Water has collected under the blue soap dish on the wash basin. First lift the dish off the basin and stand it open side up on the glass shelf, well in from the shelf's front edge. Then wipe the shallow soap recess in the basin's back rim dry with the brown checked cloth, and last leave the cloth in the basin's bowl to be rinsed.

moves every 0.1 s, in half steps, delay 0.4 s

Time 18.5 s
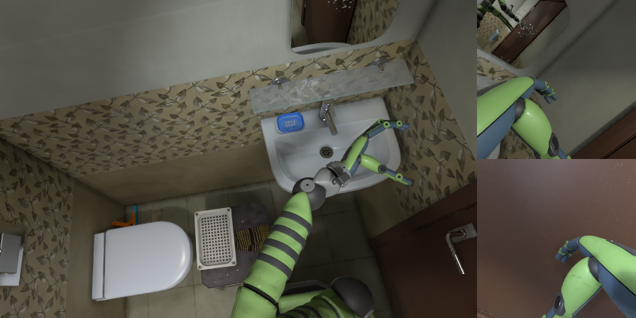C566 R631659225534494594594504466118t515472641i523610644m506610644e567652091 L578686323599513493492512401118t515527641i523390644m506390644e480677216

hold
L501500498t500501499i500498499
Lt500507496i500491495m500495497
Lt500514492i500483489m500488493
R503500499 Lt500519486i500482487m500486490
Lt500515488i500488490m500485489
Li500491493m500490492
Lt500504496m500491493
Li500497498
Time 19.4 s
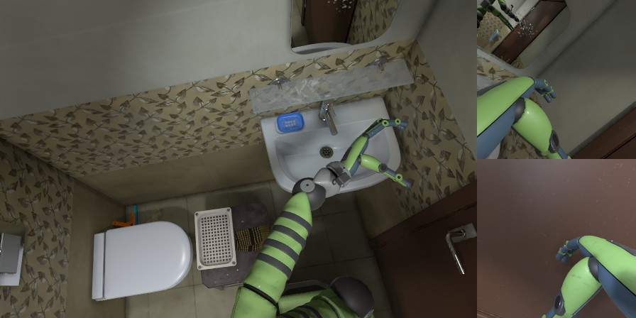C566 R631659225534494594594503466118t515472641i523610644m506610644e567652091 L578686323599513493492512401118t515535637i523381639m506385641e480677216

Lt500501500i500501501m500499500
L497502505497496501500t500495506i500507506m500507507
L487508513495488501500t500489510i500512510m500512510
L475516525489478503500t500488509i500513509m500512509
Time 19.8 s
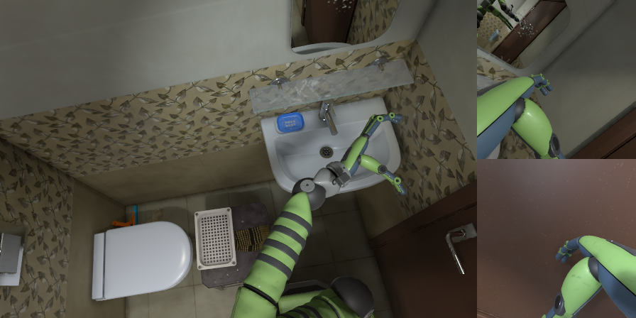C566 R631659225534494594594503466118t515472641i523610644m506610644e567652091 L578686323599513493492512401118t515550625i523366627m506369629e480677216

L465524535485468505500t500488508i500512508m500511507
L457530544481462507500t500495503i500504501m500502500
L451534550479458508500t500505497i500501501m500502501
L449536553479456508500t500502499i500502502m500502502
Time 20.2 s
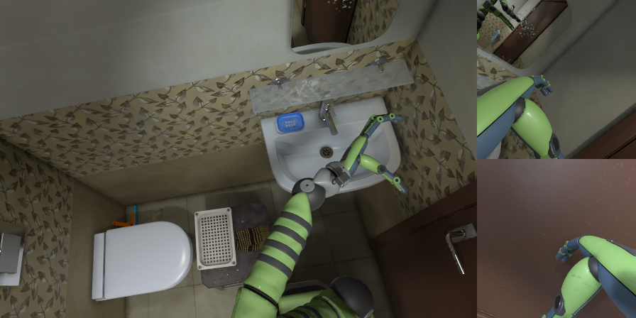C566 R631659225534494594594503466118t515472641i523610644m506610644e567652091 L577686323599514495493511401118t515545630i523372633m506373634e480676216

L448536555479456508500t500499500
L448538555479456508500
L447538557479456511500t500498501i500501500m500501500
L447540557479454511500t500497502i500504501m500502500
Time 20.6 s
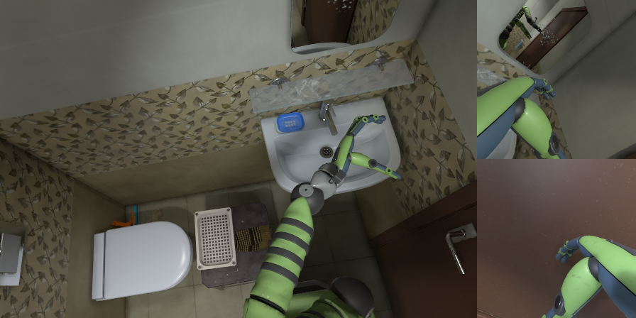C566 R631659225534494594594504466118t515472641i523610644m506610644e567652091 L571691331598517512512501401118t515537636i523382638m506381638e487672210

L448542558480456514500t500498501i500500499m500500499
L451544557479456515500i500499500m500499500
L454546556481456516500m500499500
L459548555481456519500i500499500
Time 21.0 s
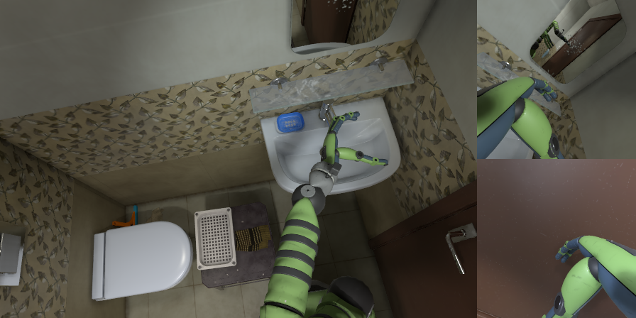C566 R631659225534494594594504466118t515472641i523610644m506610644e567652091 L562697341591524533536491407118t515535637i523384641m506384641e498666208

L464552551482458522500
L463562553482462515500
L459574555479464499500
L458590561478462489500
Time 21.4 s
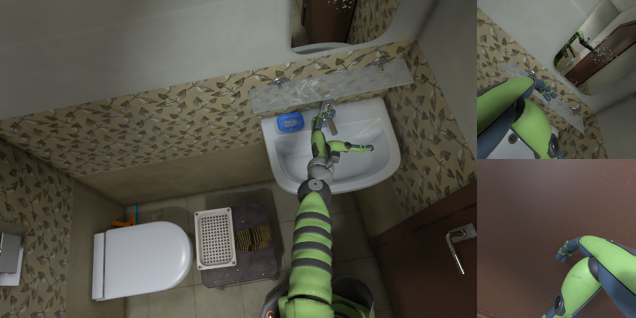C566 R631659225534494594594504466118t515472641i523610644m506610644e567652091 L553705351579536551558485420118t515533638i523384641m506384641e513657211

L457600563476460490500
L461610563475458499500
L468616560475458506500
L473622556475460510500
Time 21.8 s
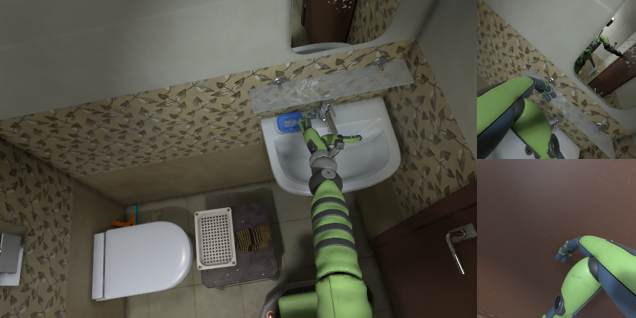C566 R632659225534494594594504466118t515472641i523610644m506610644e567652091 L546715361563547562576483437118t515533638i523384641m506384641e526650221

L477626554477462514500
L479626550478462517500
L482628548481464519500
L484628549484466523500
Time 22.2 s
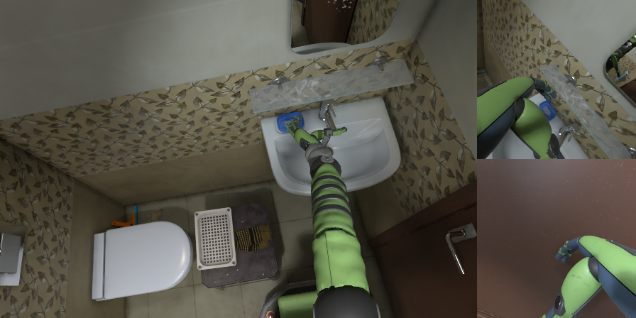C566 R631659225534494594594504466118t515472641i523610644m506610644e567652091 L538733371550554568587472458118t515533638i523384641m506384641e527648241

L484630549485468524500
L484630549489468526500
L485628547491470527500
L487620544495472527500
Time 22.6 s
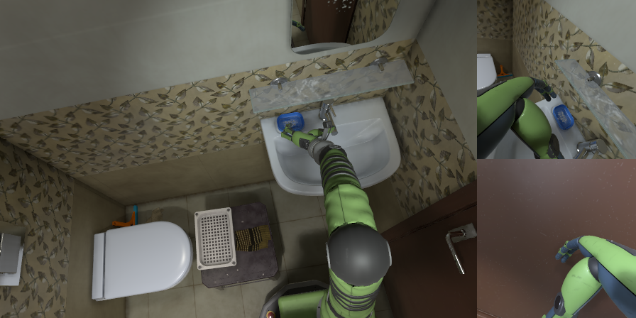C566 R631659225534494594594504466118t515472641i523610644m506610644e567652091 L534754380530566569595476481118t515533638i523384641m506384641e535649265

L489606538498476527500
L489586529501482522500
L492564521501488517500
L494540513501492510500
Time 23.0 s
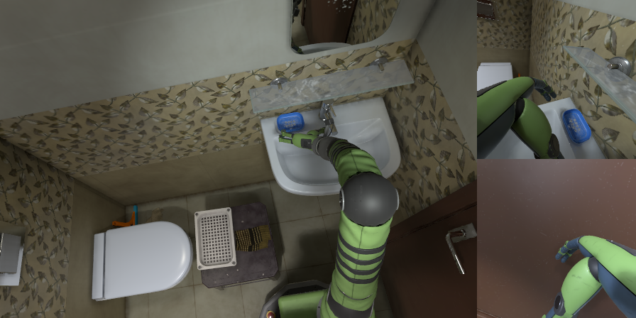C566 R631659225534494594594504466118t515472641i523610644m506610644e567652091 L530776388509574567599489500118t515533638i523384641m506384641e546659291

hold
L499506502501498503500
L498500499
hold
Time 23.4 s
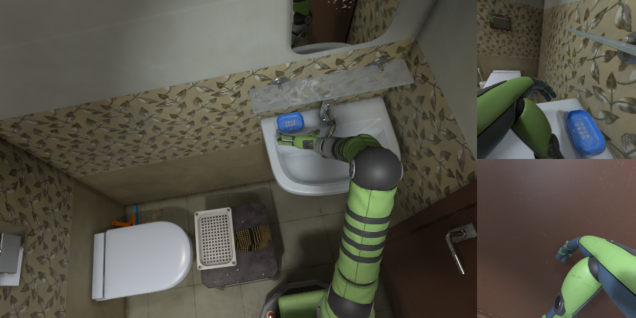C566 R632659225534494594594504466118t515472641i523610644m506610644e567652091 L527791394491575566599502511118t515533638i523384641m506384641e555672309

hold
hold
hold
L499496497
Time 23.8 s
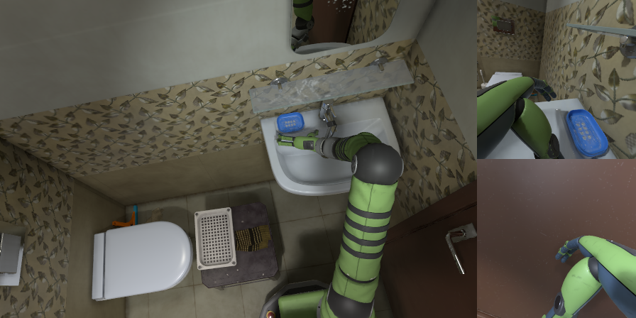C566 R631659225534494594594504466118t515472641i523610644m506610644e567652091 L527794395488574566599505513118t515533638i523384641m506384641e557675312

hold
hold
L499496497
hold
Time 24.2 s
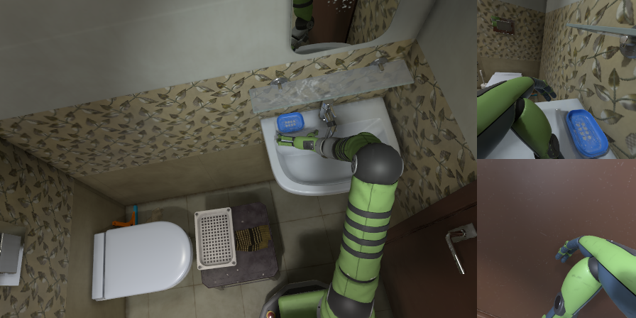C566 R631659225534494594594504466118t515472641i523610644m506610644e567652091 L527794395488574566599505513118t515533638i523384641m506384641e557675312

hold
hold
L492510516
L486522538
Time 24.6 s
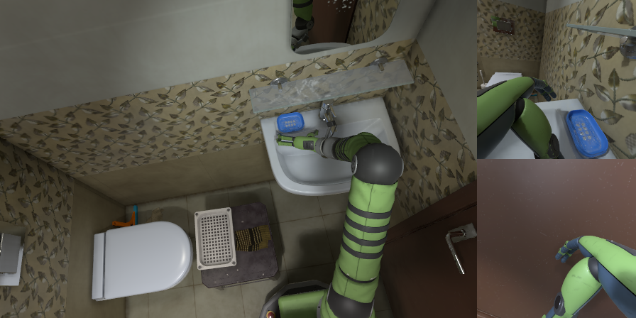C566 R631659225534494594594504466118t515472641i523610644m506610644e567652091 L527794395488574566599505513118t515533638i523384641m506384641e557675312

L478540566500502500500
L475548583
L475552583
L480548575
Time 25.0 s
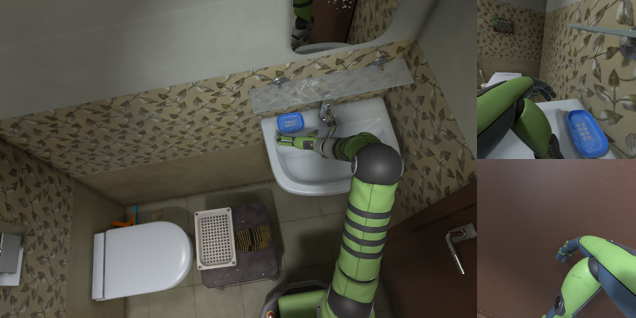C566 R631659225534494594594504466118t515472641i523610644m506610644e567652091 L526794395488574566599505513118t515533638i523384641m506384641e557675312

L486540557
L493530542
L497518524
hold
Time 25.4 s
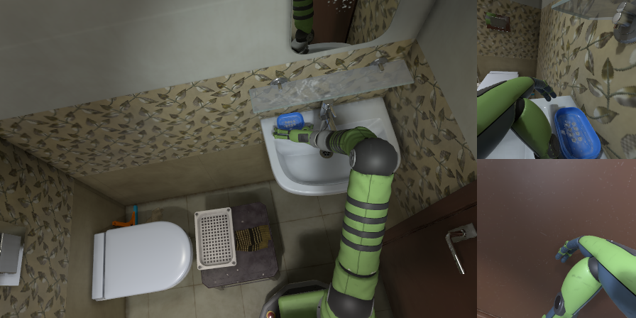C566 R631659225534494594594504466118t515472641i523610644m506610644e567652091 L523802407488574566599505512118t515533638i523384641m506384641e559684320

hold
hold
Lt500498502i500503502m500503502
Lt500493504i500509503m500509503
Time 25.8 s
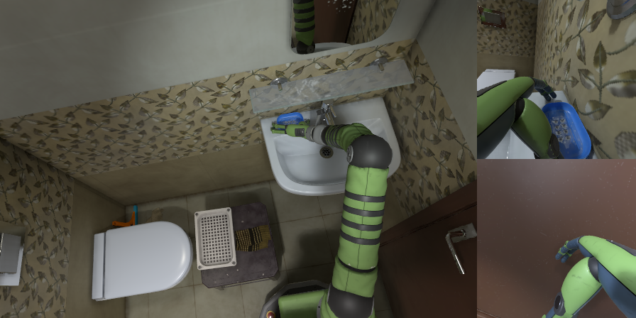C566 R631659225534494594594504466118t515472641i523610644m506610644e567652091 L521808416488574566599505512118t515533638i523384641m506384641e560692326

Lt500488505i500513503m500512503
Lt500486503i500512501m500512501
Li500506500m500510500
Lt500494502i499507501m500502500
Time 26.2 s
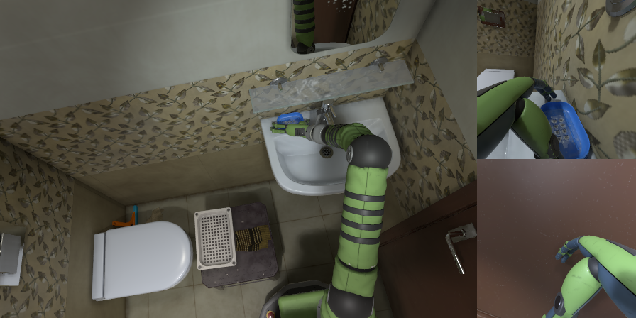C566 R631659225534494594594504466118t515472641i523610644m506610644e567652091 L521808416488574566599505512118t515533638i523385641m506384641e560693326

Lt500482506i499516502m500506500
Lt500473507i499521502m500509500
Lt501473507i499519502
Lt501470506i499522501m500510500
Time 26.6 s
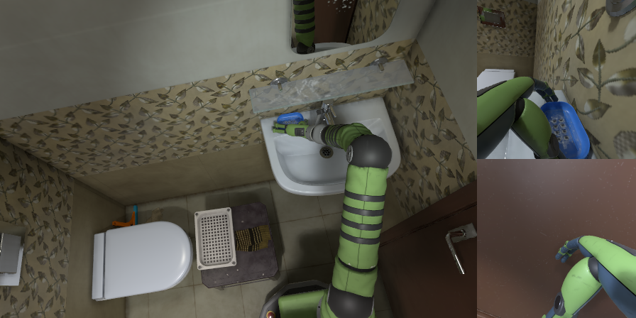C566 R631659225534494594594504466118t515472641i523610644m506610644e567652091 L521808416488574566599505512112t515522641i523395643m506396644e560693326

Lt501469506i498523501m500511500
hold
Li498524501
hold
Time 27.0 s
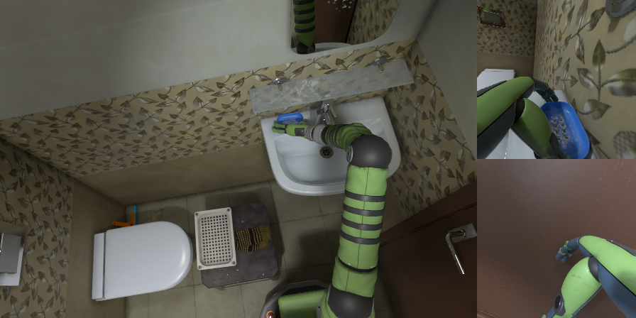C566 R632659225534494594594504466118t515472641i523610644m506610644e567652091 L521808416489574566599504512112t515523643i523396644m506396644e560693326

hold
hold
hold
hold
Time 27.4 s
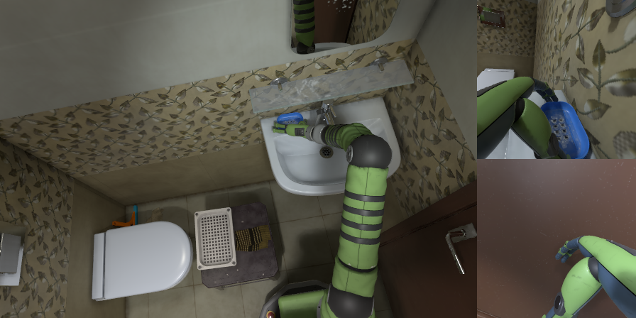C566 R632659225534494594594504466118t515472641i523610644m506610644e567652091 L521808416489574566599504512112t515522643i523395644m506395644e560693326

hold
hold
L500482484
L503464464
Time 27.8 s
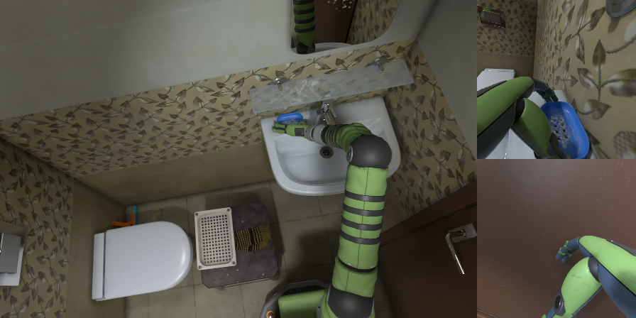C566 R632659225534494594594504466118t515472641i523610644m506610644e567652091 L521808416489574566599504512112t515522643i523395644m506395644e560693326

L508450430500500500500t502471506
R499498495 L512448400
L517448379
L519442373
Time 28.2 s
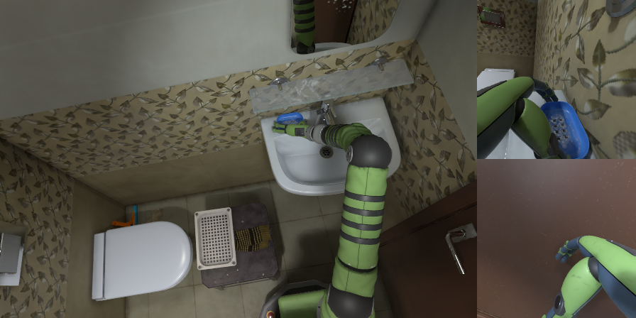C566 R632659225534494594594504466118t515472641i523610644m506610644e567652091 L521808416489574566599504512112t515522643i523395644m506395644e560693326

L523424385
L524402402
L527382432
L529368459
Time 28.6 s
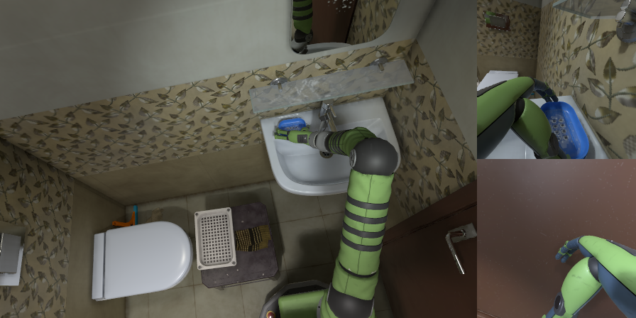C566 R631659225534494594594504466118t515472641i523610644m506610644e567652091 L523800403489574566599504512112t515522643i523395644m506395644e558681318

L531360484
L530356497
L529354502
L530356504
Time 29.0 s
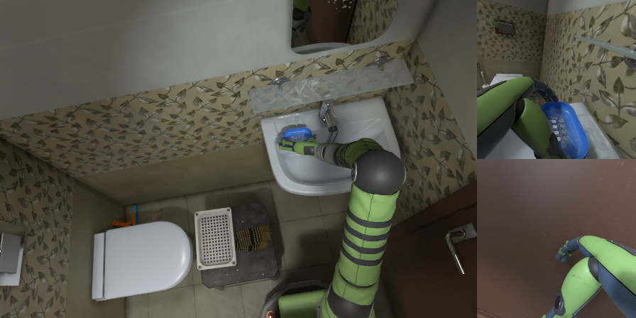C566 R631659225534494594594504466118t515472641i523610644m506610644e567652091 L527786386489574566599504512112t515522643i523395644m506395644e554667303

L530356509
L530364520
L529388553
L526422588
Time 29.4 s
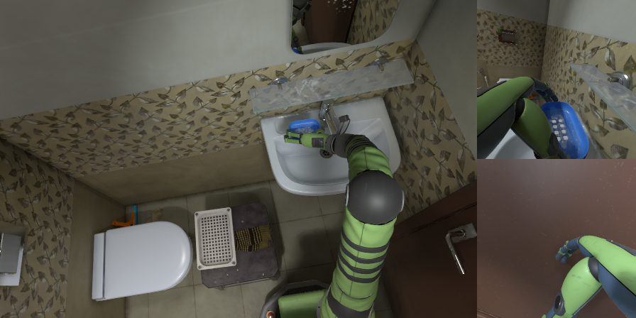C566 R631659225534494594594504466118t515472641i523610644m506610644e567652091 L532764384489574566599504512112t515522643i523395644m506395644e546657287

L522464617t503472506
L517496630
L511516619
L505526604
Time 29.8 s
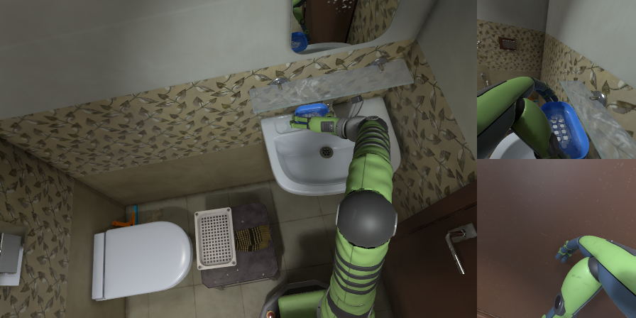C566 R631659225534494594594504466118t515472641i523610644m506610644e567652091 L537742387489574566599504512112t515522643i523395644m506395644e540653278

L501528575
L496526552e519532549
L498516527
L498508511
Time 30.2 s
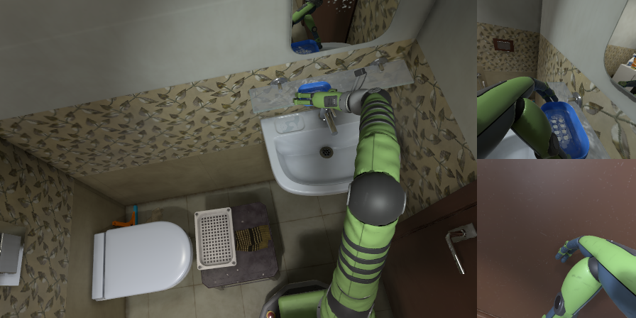C566 R631659225534494594594504466118t515472641i523610644m506610644e567652091 L540739407489575565599504512112t516522643i523395644m506395644e549658290

hold
Lt501472506
hold
hold
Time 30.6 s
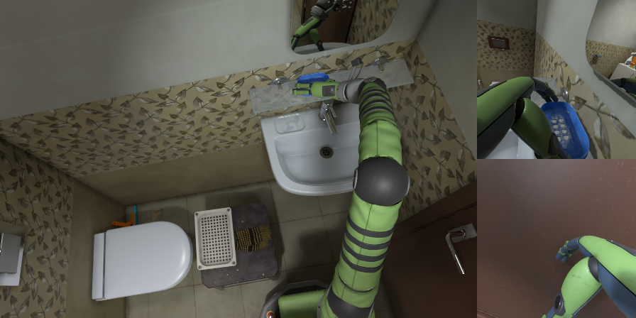C566 R631659225534494594594504466118t515472641i523610644m506610644e567652091 L540743418488575566599504512112t516522643i523395644m506395644e553664299

L498500499
L498502499
L497508501
L500510500
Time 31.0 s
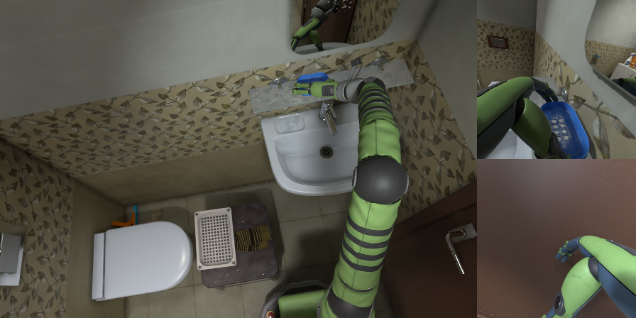C566 R631659225534494594594504466118t515472641i523610644m506610644e567652091 L540744418489574566599504512112t516522643i523396644m506395644e553664300

L498512499
L499512497
L499514497
L499514497
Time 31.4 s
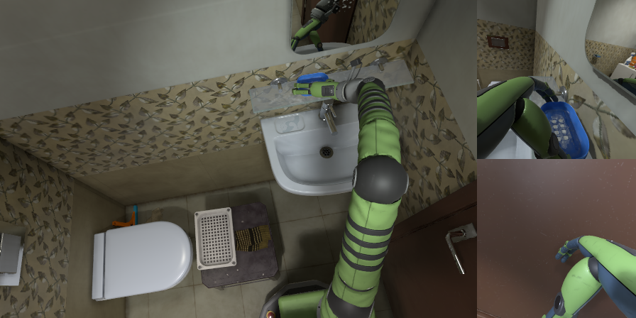C566 R631659225534494594594504466118t515472641i523610644m506610644e567652091 L540744419489574566599504512112t516522643i523396644m506395644e554664300

L499496497t500473506m499512501
hold
hold
hold
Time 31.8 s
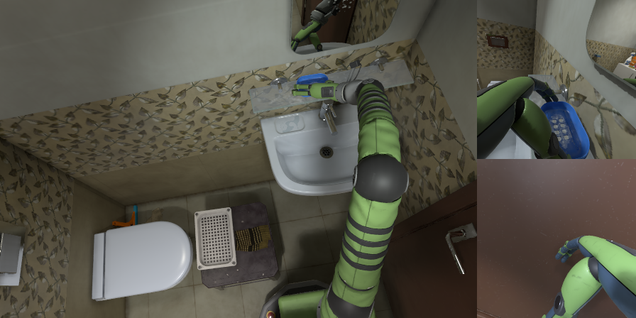C566 R631659225534494594594504466118t515472641i523610644m506610644e567652091 L540746419489574566599504512112t516522643i523396644m506395644e554665301

hold
hold
Lt500485504i499513501m500506500
Lt500499500i500501500m500501500
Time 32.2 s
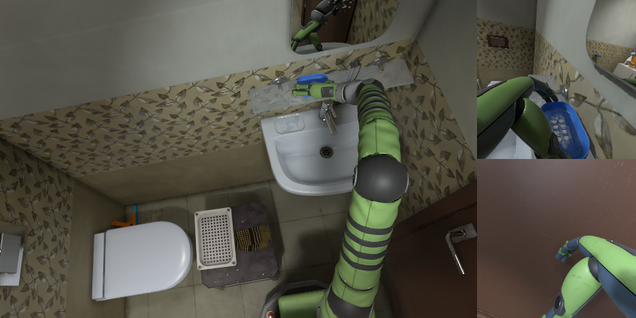C566 R631659225534494594594504466118t515472641i523610644m506610644e567652091 L540746419489574566599505512112t515523643i523396644m506396644e554665301

Lt500501500i500499500m500499500
Lt500501500i500498500m500498500
Lt500501500i500498500m500498500
Lt500501500i500498500m500497500
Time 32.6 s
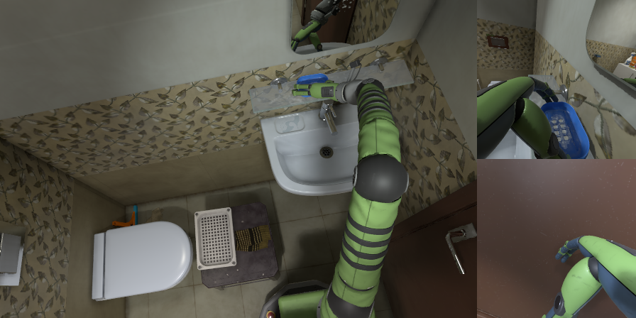C566 R631659225534494594594504466118t515472641i523610644m506610644e567652091 L540746419488574566599505512112t515523643i523396644m506396645e554665301

Lt500506497i500492498m500492498
Lt500510494i500491496m500491496
Lt500507496i500494497
hold
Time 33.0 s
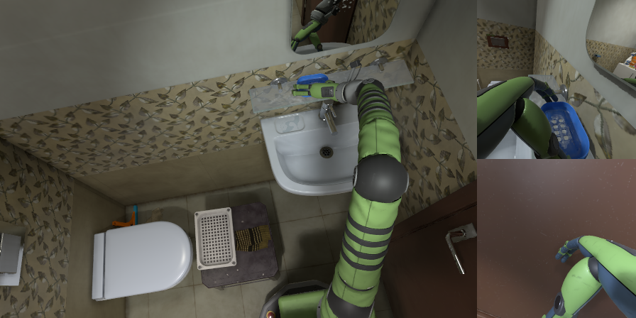C566 R631659225534494594594504466118t515472641i523610644m506610644e567652091 L540746419489574566599504512118t515527641i523393644m506393644e554665301

Lt500499501i500499500
hold
hold
Lt500499500
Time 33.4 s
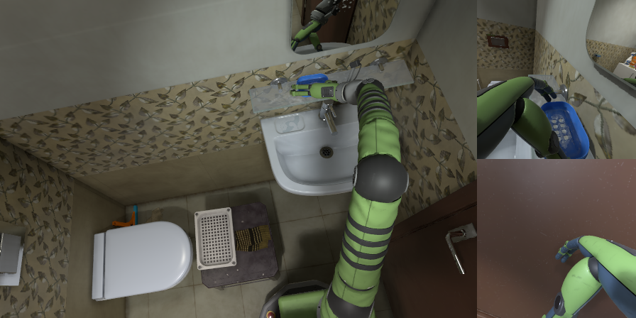C566 R631659225534494594594504466118t515472641i523610644m506610644e567652091 L540746419489574566599504512118t515535636i523385641m506385641e554665301

hold
hold
hold
hold
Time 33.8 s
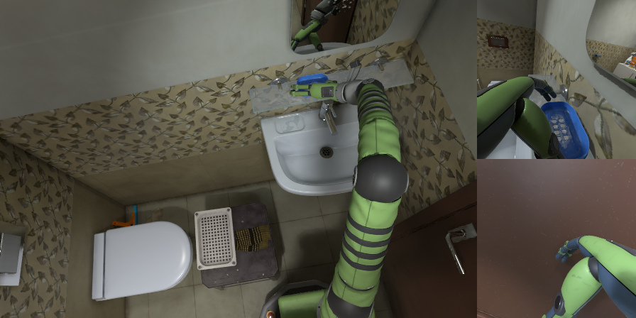C566 R631659225534494594594504466118t515472641i523610644m506610644e567652091 L540746419489574566599504512118t515534638i523384641m506384641e554665301

hold
hold
hold
hold
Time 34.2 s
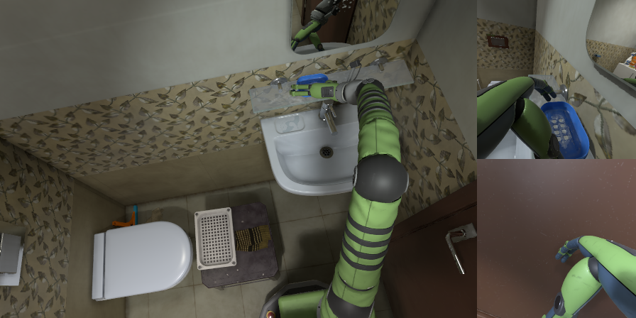C566 R631659225534494594594504466118t515472641i523610644m506610644e567652091 L540746419489574566599504512118t515533638i523384641m506384641e554665301

hold
hold
L500490493
L503476480
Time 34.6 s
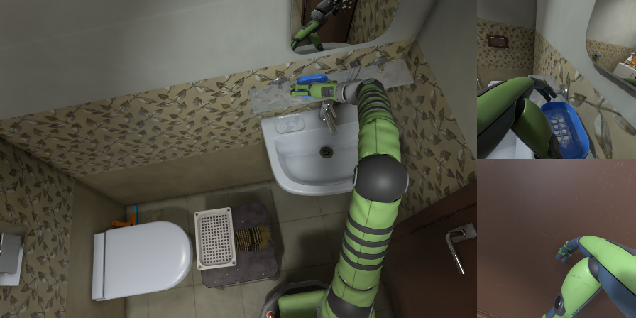C566 R631659225534494594594504466118t515472641i523610644m506610644e567652091 L540746419489574566599504512118t515533638i523384641m506384641e554665301

L504462467
L505452456
L503456460
L502470473
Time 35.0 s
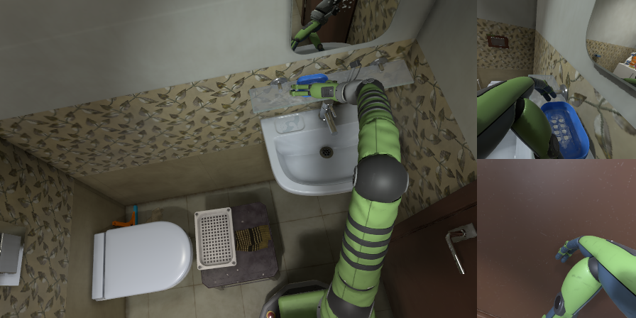C566 R631659225534494594594504466118t515472641i523610644m506610644e567652091 L540746419489574566599504512118t515533638i523384641m506384641e554665301

hold
hold
hold
hold
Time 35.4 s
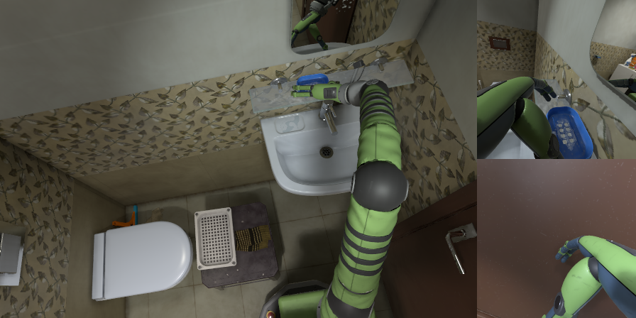C566 R631659225534494594594504466118t515472641i523610644m506610644e567652091 L541739413489574566599504512118t515533638i523384641m506384641e551661295

L493496473t500498501i500503501m500502501
L488496446t500493504i500508503m500508503
L481494409t500490505i500512503m500512503
L472496385t500490504i500510502m500511502
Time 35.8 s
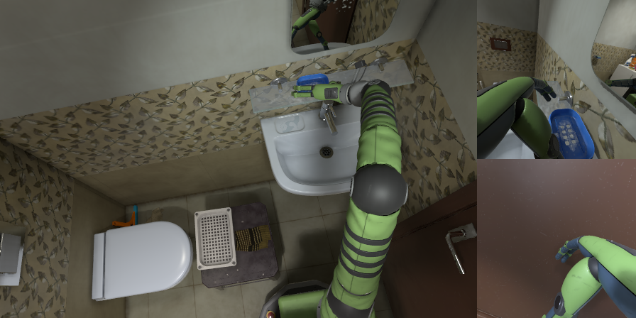C566 R631659225534494594594504466118t515472641i523610644m506610644e567652091 L541738412489574566599504512118t515533638i523384641m506384641e550660294

L458504373500502500500t500490502i500510501m500510501
L442516373t500494501i500512500m500512500
L423534388t500496500i500511500m500512500
L409552404500502500500t500496502i500511500m500512500
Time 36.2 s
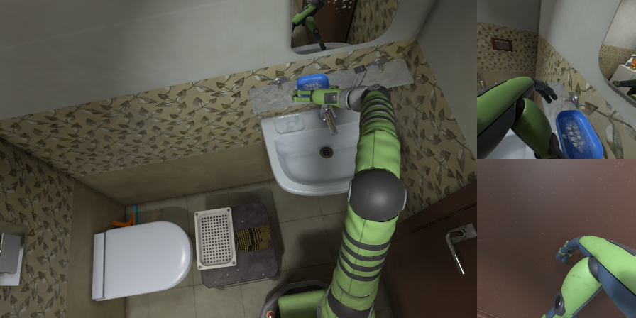C566 R631659225534494594594504466118t515472641i523610644m506610644e567652091 L540738406489574566599504512118t515527641i523391643m506391643e548657289

L397566423499502502500t500491501i500512500m500512500
L390574438t500490500i500512500m500512500
L388576446499502502500t500494499i500512500m500512500
L386578449500502500500t500498497i500512500m501512500
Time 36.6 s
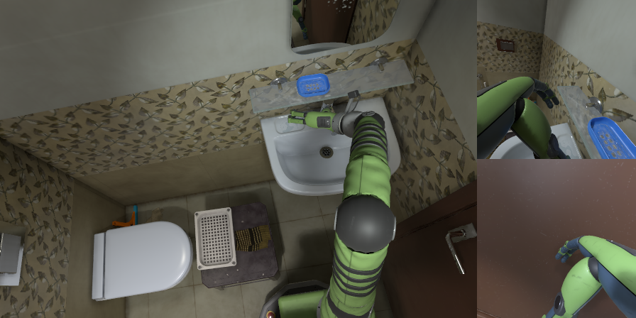C566 R631659225534494594594504466118t515472641i523610644m506610644e567652091 L532740386489574567599504511096t515518643i523406644m506406644e538651274

L386578449t500494499i500505500m501505500
L386580449500502500500t500490501i500506500m500505500
L386580449t500489502
L389582448502502501500t500488502
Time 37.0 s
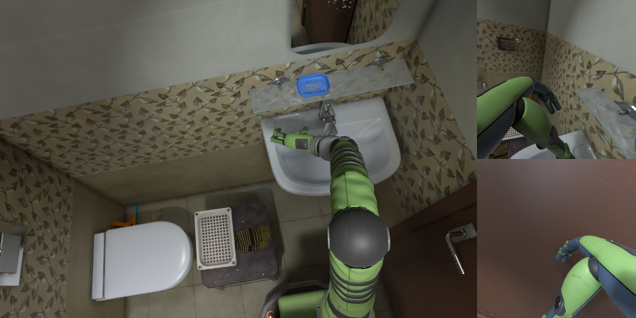C566 R631659225534494594594504466118t515472641i523610644m506610644e567652091 L514751375490574567599505510075t515511645i523421644m506421644e535650270

L392586446502502501500t500488502
L399590443t500497500i500503499m500502499
L408596439499504502500t500488502i499509498m500505499
L416602437t500497500i500499500m501500500
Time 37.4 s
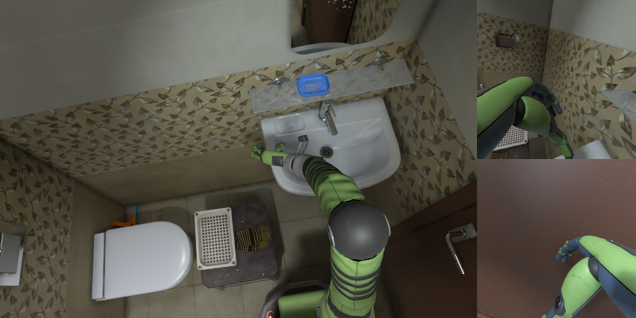C566 R631659225534494594594504466118t515472641i523610644m506610644e567652091 L496764368491574567600505508056t515501645i523429644m506429644e536652274

L427610435500504500500t500493501i500502500m500501500e488596638
L437616434502504501500t500501499i500495501m500497501e469612636
L450620432503504499500e453626631
L461622429502504501500
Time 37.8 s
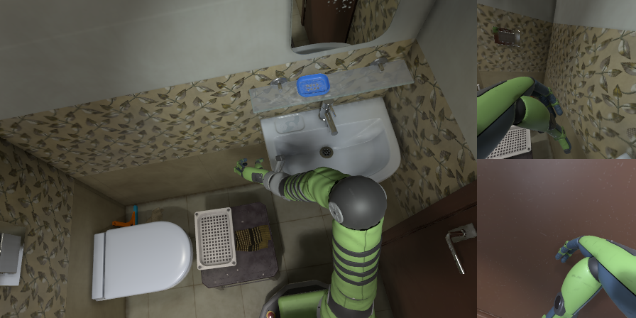C566 R631659225534494594594503466118t515472641i523610644m506610644e567652091 L479779359491573568600506507043t515491646i523434643m506432643e539658289

L474624428502504501500
L484626427502506501500
L494628426502506501500
L503628427502506501500
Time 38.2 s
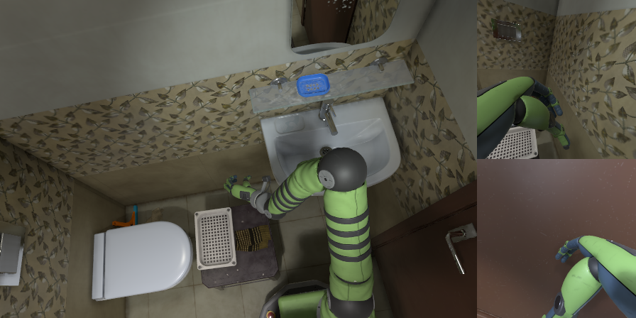C566 R631659225534494594594503466118t515472641i523610644m506610644e567652091 L468797349492573568600507505041t515487646i523432644m506431644e536675312

L508628425502504501500
L512628427502504501500
L513628428502506501500
L516628428502506501500
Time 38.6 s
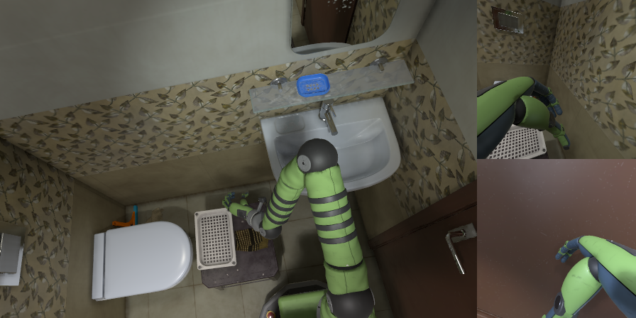C566 R631659225534494594594503466118t515472641i523610644m506610644e567652091 L464818338494573569600507502041t515487646i523431644m506430644e527700329

L514626427502506501500
L516626428502504501500
L514626427502504501500
L516628428502506501500
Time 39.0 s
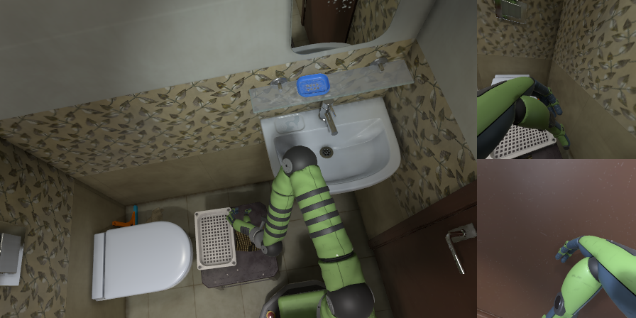C566 R631659225534494594594503466118t515472641i523610644m506610644e567652091 L465839326495572569600508499041t515487646i523431644m506430644e518729337

L514628427501506503500
L515628429501506503500
L513624428501504503500
L515620434502504501500
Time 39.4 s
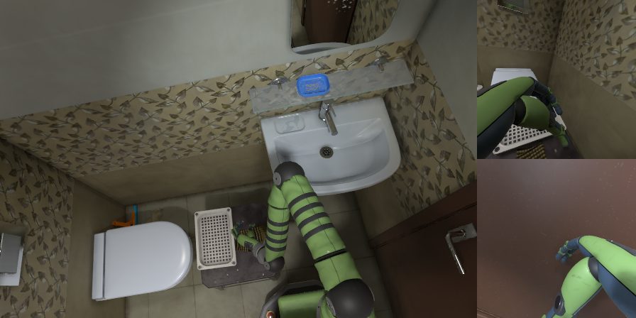C566 R631659225534494594594503466118t515472641i523610644m506610644e567652091 L468859315497571570600508496041t515487646i523431644m506430644e512757335

L511606439502504501500
L511588448
L508568460
L506550471500502500500
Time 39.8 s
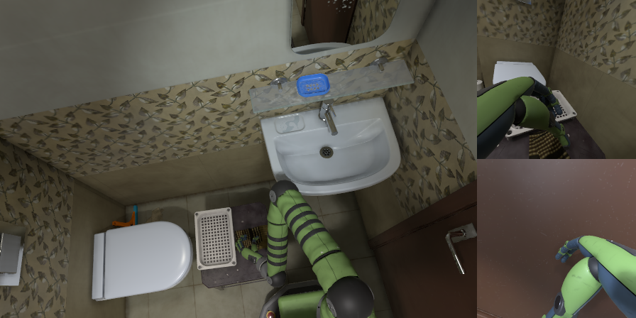C566 R631659225534494594594503466118t515472641i523610644m506610644e567652091 L470880304498571571599510493041t515487646i523431644m506430644e508782327

L504530482
hold
hold
hold
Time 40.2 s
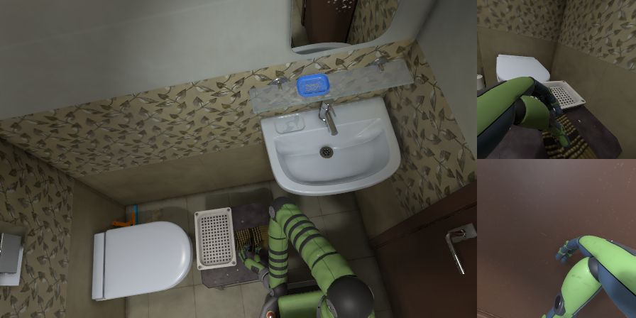C566 R631659225534494594594503466118t515472641i523610644m506610644e567652091 L472896295499570571599510491041t515487646i523431644m506430644e507798317

hold
hold
hold
L502500501
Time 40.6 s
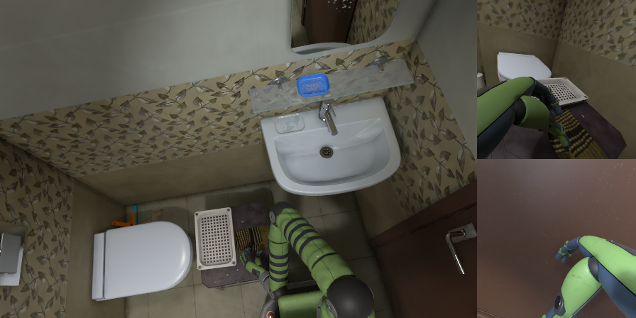C566 R631659225534494594594503466118t515472641i523610644m506610644e567652091 L472900293500570571599510490041t515487646i523431644m506430644e507802314

hold
hold
L494514517
L487530537499500502500
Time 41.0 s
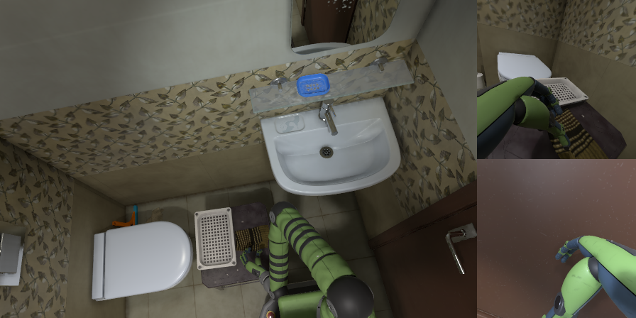C566 R631659225534494594594503466118t515472641i523610644m506610644e567652091 L472900292500570571599510490041t515487646i523431644m506430644e507802314

L480550560
L474562573
L476568574
L483566567
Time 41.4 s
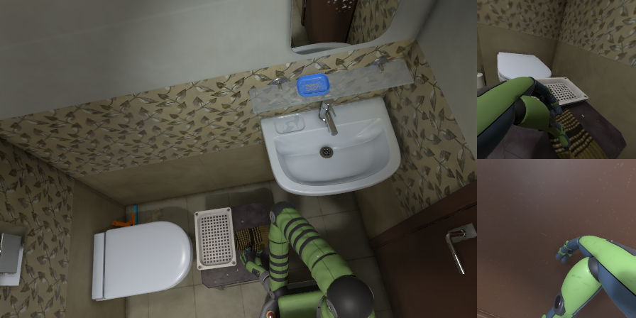C566 R631659225534494594594503466118t515472641i523610644m506610644e567652091 L472901293500570571599510490041t515487646i523431644m506430644e507802315

L491556549
L498544534
L500528519
hold
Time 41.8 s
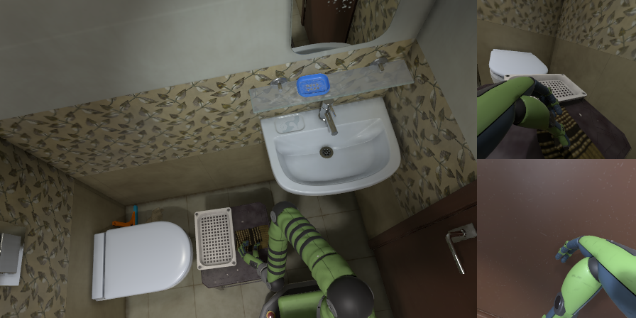C566 R631659225534494594594503466118t515472641i523610644m506610644e567652091 L469910304500570571599511490041t515487646i523431644m506430644e508803315

hold
hold
hold
L501500498
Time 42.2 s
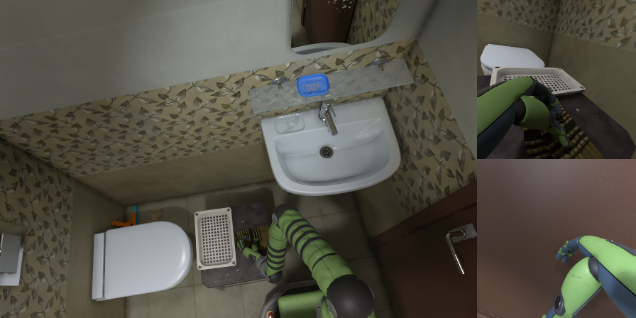C566 R631659225534494594594503466118t515472641i523610644m506610644e567652091 L467918311500570571599511490041t515487646i523431644m506430644e510805313

L501504498
L501510498
L500512500
L500514500
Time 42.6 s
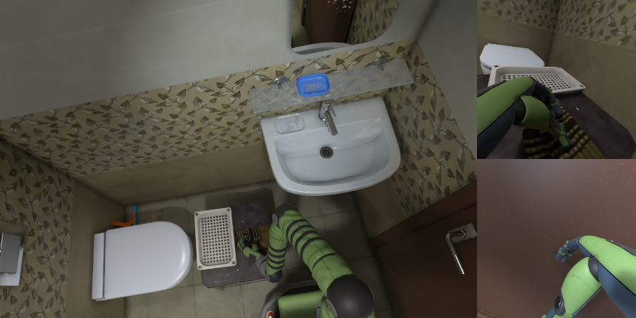C566 R631659225534494594594503466118t515472641i523610644m506610644e567652091 L468919311499571571599511490041t515487646i523431644m506430644e510806313

L500514500
L501514498
L499514497
L501514498
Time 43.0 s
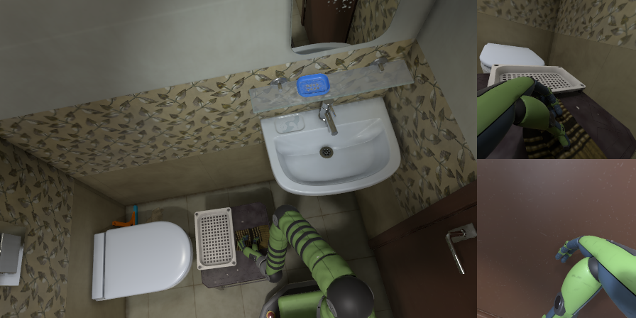C566 R631659225534494594594503466118t515472641i523610644m506610644e567652091 L468920311499571571599511490041t515487646i523431644m506430644e510807312

L500498500t498501500
hold
Lt496501500
Lt497502500
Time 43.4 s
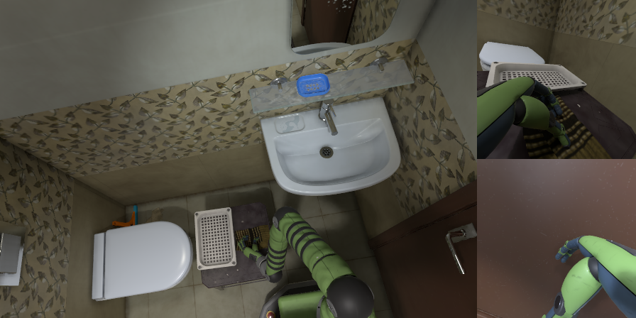C566 R631659225534494594594503466118t515472641i523610644m506610644e567652091 L468922311499570571599511490041t516487646i523431644m506430644e510808311

hold
L501500498t497501499
Li500501500m500502500
Lt499496500i500505500m500506500
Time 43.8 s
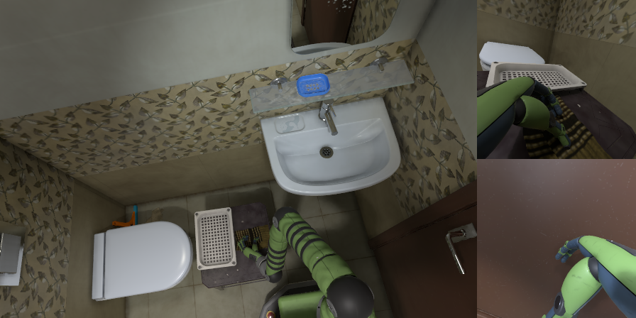C566 R631659225534494594594503466118t515472641i523610644m506610644e567652091 L467922311500570571599511490042t516487647i523431644m506430644e510808311

Lt500495500
L501502498t500495500i500505500m500506500
Lt499495500i500505500m500506500
Lt499495500i500505500m500506500
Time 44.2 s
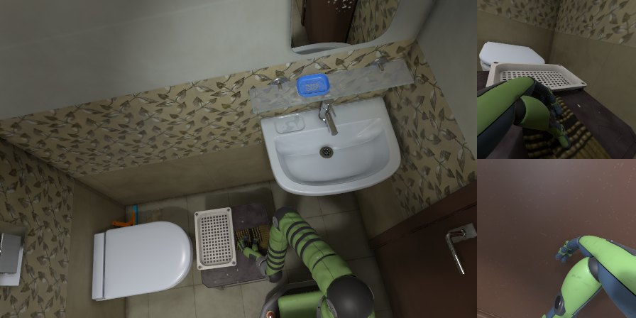C566 R631659225534494594594503466118t515472641i523610644m506610644e567652091 L467922311500570571599510490042t515488646i523431644m506431644e510808311

Lt499495500i500505500m500506500
L502502501t499495500i500505500m500506500
Lt499495500i500505500m500506500
L502504501t500495500i500505500m500506500
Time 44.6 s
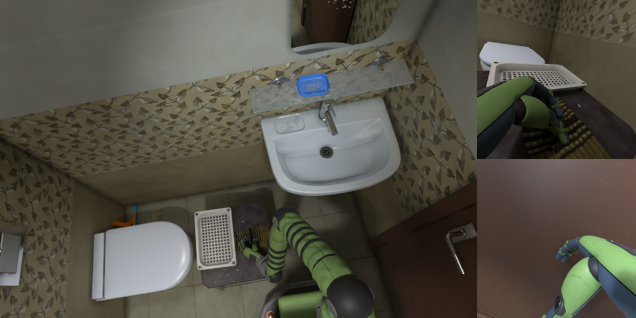C566 R631659225534494594594503466118t515472641i523610644m506610644e567652091 L467922311499570571599511490029t516482647i523438644m506438644e510808311

Lt500495500i500505500m499506500
Lt500495500i500505500m499506500
L503502499t500496500i500505500
Lt500496500i500505500m500506500
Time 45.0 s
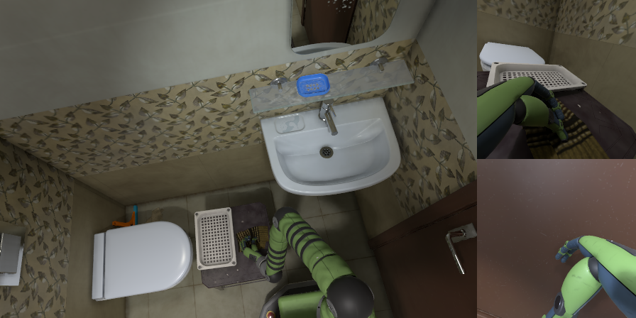C566 R631659225534494594594503466118t515472641i523610644m506610644e567652091 L467922311499570571599511490017t515476647i523444644m507444644e510808311

Lt500496499i500505500m500505500
Li500505500m500505500
Lt500496499i500506499m500503499
Lt500498500i499503498m499502499
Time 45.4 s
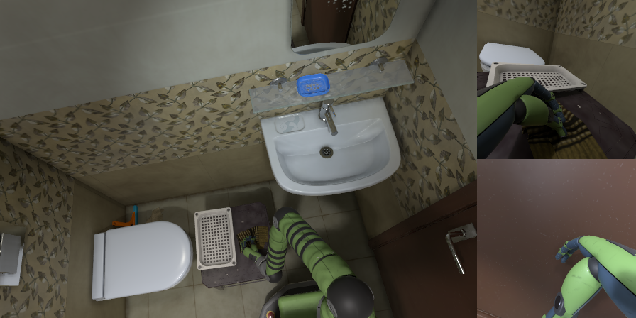C566 R631659225534494594594504466118t515472641i523610644m506610644e567652091 L467922311499570571599511490006t515471647i523450644m506449644e510808311

Lt500493500i498505497m499503499
L503502499t501488499i497508496m499505498
Lt501486499i498509496
hold
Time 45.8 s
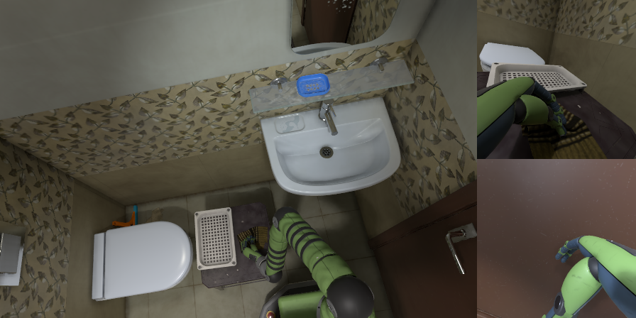C566 R631659225534494594594503466118t515472641i523610644m506610644e567652091 L467922311499570571599511490001t515469646i524454645m507452644e510808311

hold
L503484499
L503462499
L502430501
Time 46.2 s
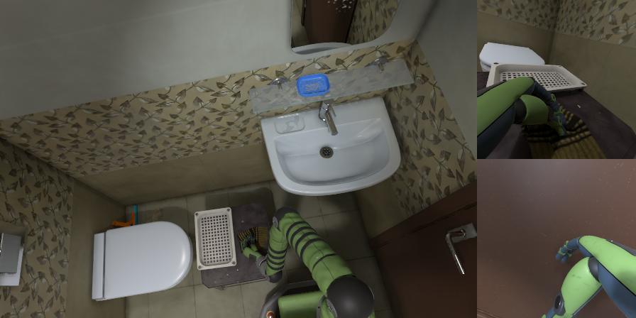C566 R631659225534494594594503466118t515472641i523610644m506610644e567652091 L467922311499570571599511490001t515469646i523453645m506452644e510808311

L500406500t501491500i498507497
L500392500t501494500i498505498m500503499
L500390500t501493500
L500402500t501491499i498506497m500503498
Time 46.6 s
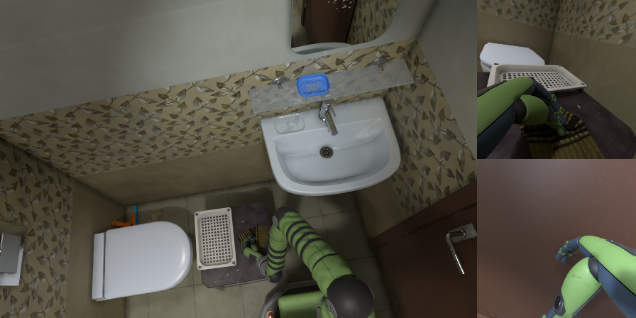C566 R631659225534494594594503466118t515472641i523610644m506610644e567652091 L468920311499571571599511490000t514468646i524454644m506453644e510807312

L500416500t501490500i498507497m500504498
L500436500t502488499i498508496
L498452499t502490500i498507497
L500472500t501494500i499505498m500503499
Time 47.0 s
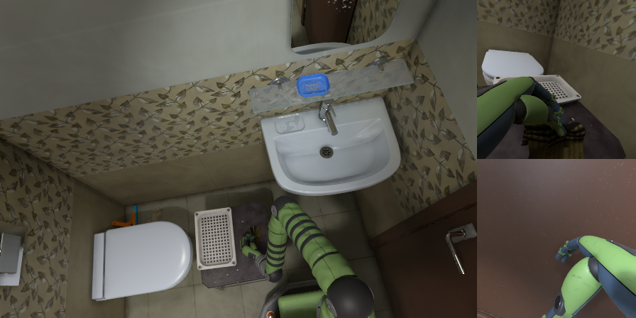C566 R631659225534494594594503466118t515472641i523610644m506610644e567652091 L468905311499571571599511490001t514469646i523454645m506453644e509796320

hold
L501494498
L501498498
hold
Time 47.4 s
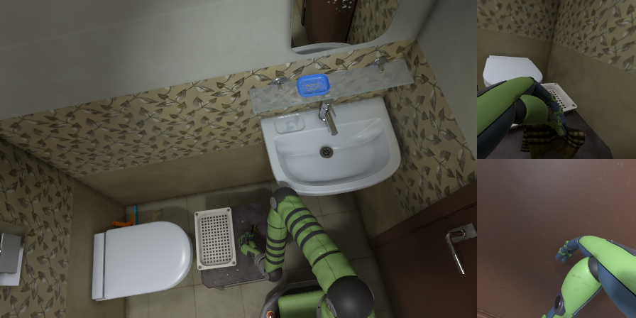C566 R631659225534494594594503466118t515472641i523610644m506610644e567652091 L467893311499571571599511490000t514469646i523454644m506453644e509787324

hold
hold
hold
L499480506500502500500
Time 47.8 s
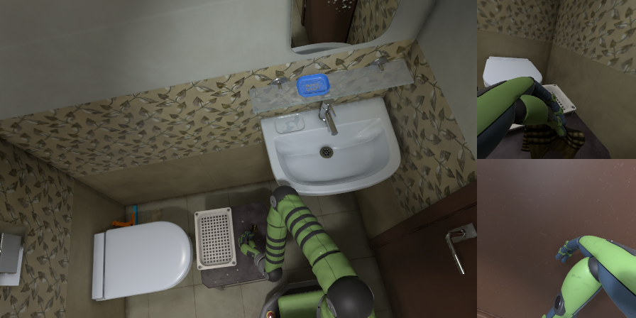C566 R631659225534494594594503466118t515472641i523610644m506610644e567652091 L467891311499571571599511490001t514469646i524454644m506453644e509786325

L496458514
L493426524
L490404531500502500500
L489384538
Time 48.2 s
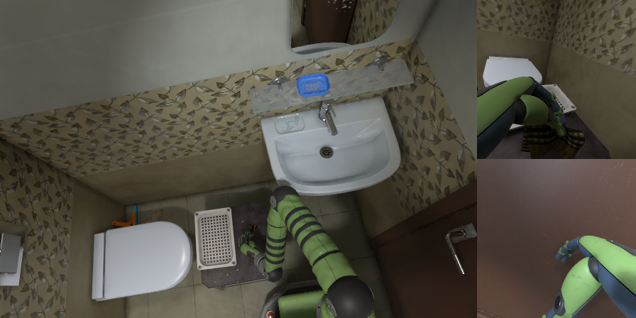C566 R631659225534494594594503466118t515472641i523610644m506610644e567652091 L467891311499571571599511490001t514469646i524454644m506453644e509786325

L487372544501504498500
L487366544
L486364546501504498500
L487364544
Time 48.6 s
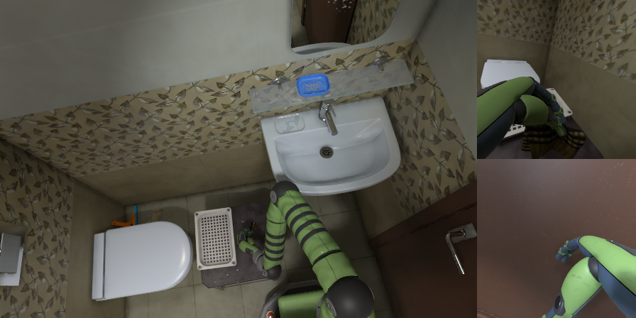C566 R631659225534494594594503466118t515472641i523610644m506610644e567652091 L467882314500571571599511489001t514469646i524454644m506453644e509778329

L488364547500504500500
L487364544
L487364544501504498500e533352499
L487364544
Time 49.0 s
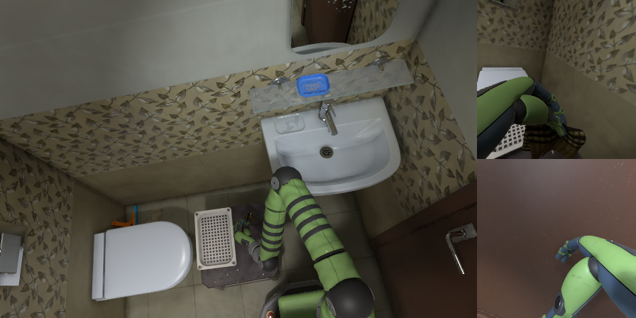C566 R631659225534494594594503466118t515472641i523610644m506610644e567652091 L464862321502571571599510488001t514469646i524454644m506453644e511758335

L486364546501504498500
L488364547
L491366546500504500500
L497366547501504498500
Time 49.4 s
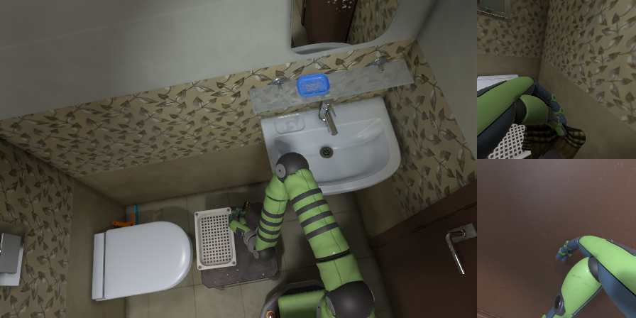C566 R631659225534494594594503466118t515472641i523610644m506610644e567652091 L462840329503571570599510486001t514469646i524454644m506453644e515734336

L505370553
L520374559499504497500
L537382567498504499500
L557396572498506499500
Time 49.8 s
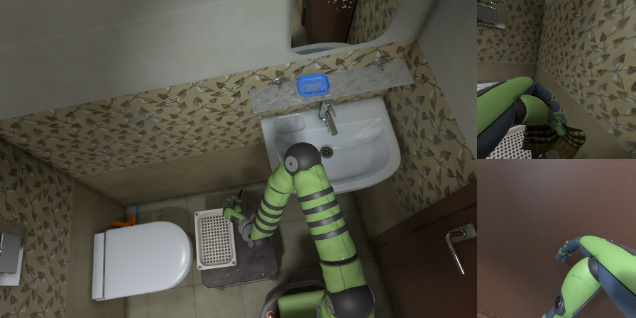C566 R631659225534494594594503466118t515472641i523610644m506610644e567652091 L460818337505571571598509484001t514469646i524454644m506453644e521709332

L575412576
L591434577501504498500
L605452578501504498500
L613470576501506498500t501493500
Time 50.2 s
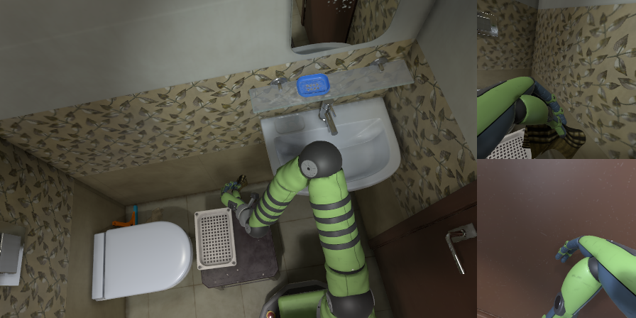C566 R631659225534494594594503466118t515472641i523610644m506610644e567652091 L463798346507571570598508482001t514469646i524454644m506453644e530684319

L618482575
L622490572501504498500
L623496571499504497500
L623498571499504497500
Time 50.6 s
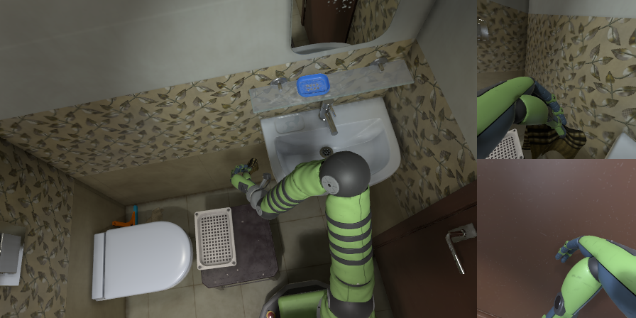C566 R631659225534494594594504466118t515472641i523610644m506610644e567652091 L476786359509571570598507480001t514469646i524454644m506453644e539668304

L619500573
L611506582501504498500
L602514590
L577528604501504498500e565548558
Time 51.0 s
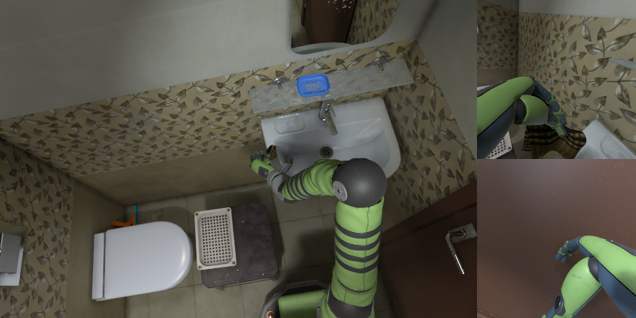C566 R631659225534494594594504466118t515472641i523610644m506610644e567652091 L495784371511571570597507478001t514469646i524454644m506453644e544663298

L551540613e567564574
L526552612e560578581
L509558604e547582580
L501560587t501491499i498506497e534580570
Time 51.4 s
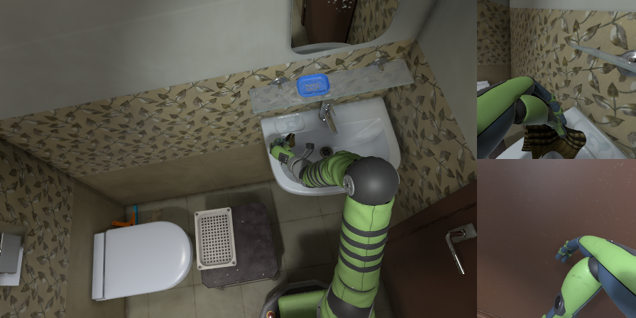C566 R631659225534494594594504466118t515472641i523610644m506610644e567652091 L514785384514571569597506475001t514469646i524454644m506453644e550665300

L497558571t501490499m500503498e524574561
L498556557t501489500i498507497m500504498
L497552547t501488500i498508497
L499544539t501492500i498506498m499503499
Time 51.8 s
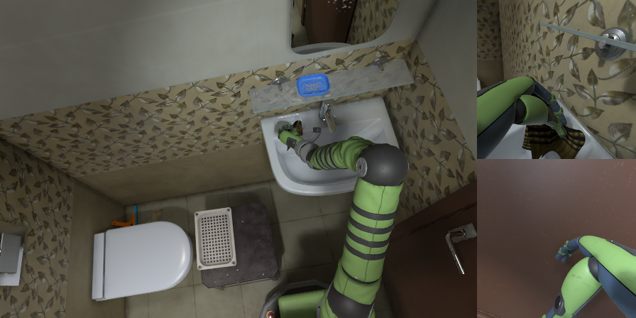C566 R631659225534494594594504466118t515472641i523610644m506610644e567652091 L521793402515571569597505474001t514469646i524454644m506453644e560676313

L498536529t501494500i498505498
L498520518
hold
hold
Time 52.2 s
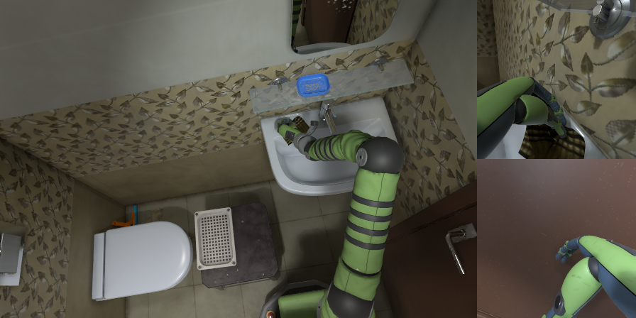C566 R631659225534494594594504466118t515472641i523610644m506610644e567652091 L521802413515571569597505474000t514469646i524454644m507453644e564687322

hold
L500498500
L497500501499500502500
L494500506
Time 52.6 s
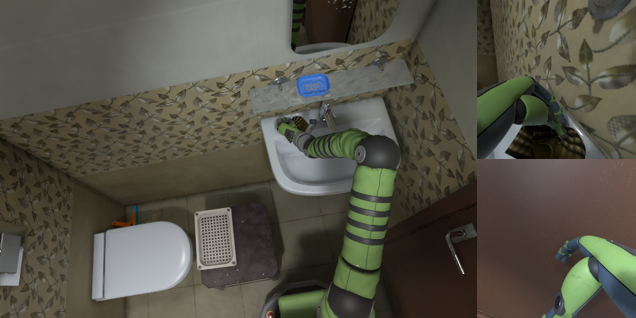C566 R631659225534494594594504466118t515472641i523610644m506610644e567652091 L521807417515571569597505475000t514469646i523454645m506453644e565693325

L486502519
L473502533
L454502533
L438500521
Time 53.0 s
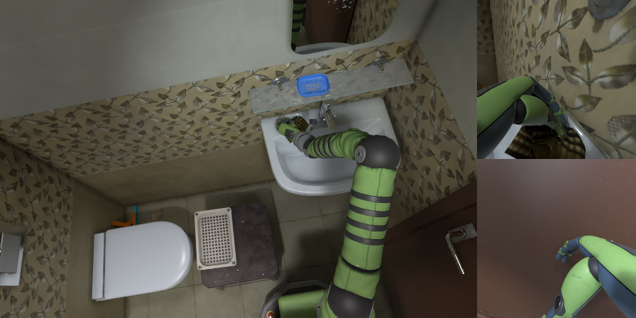C566 R631659225534494594594504466118t515472641i523610644m506610644e567652091 L521807417514571569597505475000t514469646i523454645m506453644e565693325

L431500505
L437500492
L456502473
L478502456
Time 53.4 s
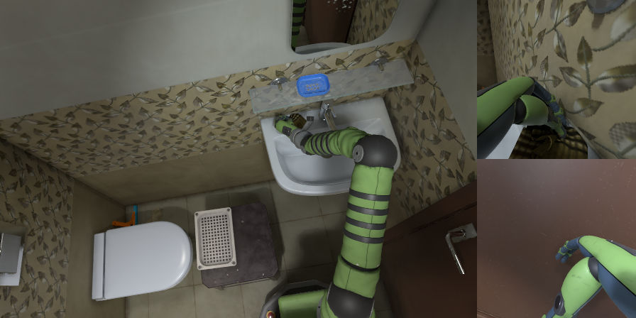C566 R631659225534494594594504466118t515472641i523610644m506610644e567652091 L517808421514571569597506474001t514469646i523454645m506453644e563696327

L499502443
L513502440t501491499i499505497
L537502455t501490499i499506497m500502499
L561502476t501489499
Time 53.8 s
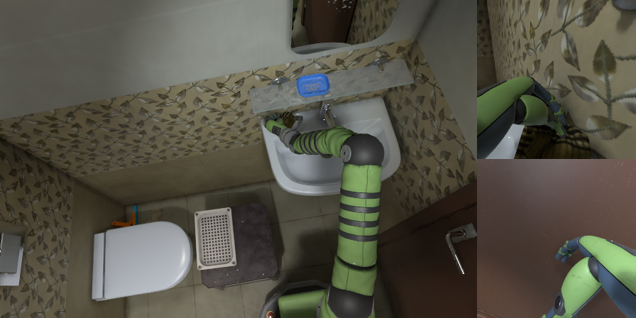C566 R631659225534494594594503466118t515472641i523610644m506610644e567652091 L507809421514571569597506474000t514469646i523454645m506453644e556697329

L588500498t501488500i498507497
L602500509t502487499i497508496m500504497
L605500513t502486499
L597500517m500505498
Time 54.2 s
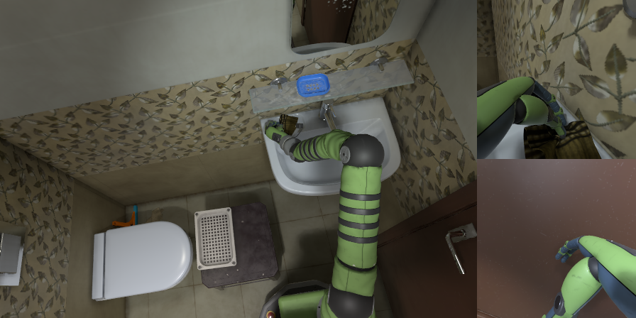C566 R631659225534494594594504466118t515472641i523610644m506610644e567652091 L508809413514571569597506475000t514469646i524455644m506454644e556693327

L573500530
L546500544i498509496
L517502557
L498502557
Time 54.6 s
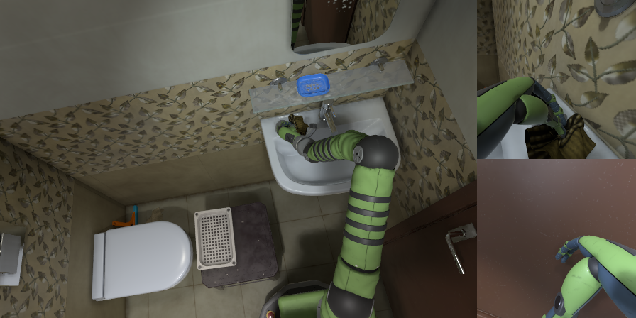C566 R631659225534494594594504466118t515472641i523610644m506610644e567652091 L523809414514571569597506475000t514469646i523454644m506453644e565692325

L473504540500500500500
L448502520
L423500500
L403498490
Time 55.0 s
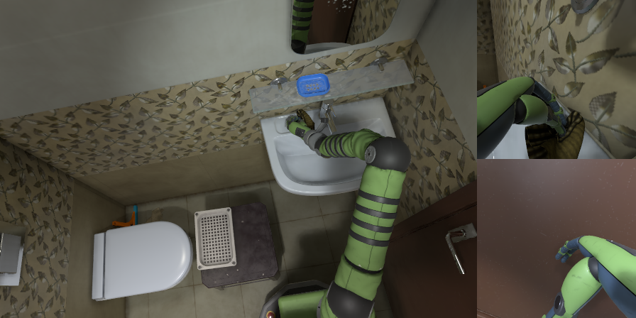C566 R631659225534494594594504466118t515472641i523610644m506610644e567652091 L531809419514571569597506475000t514467646i524454644m506453644e571695325

L396498483
L400498479
L424498467
L456498457
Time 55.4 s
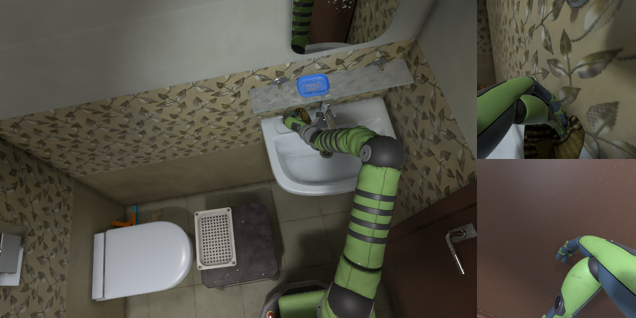C566 R632659225534494594594504466118t515472641i523610644m506610644e567652091 L526809425514571569597506475000t514468646i524454644m506453644e568697327

L500498458
L536500468
L569500486t501488499
L589500500t501492500i498506498m500504499
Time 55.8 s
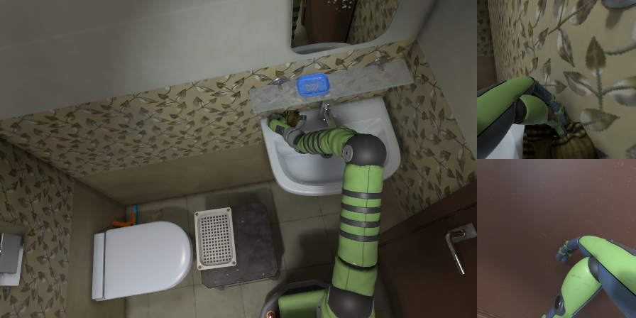C566 R631659225534494594594503466118t515472641i523610644m506610644e567652091 L510809422513571569597506475000t514468646i524454644m506453644e557696329

L599502511t501491500i498507497m500504498
L595502518t501490500i498508497
L569502526t502488499i498508496m499505497
L535500531t502487499i497509496
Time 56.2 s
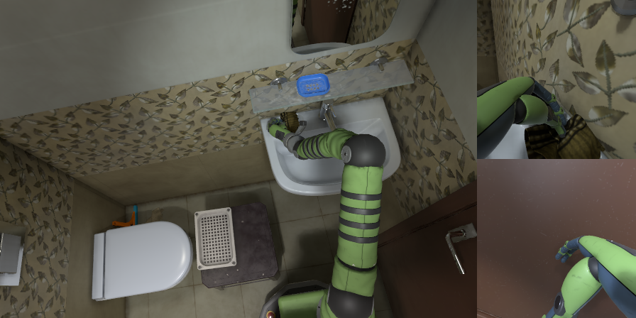C566 R631659225534494594594504466118t515472641i523610644m506610644e567652091 L512809416514571569597506475000t514468646i524454644m506453644e558694327

L487500520t501486499
L452500506
L447500495t502486499
Lm500505498
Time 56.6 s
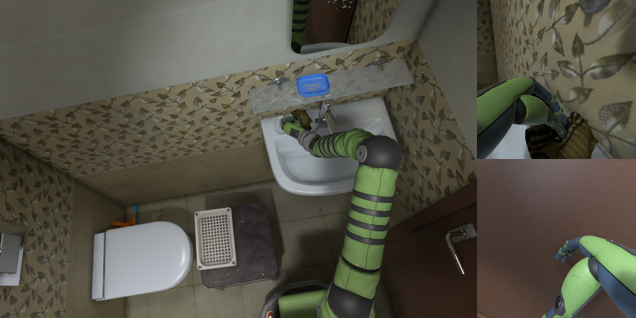C566 R631659225534494594594504466118t515472641i523610644m506610644e567652091 L527809419513571569597506475000t514468646i524455645m507453644e567694326

hold
hold
hold
hold
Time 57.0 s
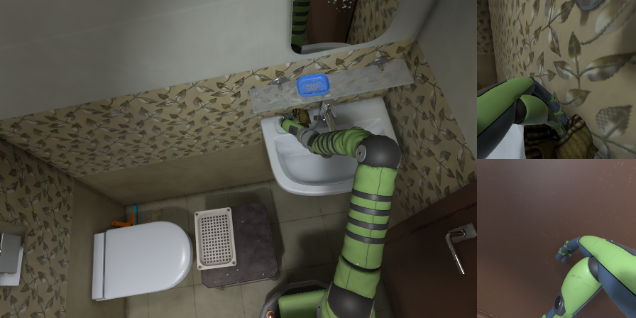C566 R632659225534494594594504466118t515472641i523610644m506610644e567652091 L523809421513571569597506475000t514469646i524455644m506454644e565695327

L498484480
L500466458501500498500
L504444428
L508430406501500498500t501490500i498507497m500504498
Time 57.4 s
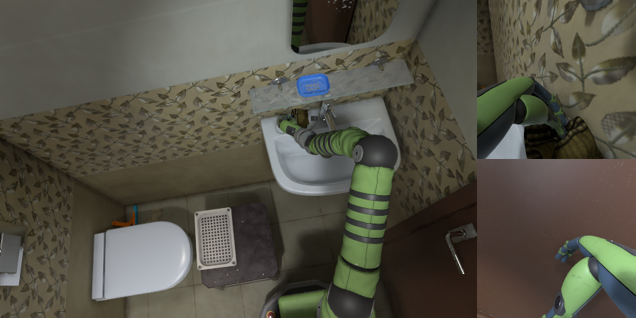C566 R632659225534494594594504466118t515472641i523610644m506610644e567652091 L522809421514571569597506475000t514469646i524455644m506454644e564695327

L517432388t501493500i499505498m500503499
L523438378t501492500
L531452373t501490499i498506497m499504498
L535466374t501489500i497507497
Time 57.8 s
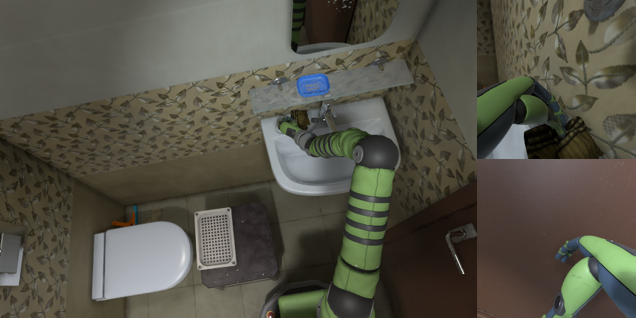C566 R631659225534494594594504466118t515472641i523610644m506610644e567652091 L522805416514571570597505475000t514469646i524455644m506454644e563690324

L537478386t502488499i497508496
L534486401t502486499m500505497
L528492423i498509496
L520494444
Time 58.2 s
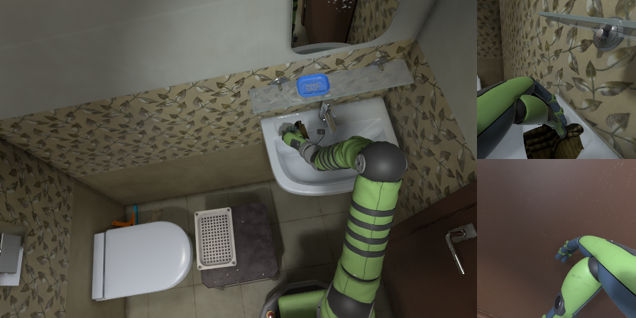C566 R631659225534494594594504466118t515472641i523610644m506610644e567652091 L525795398514570570597505475000t514469646i524455645m506453644e560675312

L511496467t502487499i498508496
Lt501491499i498506497m500503498
Lt501493500i498505498m500503499
hold
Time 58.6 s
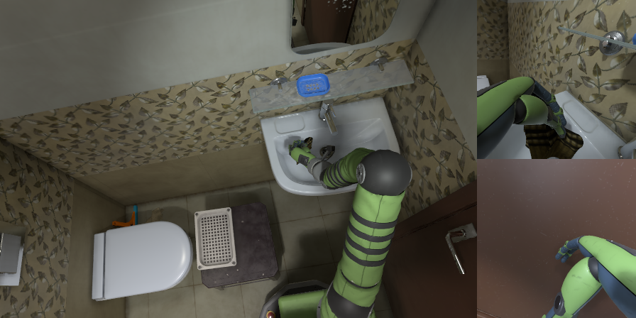C566 R631659225534494594594504466118t515472641i523610644m506610644e567652091 L531792381514570570597505475000t514469646i523455644m506454644e557668304

hold
hold
hold
hold
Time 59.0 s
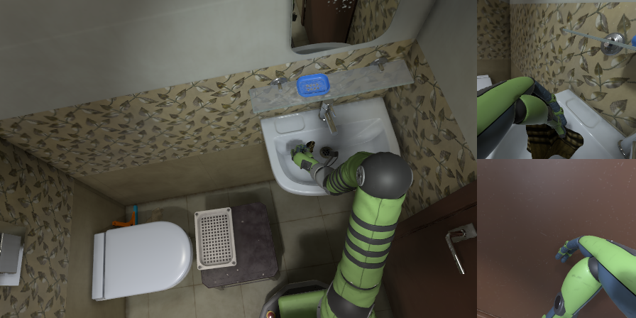C566 R631659225534494594594504466118t515472641i523610644m506610644e567652091 L532792377514571569597505475000t514468646i524455644m506453644e557667303

hold
hold
hold
hold
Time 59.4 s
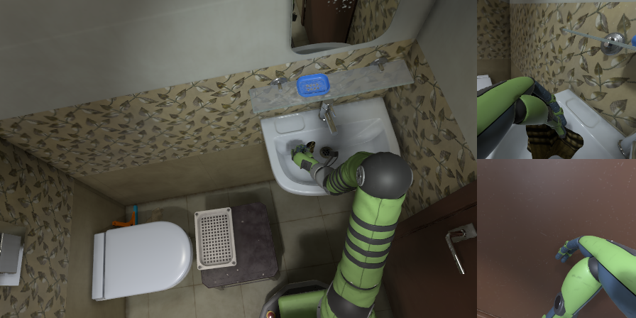C566 R631659225534494594594504466118t515472641i523610644m506610644e567652091 L532792377514571569597505475000t514469646i523455645m506453644e557667303

hold
hold
hold
hold
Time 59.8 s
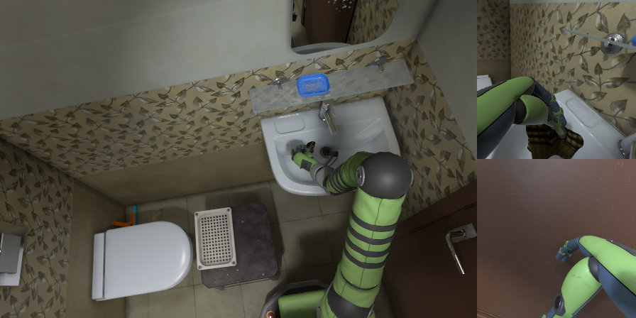C566 R631659225534494594594504466118t515472641i523610644m506610644e567652091 L532792377514571569597505475000t514469646i523455645m506453644e557667303

hold
hold
L513516498496500500500
L527538502492500502500
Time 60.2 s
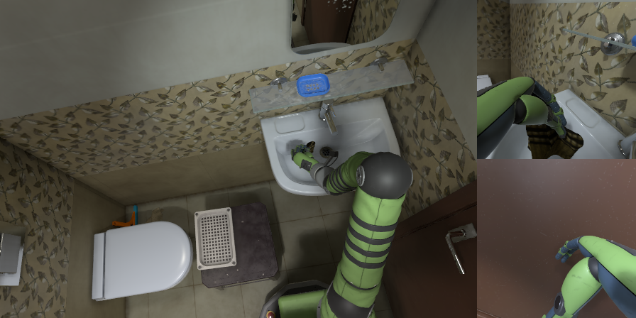C566 R631659225534494594594504466118t515472641i523610644m506610644e567652091 L532792377514571569597505475000t514469646i523455645m506453644e557667303

L545566507486498503500
L557584511482498506500
L559594510482498506500
L555596510485500505500
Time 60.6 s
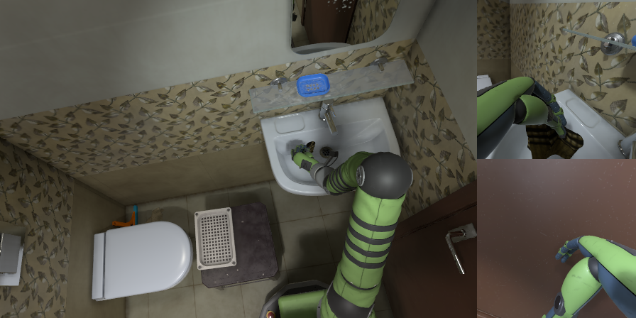C566 R631659225534494594594504466118t515472641i523610644m506610644e567652091 L532792377514571569597505475000t514469646i523455645m506453644e557667303

L543592510
L536588510495500501500
L530582509
L526576507
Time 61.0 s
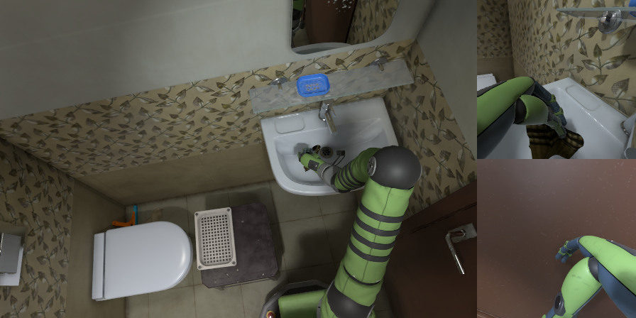C566 R631659225534494594594504466118t515472641i523610644m506610644e567652091 L540805378512577563597505475000t514469646i523455645m506453644e567675310

L520562505
L514546504
L509526501
L504512500
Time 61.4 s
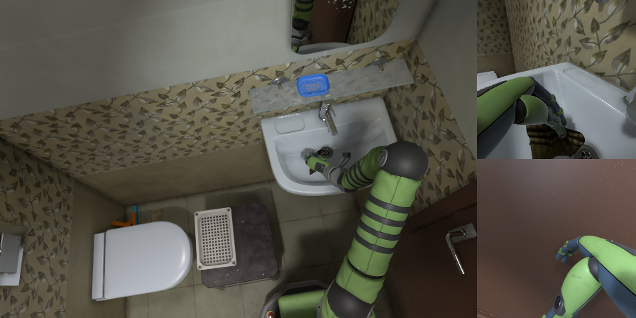C566 R631659225534494594594504466118t515472641i523610644m506610644e567652091 L547820380511580559597506475000t514469646i523455645m506453644e577688318

hold
hold
hold
hold
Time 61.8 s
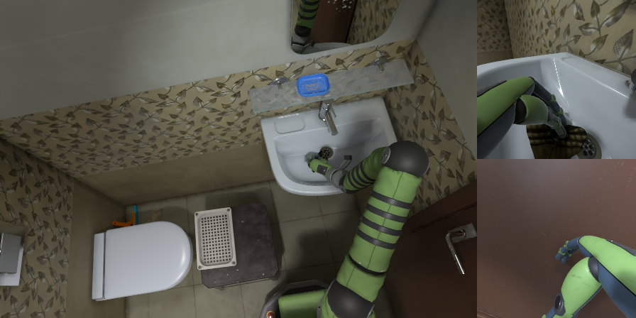C566 R632659225534494594594504466118t515472641i523610644m506610644e567652091 L550829381511580559597505475000t514469646i523455645m506453644e581696322

hold
L498496496
hold
hold
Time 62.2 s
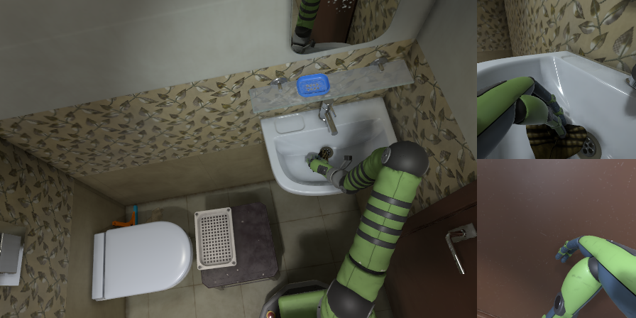C566 R632659225534494594594504466118t515472641i523610644m506610644e567652091 L550830381511580559597505475000t514469646i523455645m506453644e582697322

hold
Lt501493500i499504498
Lt501502501i500496500m500494500
L499496497t501517500i501480500m500485499
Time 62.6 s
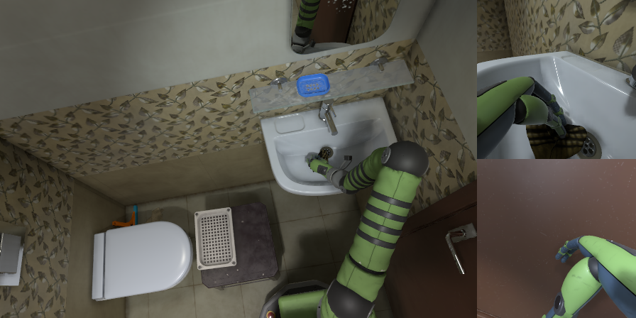C566 R632659225534494594594504466118t515472641i523610644m506610644e567652091 L550830381511580559597505475000t514469646i523455645m506453644e582697322

Lt501527499i500471500m500471500
Lt500524498i500479499m500477499
Li499485499m500484500
Lt500506499
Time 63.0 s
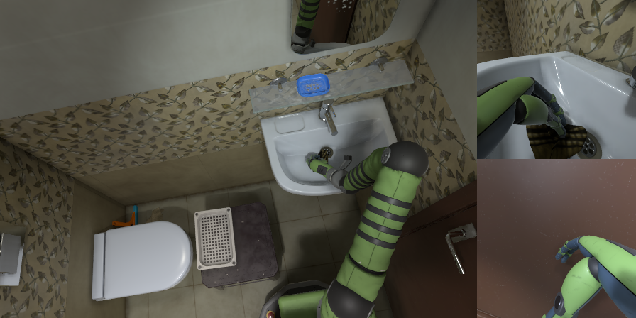C566 R632659225534494594594504466118t515472641i523610644m506610644e567652091 L550830381511580559597505475001t514469646i524454645m506452644e582697322

hold
hold
hold
Lt500501500
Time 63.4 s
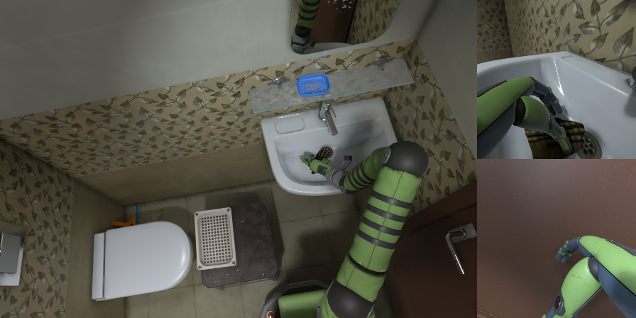C566 R632659225534494594594504466118t515472641i523610644m506610644e567652091 L550829381511580559597505475053t515494646i524427644m506425644e582697322

hold
L498496499
hold
hold
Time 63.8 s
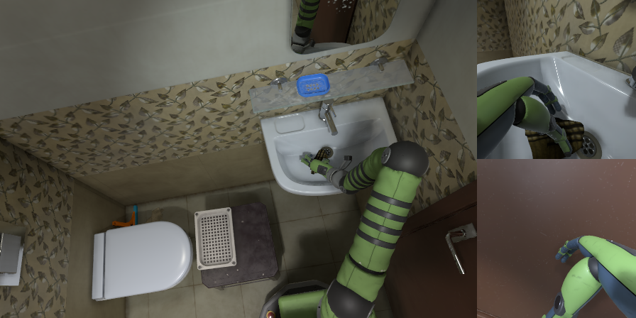C566 R632659225534494594594504466118t515472641i523610644m506610644e567652091 L550829381511580559597505475059t515496645i523422644m506422644e582697322

L499496497
hold
L499494497
L499492497
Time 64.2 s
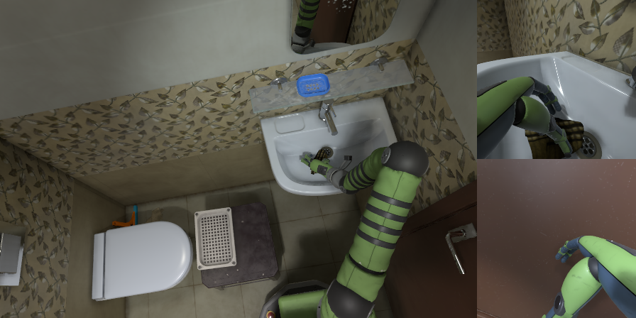C566 R632659225534494594594504466118t515472641i523610644m506610644e567652091 L550829381511580559597505475060t515497645i523422644m506422644e581697322

L497476493
L495456490
L491426485
L486404484501500498500
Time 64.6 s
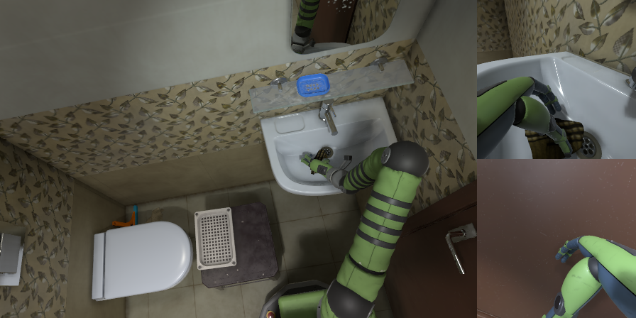C566 R632659225534494594594504466118t515472641i523610644m506610644e567652091 L550829381511580559597505475060t515497645i523422644m506422644e581696322

L479388485504500498500
L477382488507500497500
L472378492509500496500
L472378497511502497500
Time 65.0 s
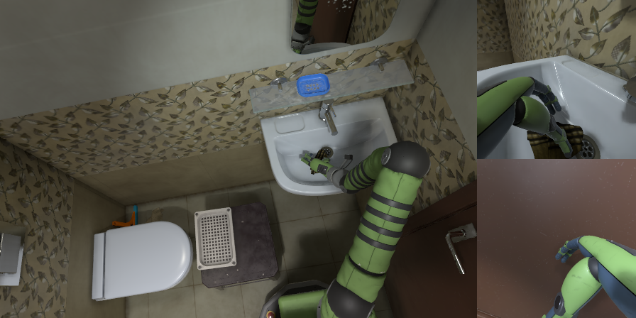C566 R632659225534494594594504466118t515472641i523610644m506610644e567652091 L550824380511580559597505475060t515497645i523422644m506422644e580691319

L468380499514502497500
L472388499514502497500
L474402500511500497500
L479420499510500499500
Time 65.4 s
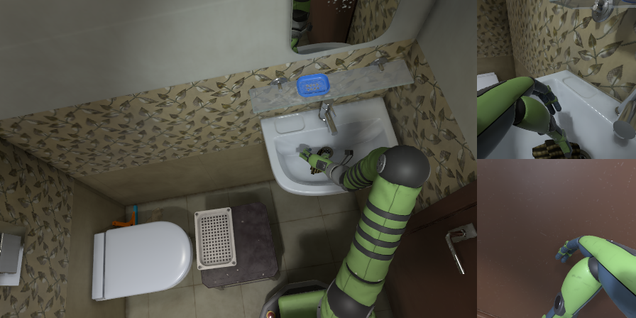C566 R631659225534494594594504466118t515472641i523610644m506610644e567652091 L546805378512578561597505475060t515497645i523422644m506422644e570675309

L483438501508500498500
L488454500
L493472500
hold
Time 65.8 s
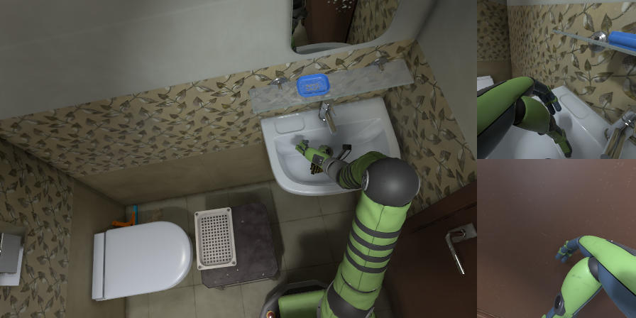C566 R631659225534494594594504466118t515472641i523610644m506610644e567652091 L542787379514573567597505475060t515497645i523422644m506422644e556662297

hold
hold
hold
L499498497
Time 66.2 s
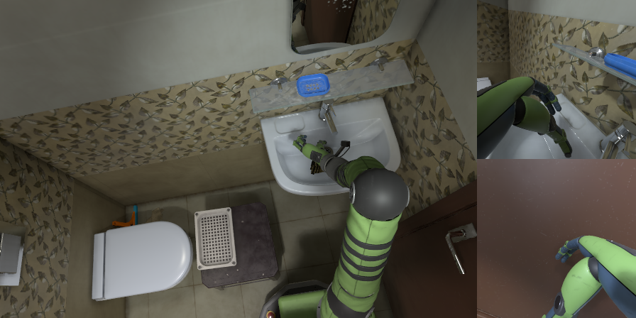C566 R631659225534494594594504466118t515472641i523610644m506610644e567652091 L539778379514571569597505475060t515497645i523422644m506422644e549658291

hold
hold
hold
hold
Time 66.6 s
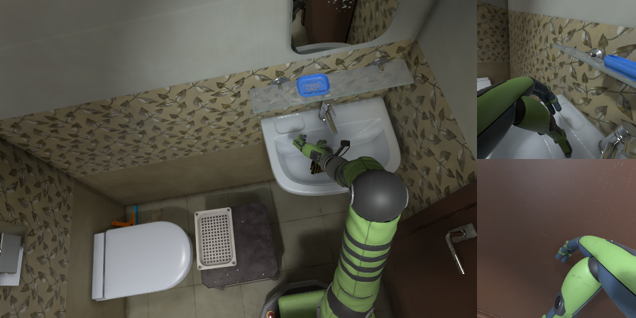C566 R631659225534494594594504466118t515472641i523610644m506610644e567652091 L539778379514571569597505475060t515497645i523422644m506422644e549658290

hold
hold
hold
hold
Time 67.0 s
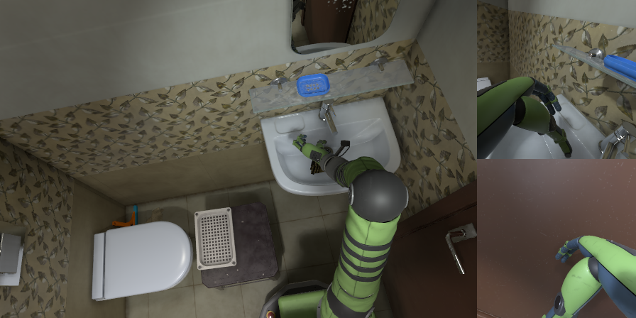C566 R631659225534494594594504466118t515472641i523610644m506610644e567652091 L539778379514571569597505475060t515497645i523422644m506422644e549658290

hold
hold
hold
hold
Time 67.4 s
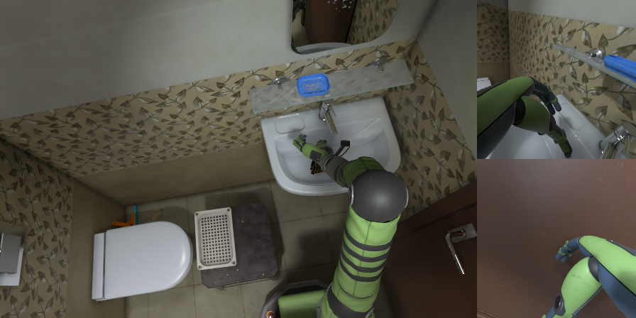C566 R631659225534494594594504466118t515472641i523610644m506610644e567652091 L539778379514571569597505475060t515497645i523422644m506422644e549658290

hold
hold
hold
hold
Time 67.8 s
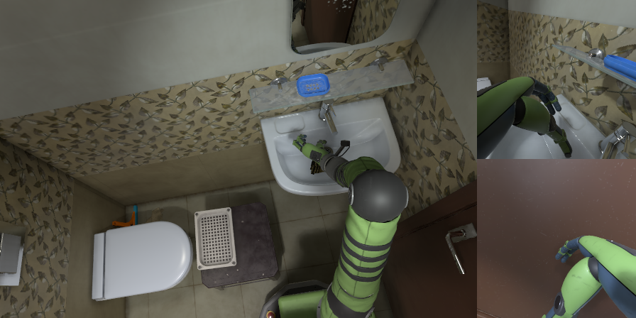C566 R631659225534494594594504466118t515472641i523610644m506610644e567652091 L539778379514571569597505475060t515497645i523422644m506422644e549658290

done
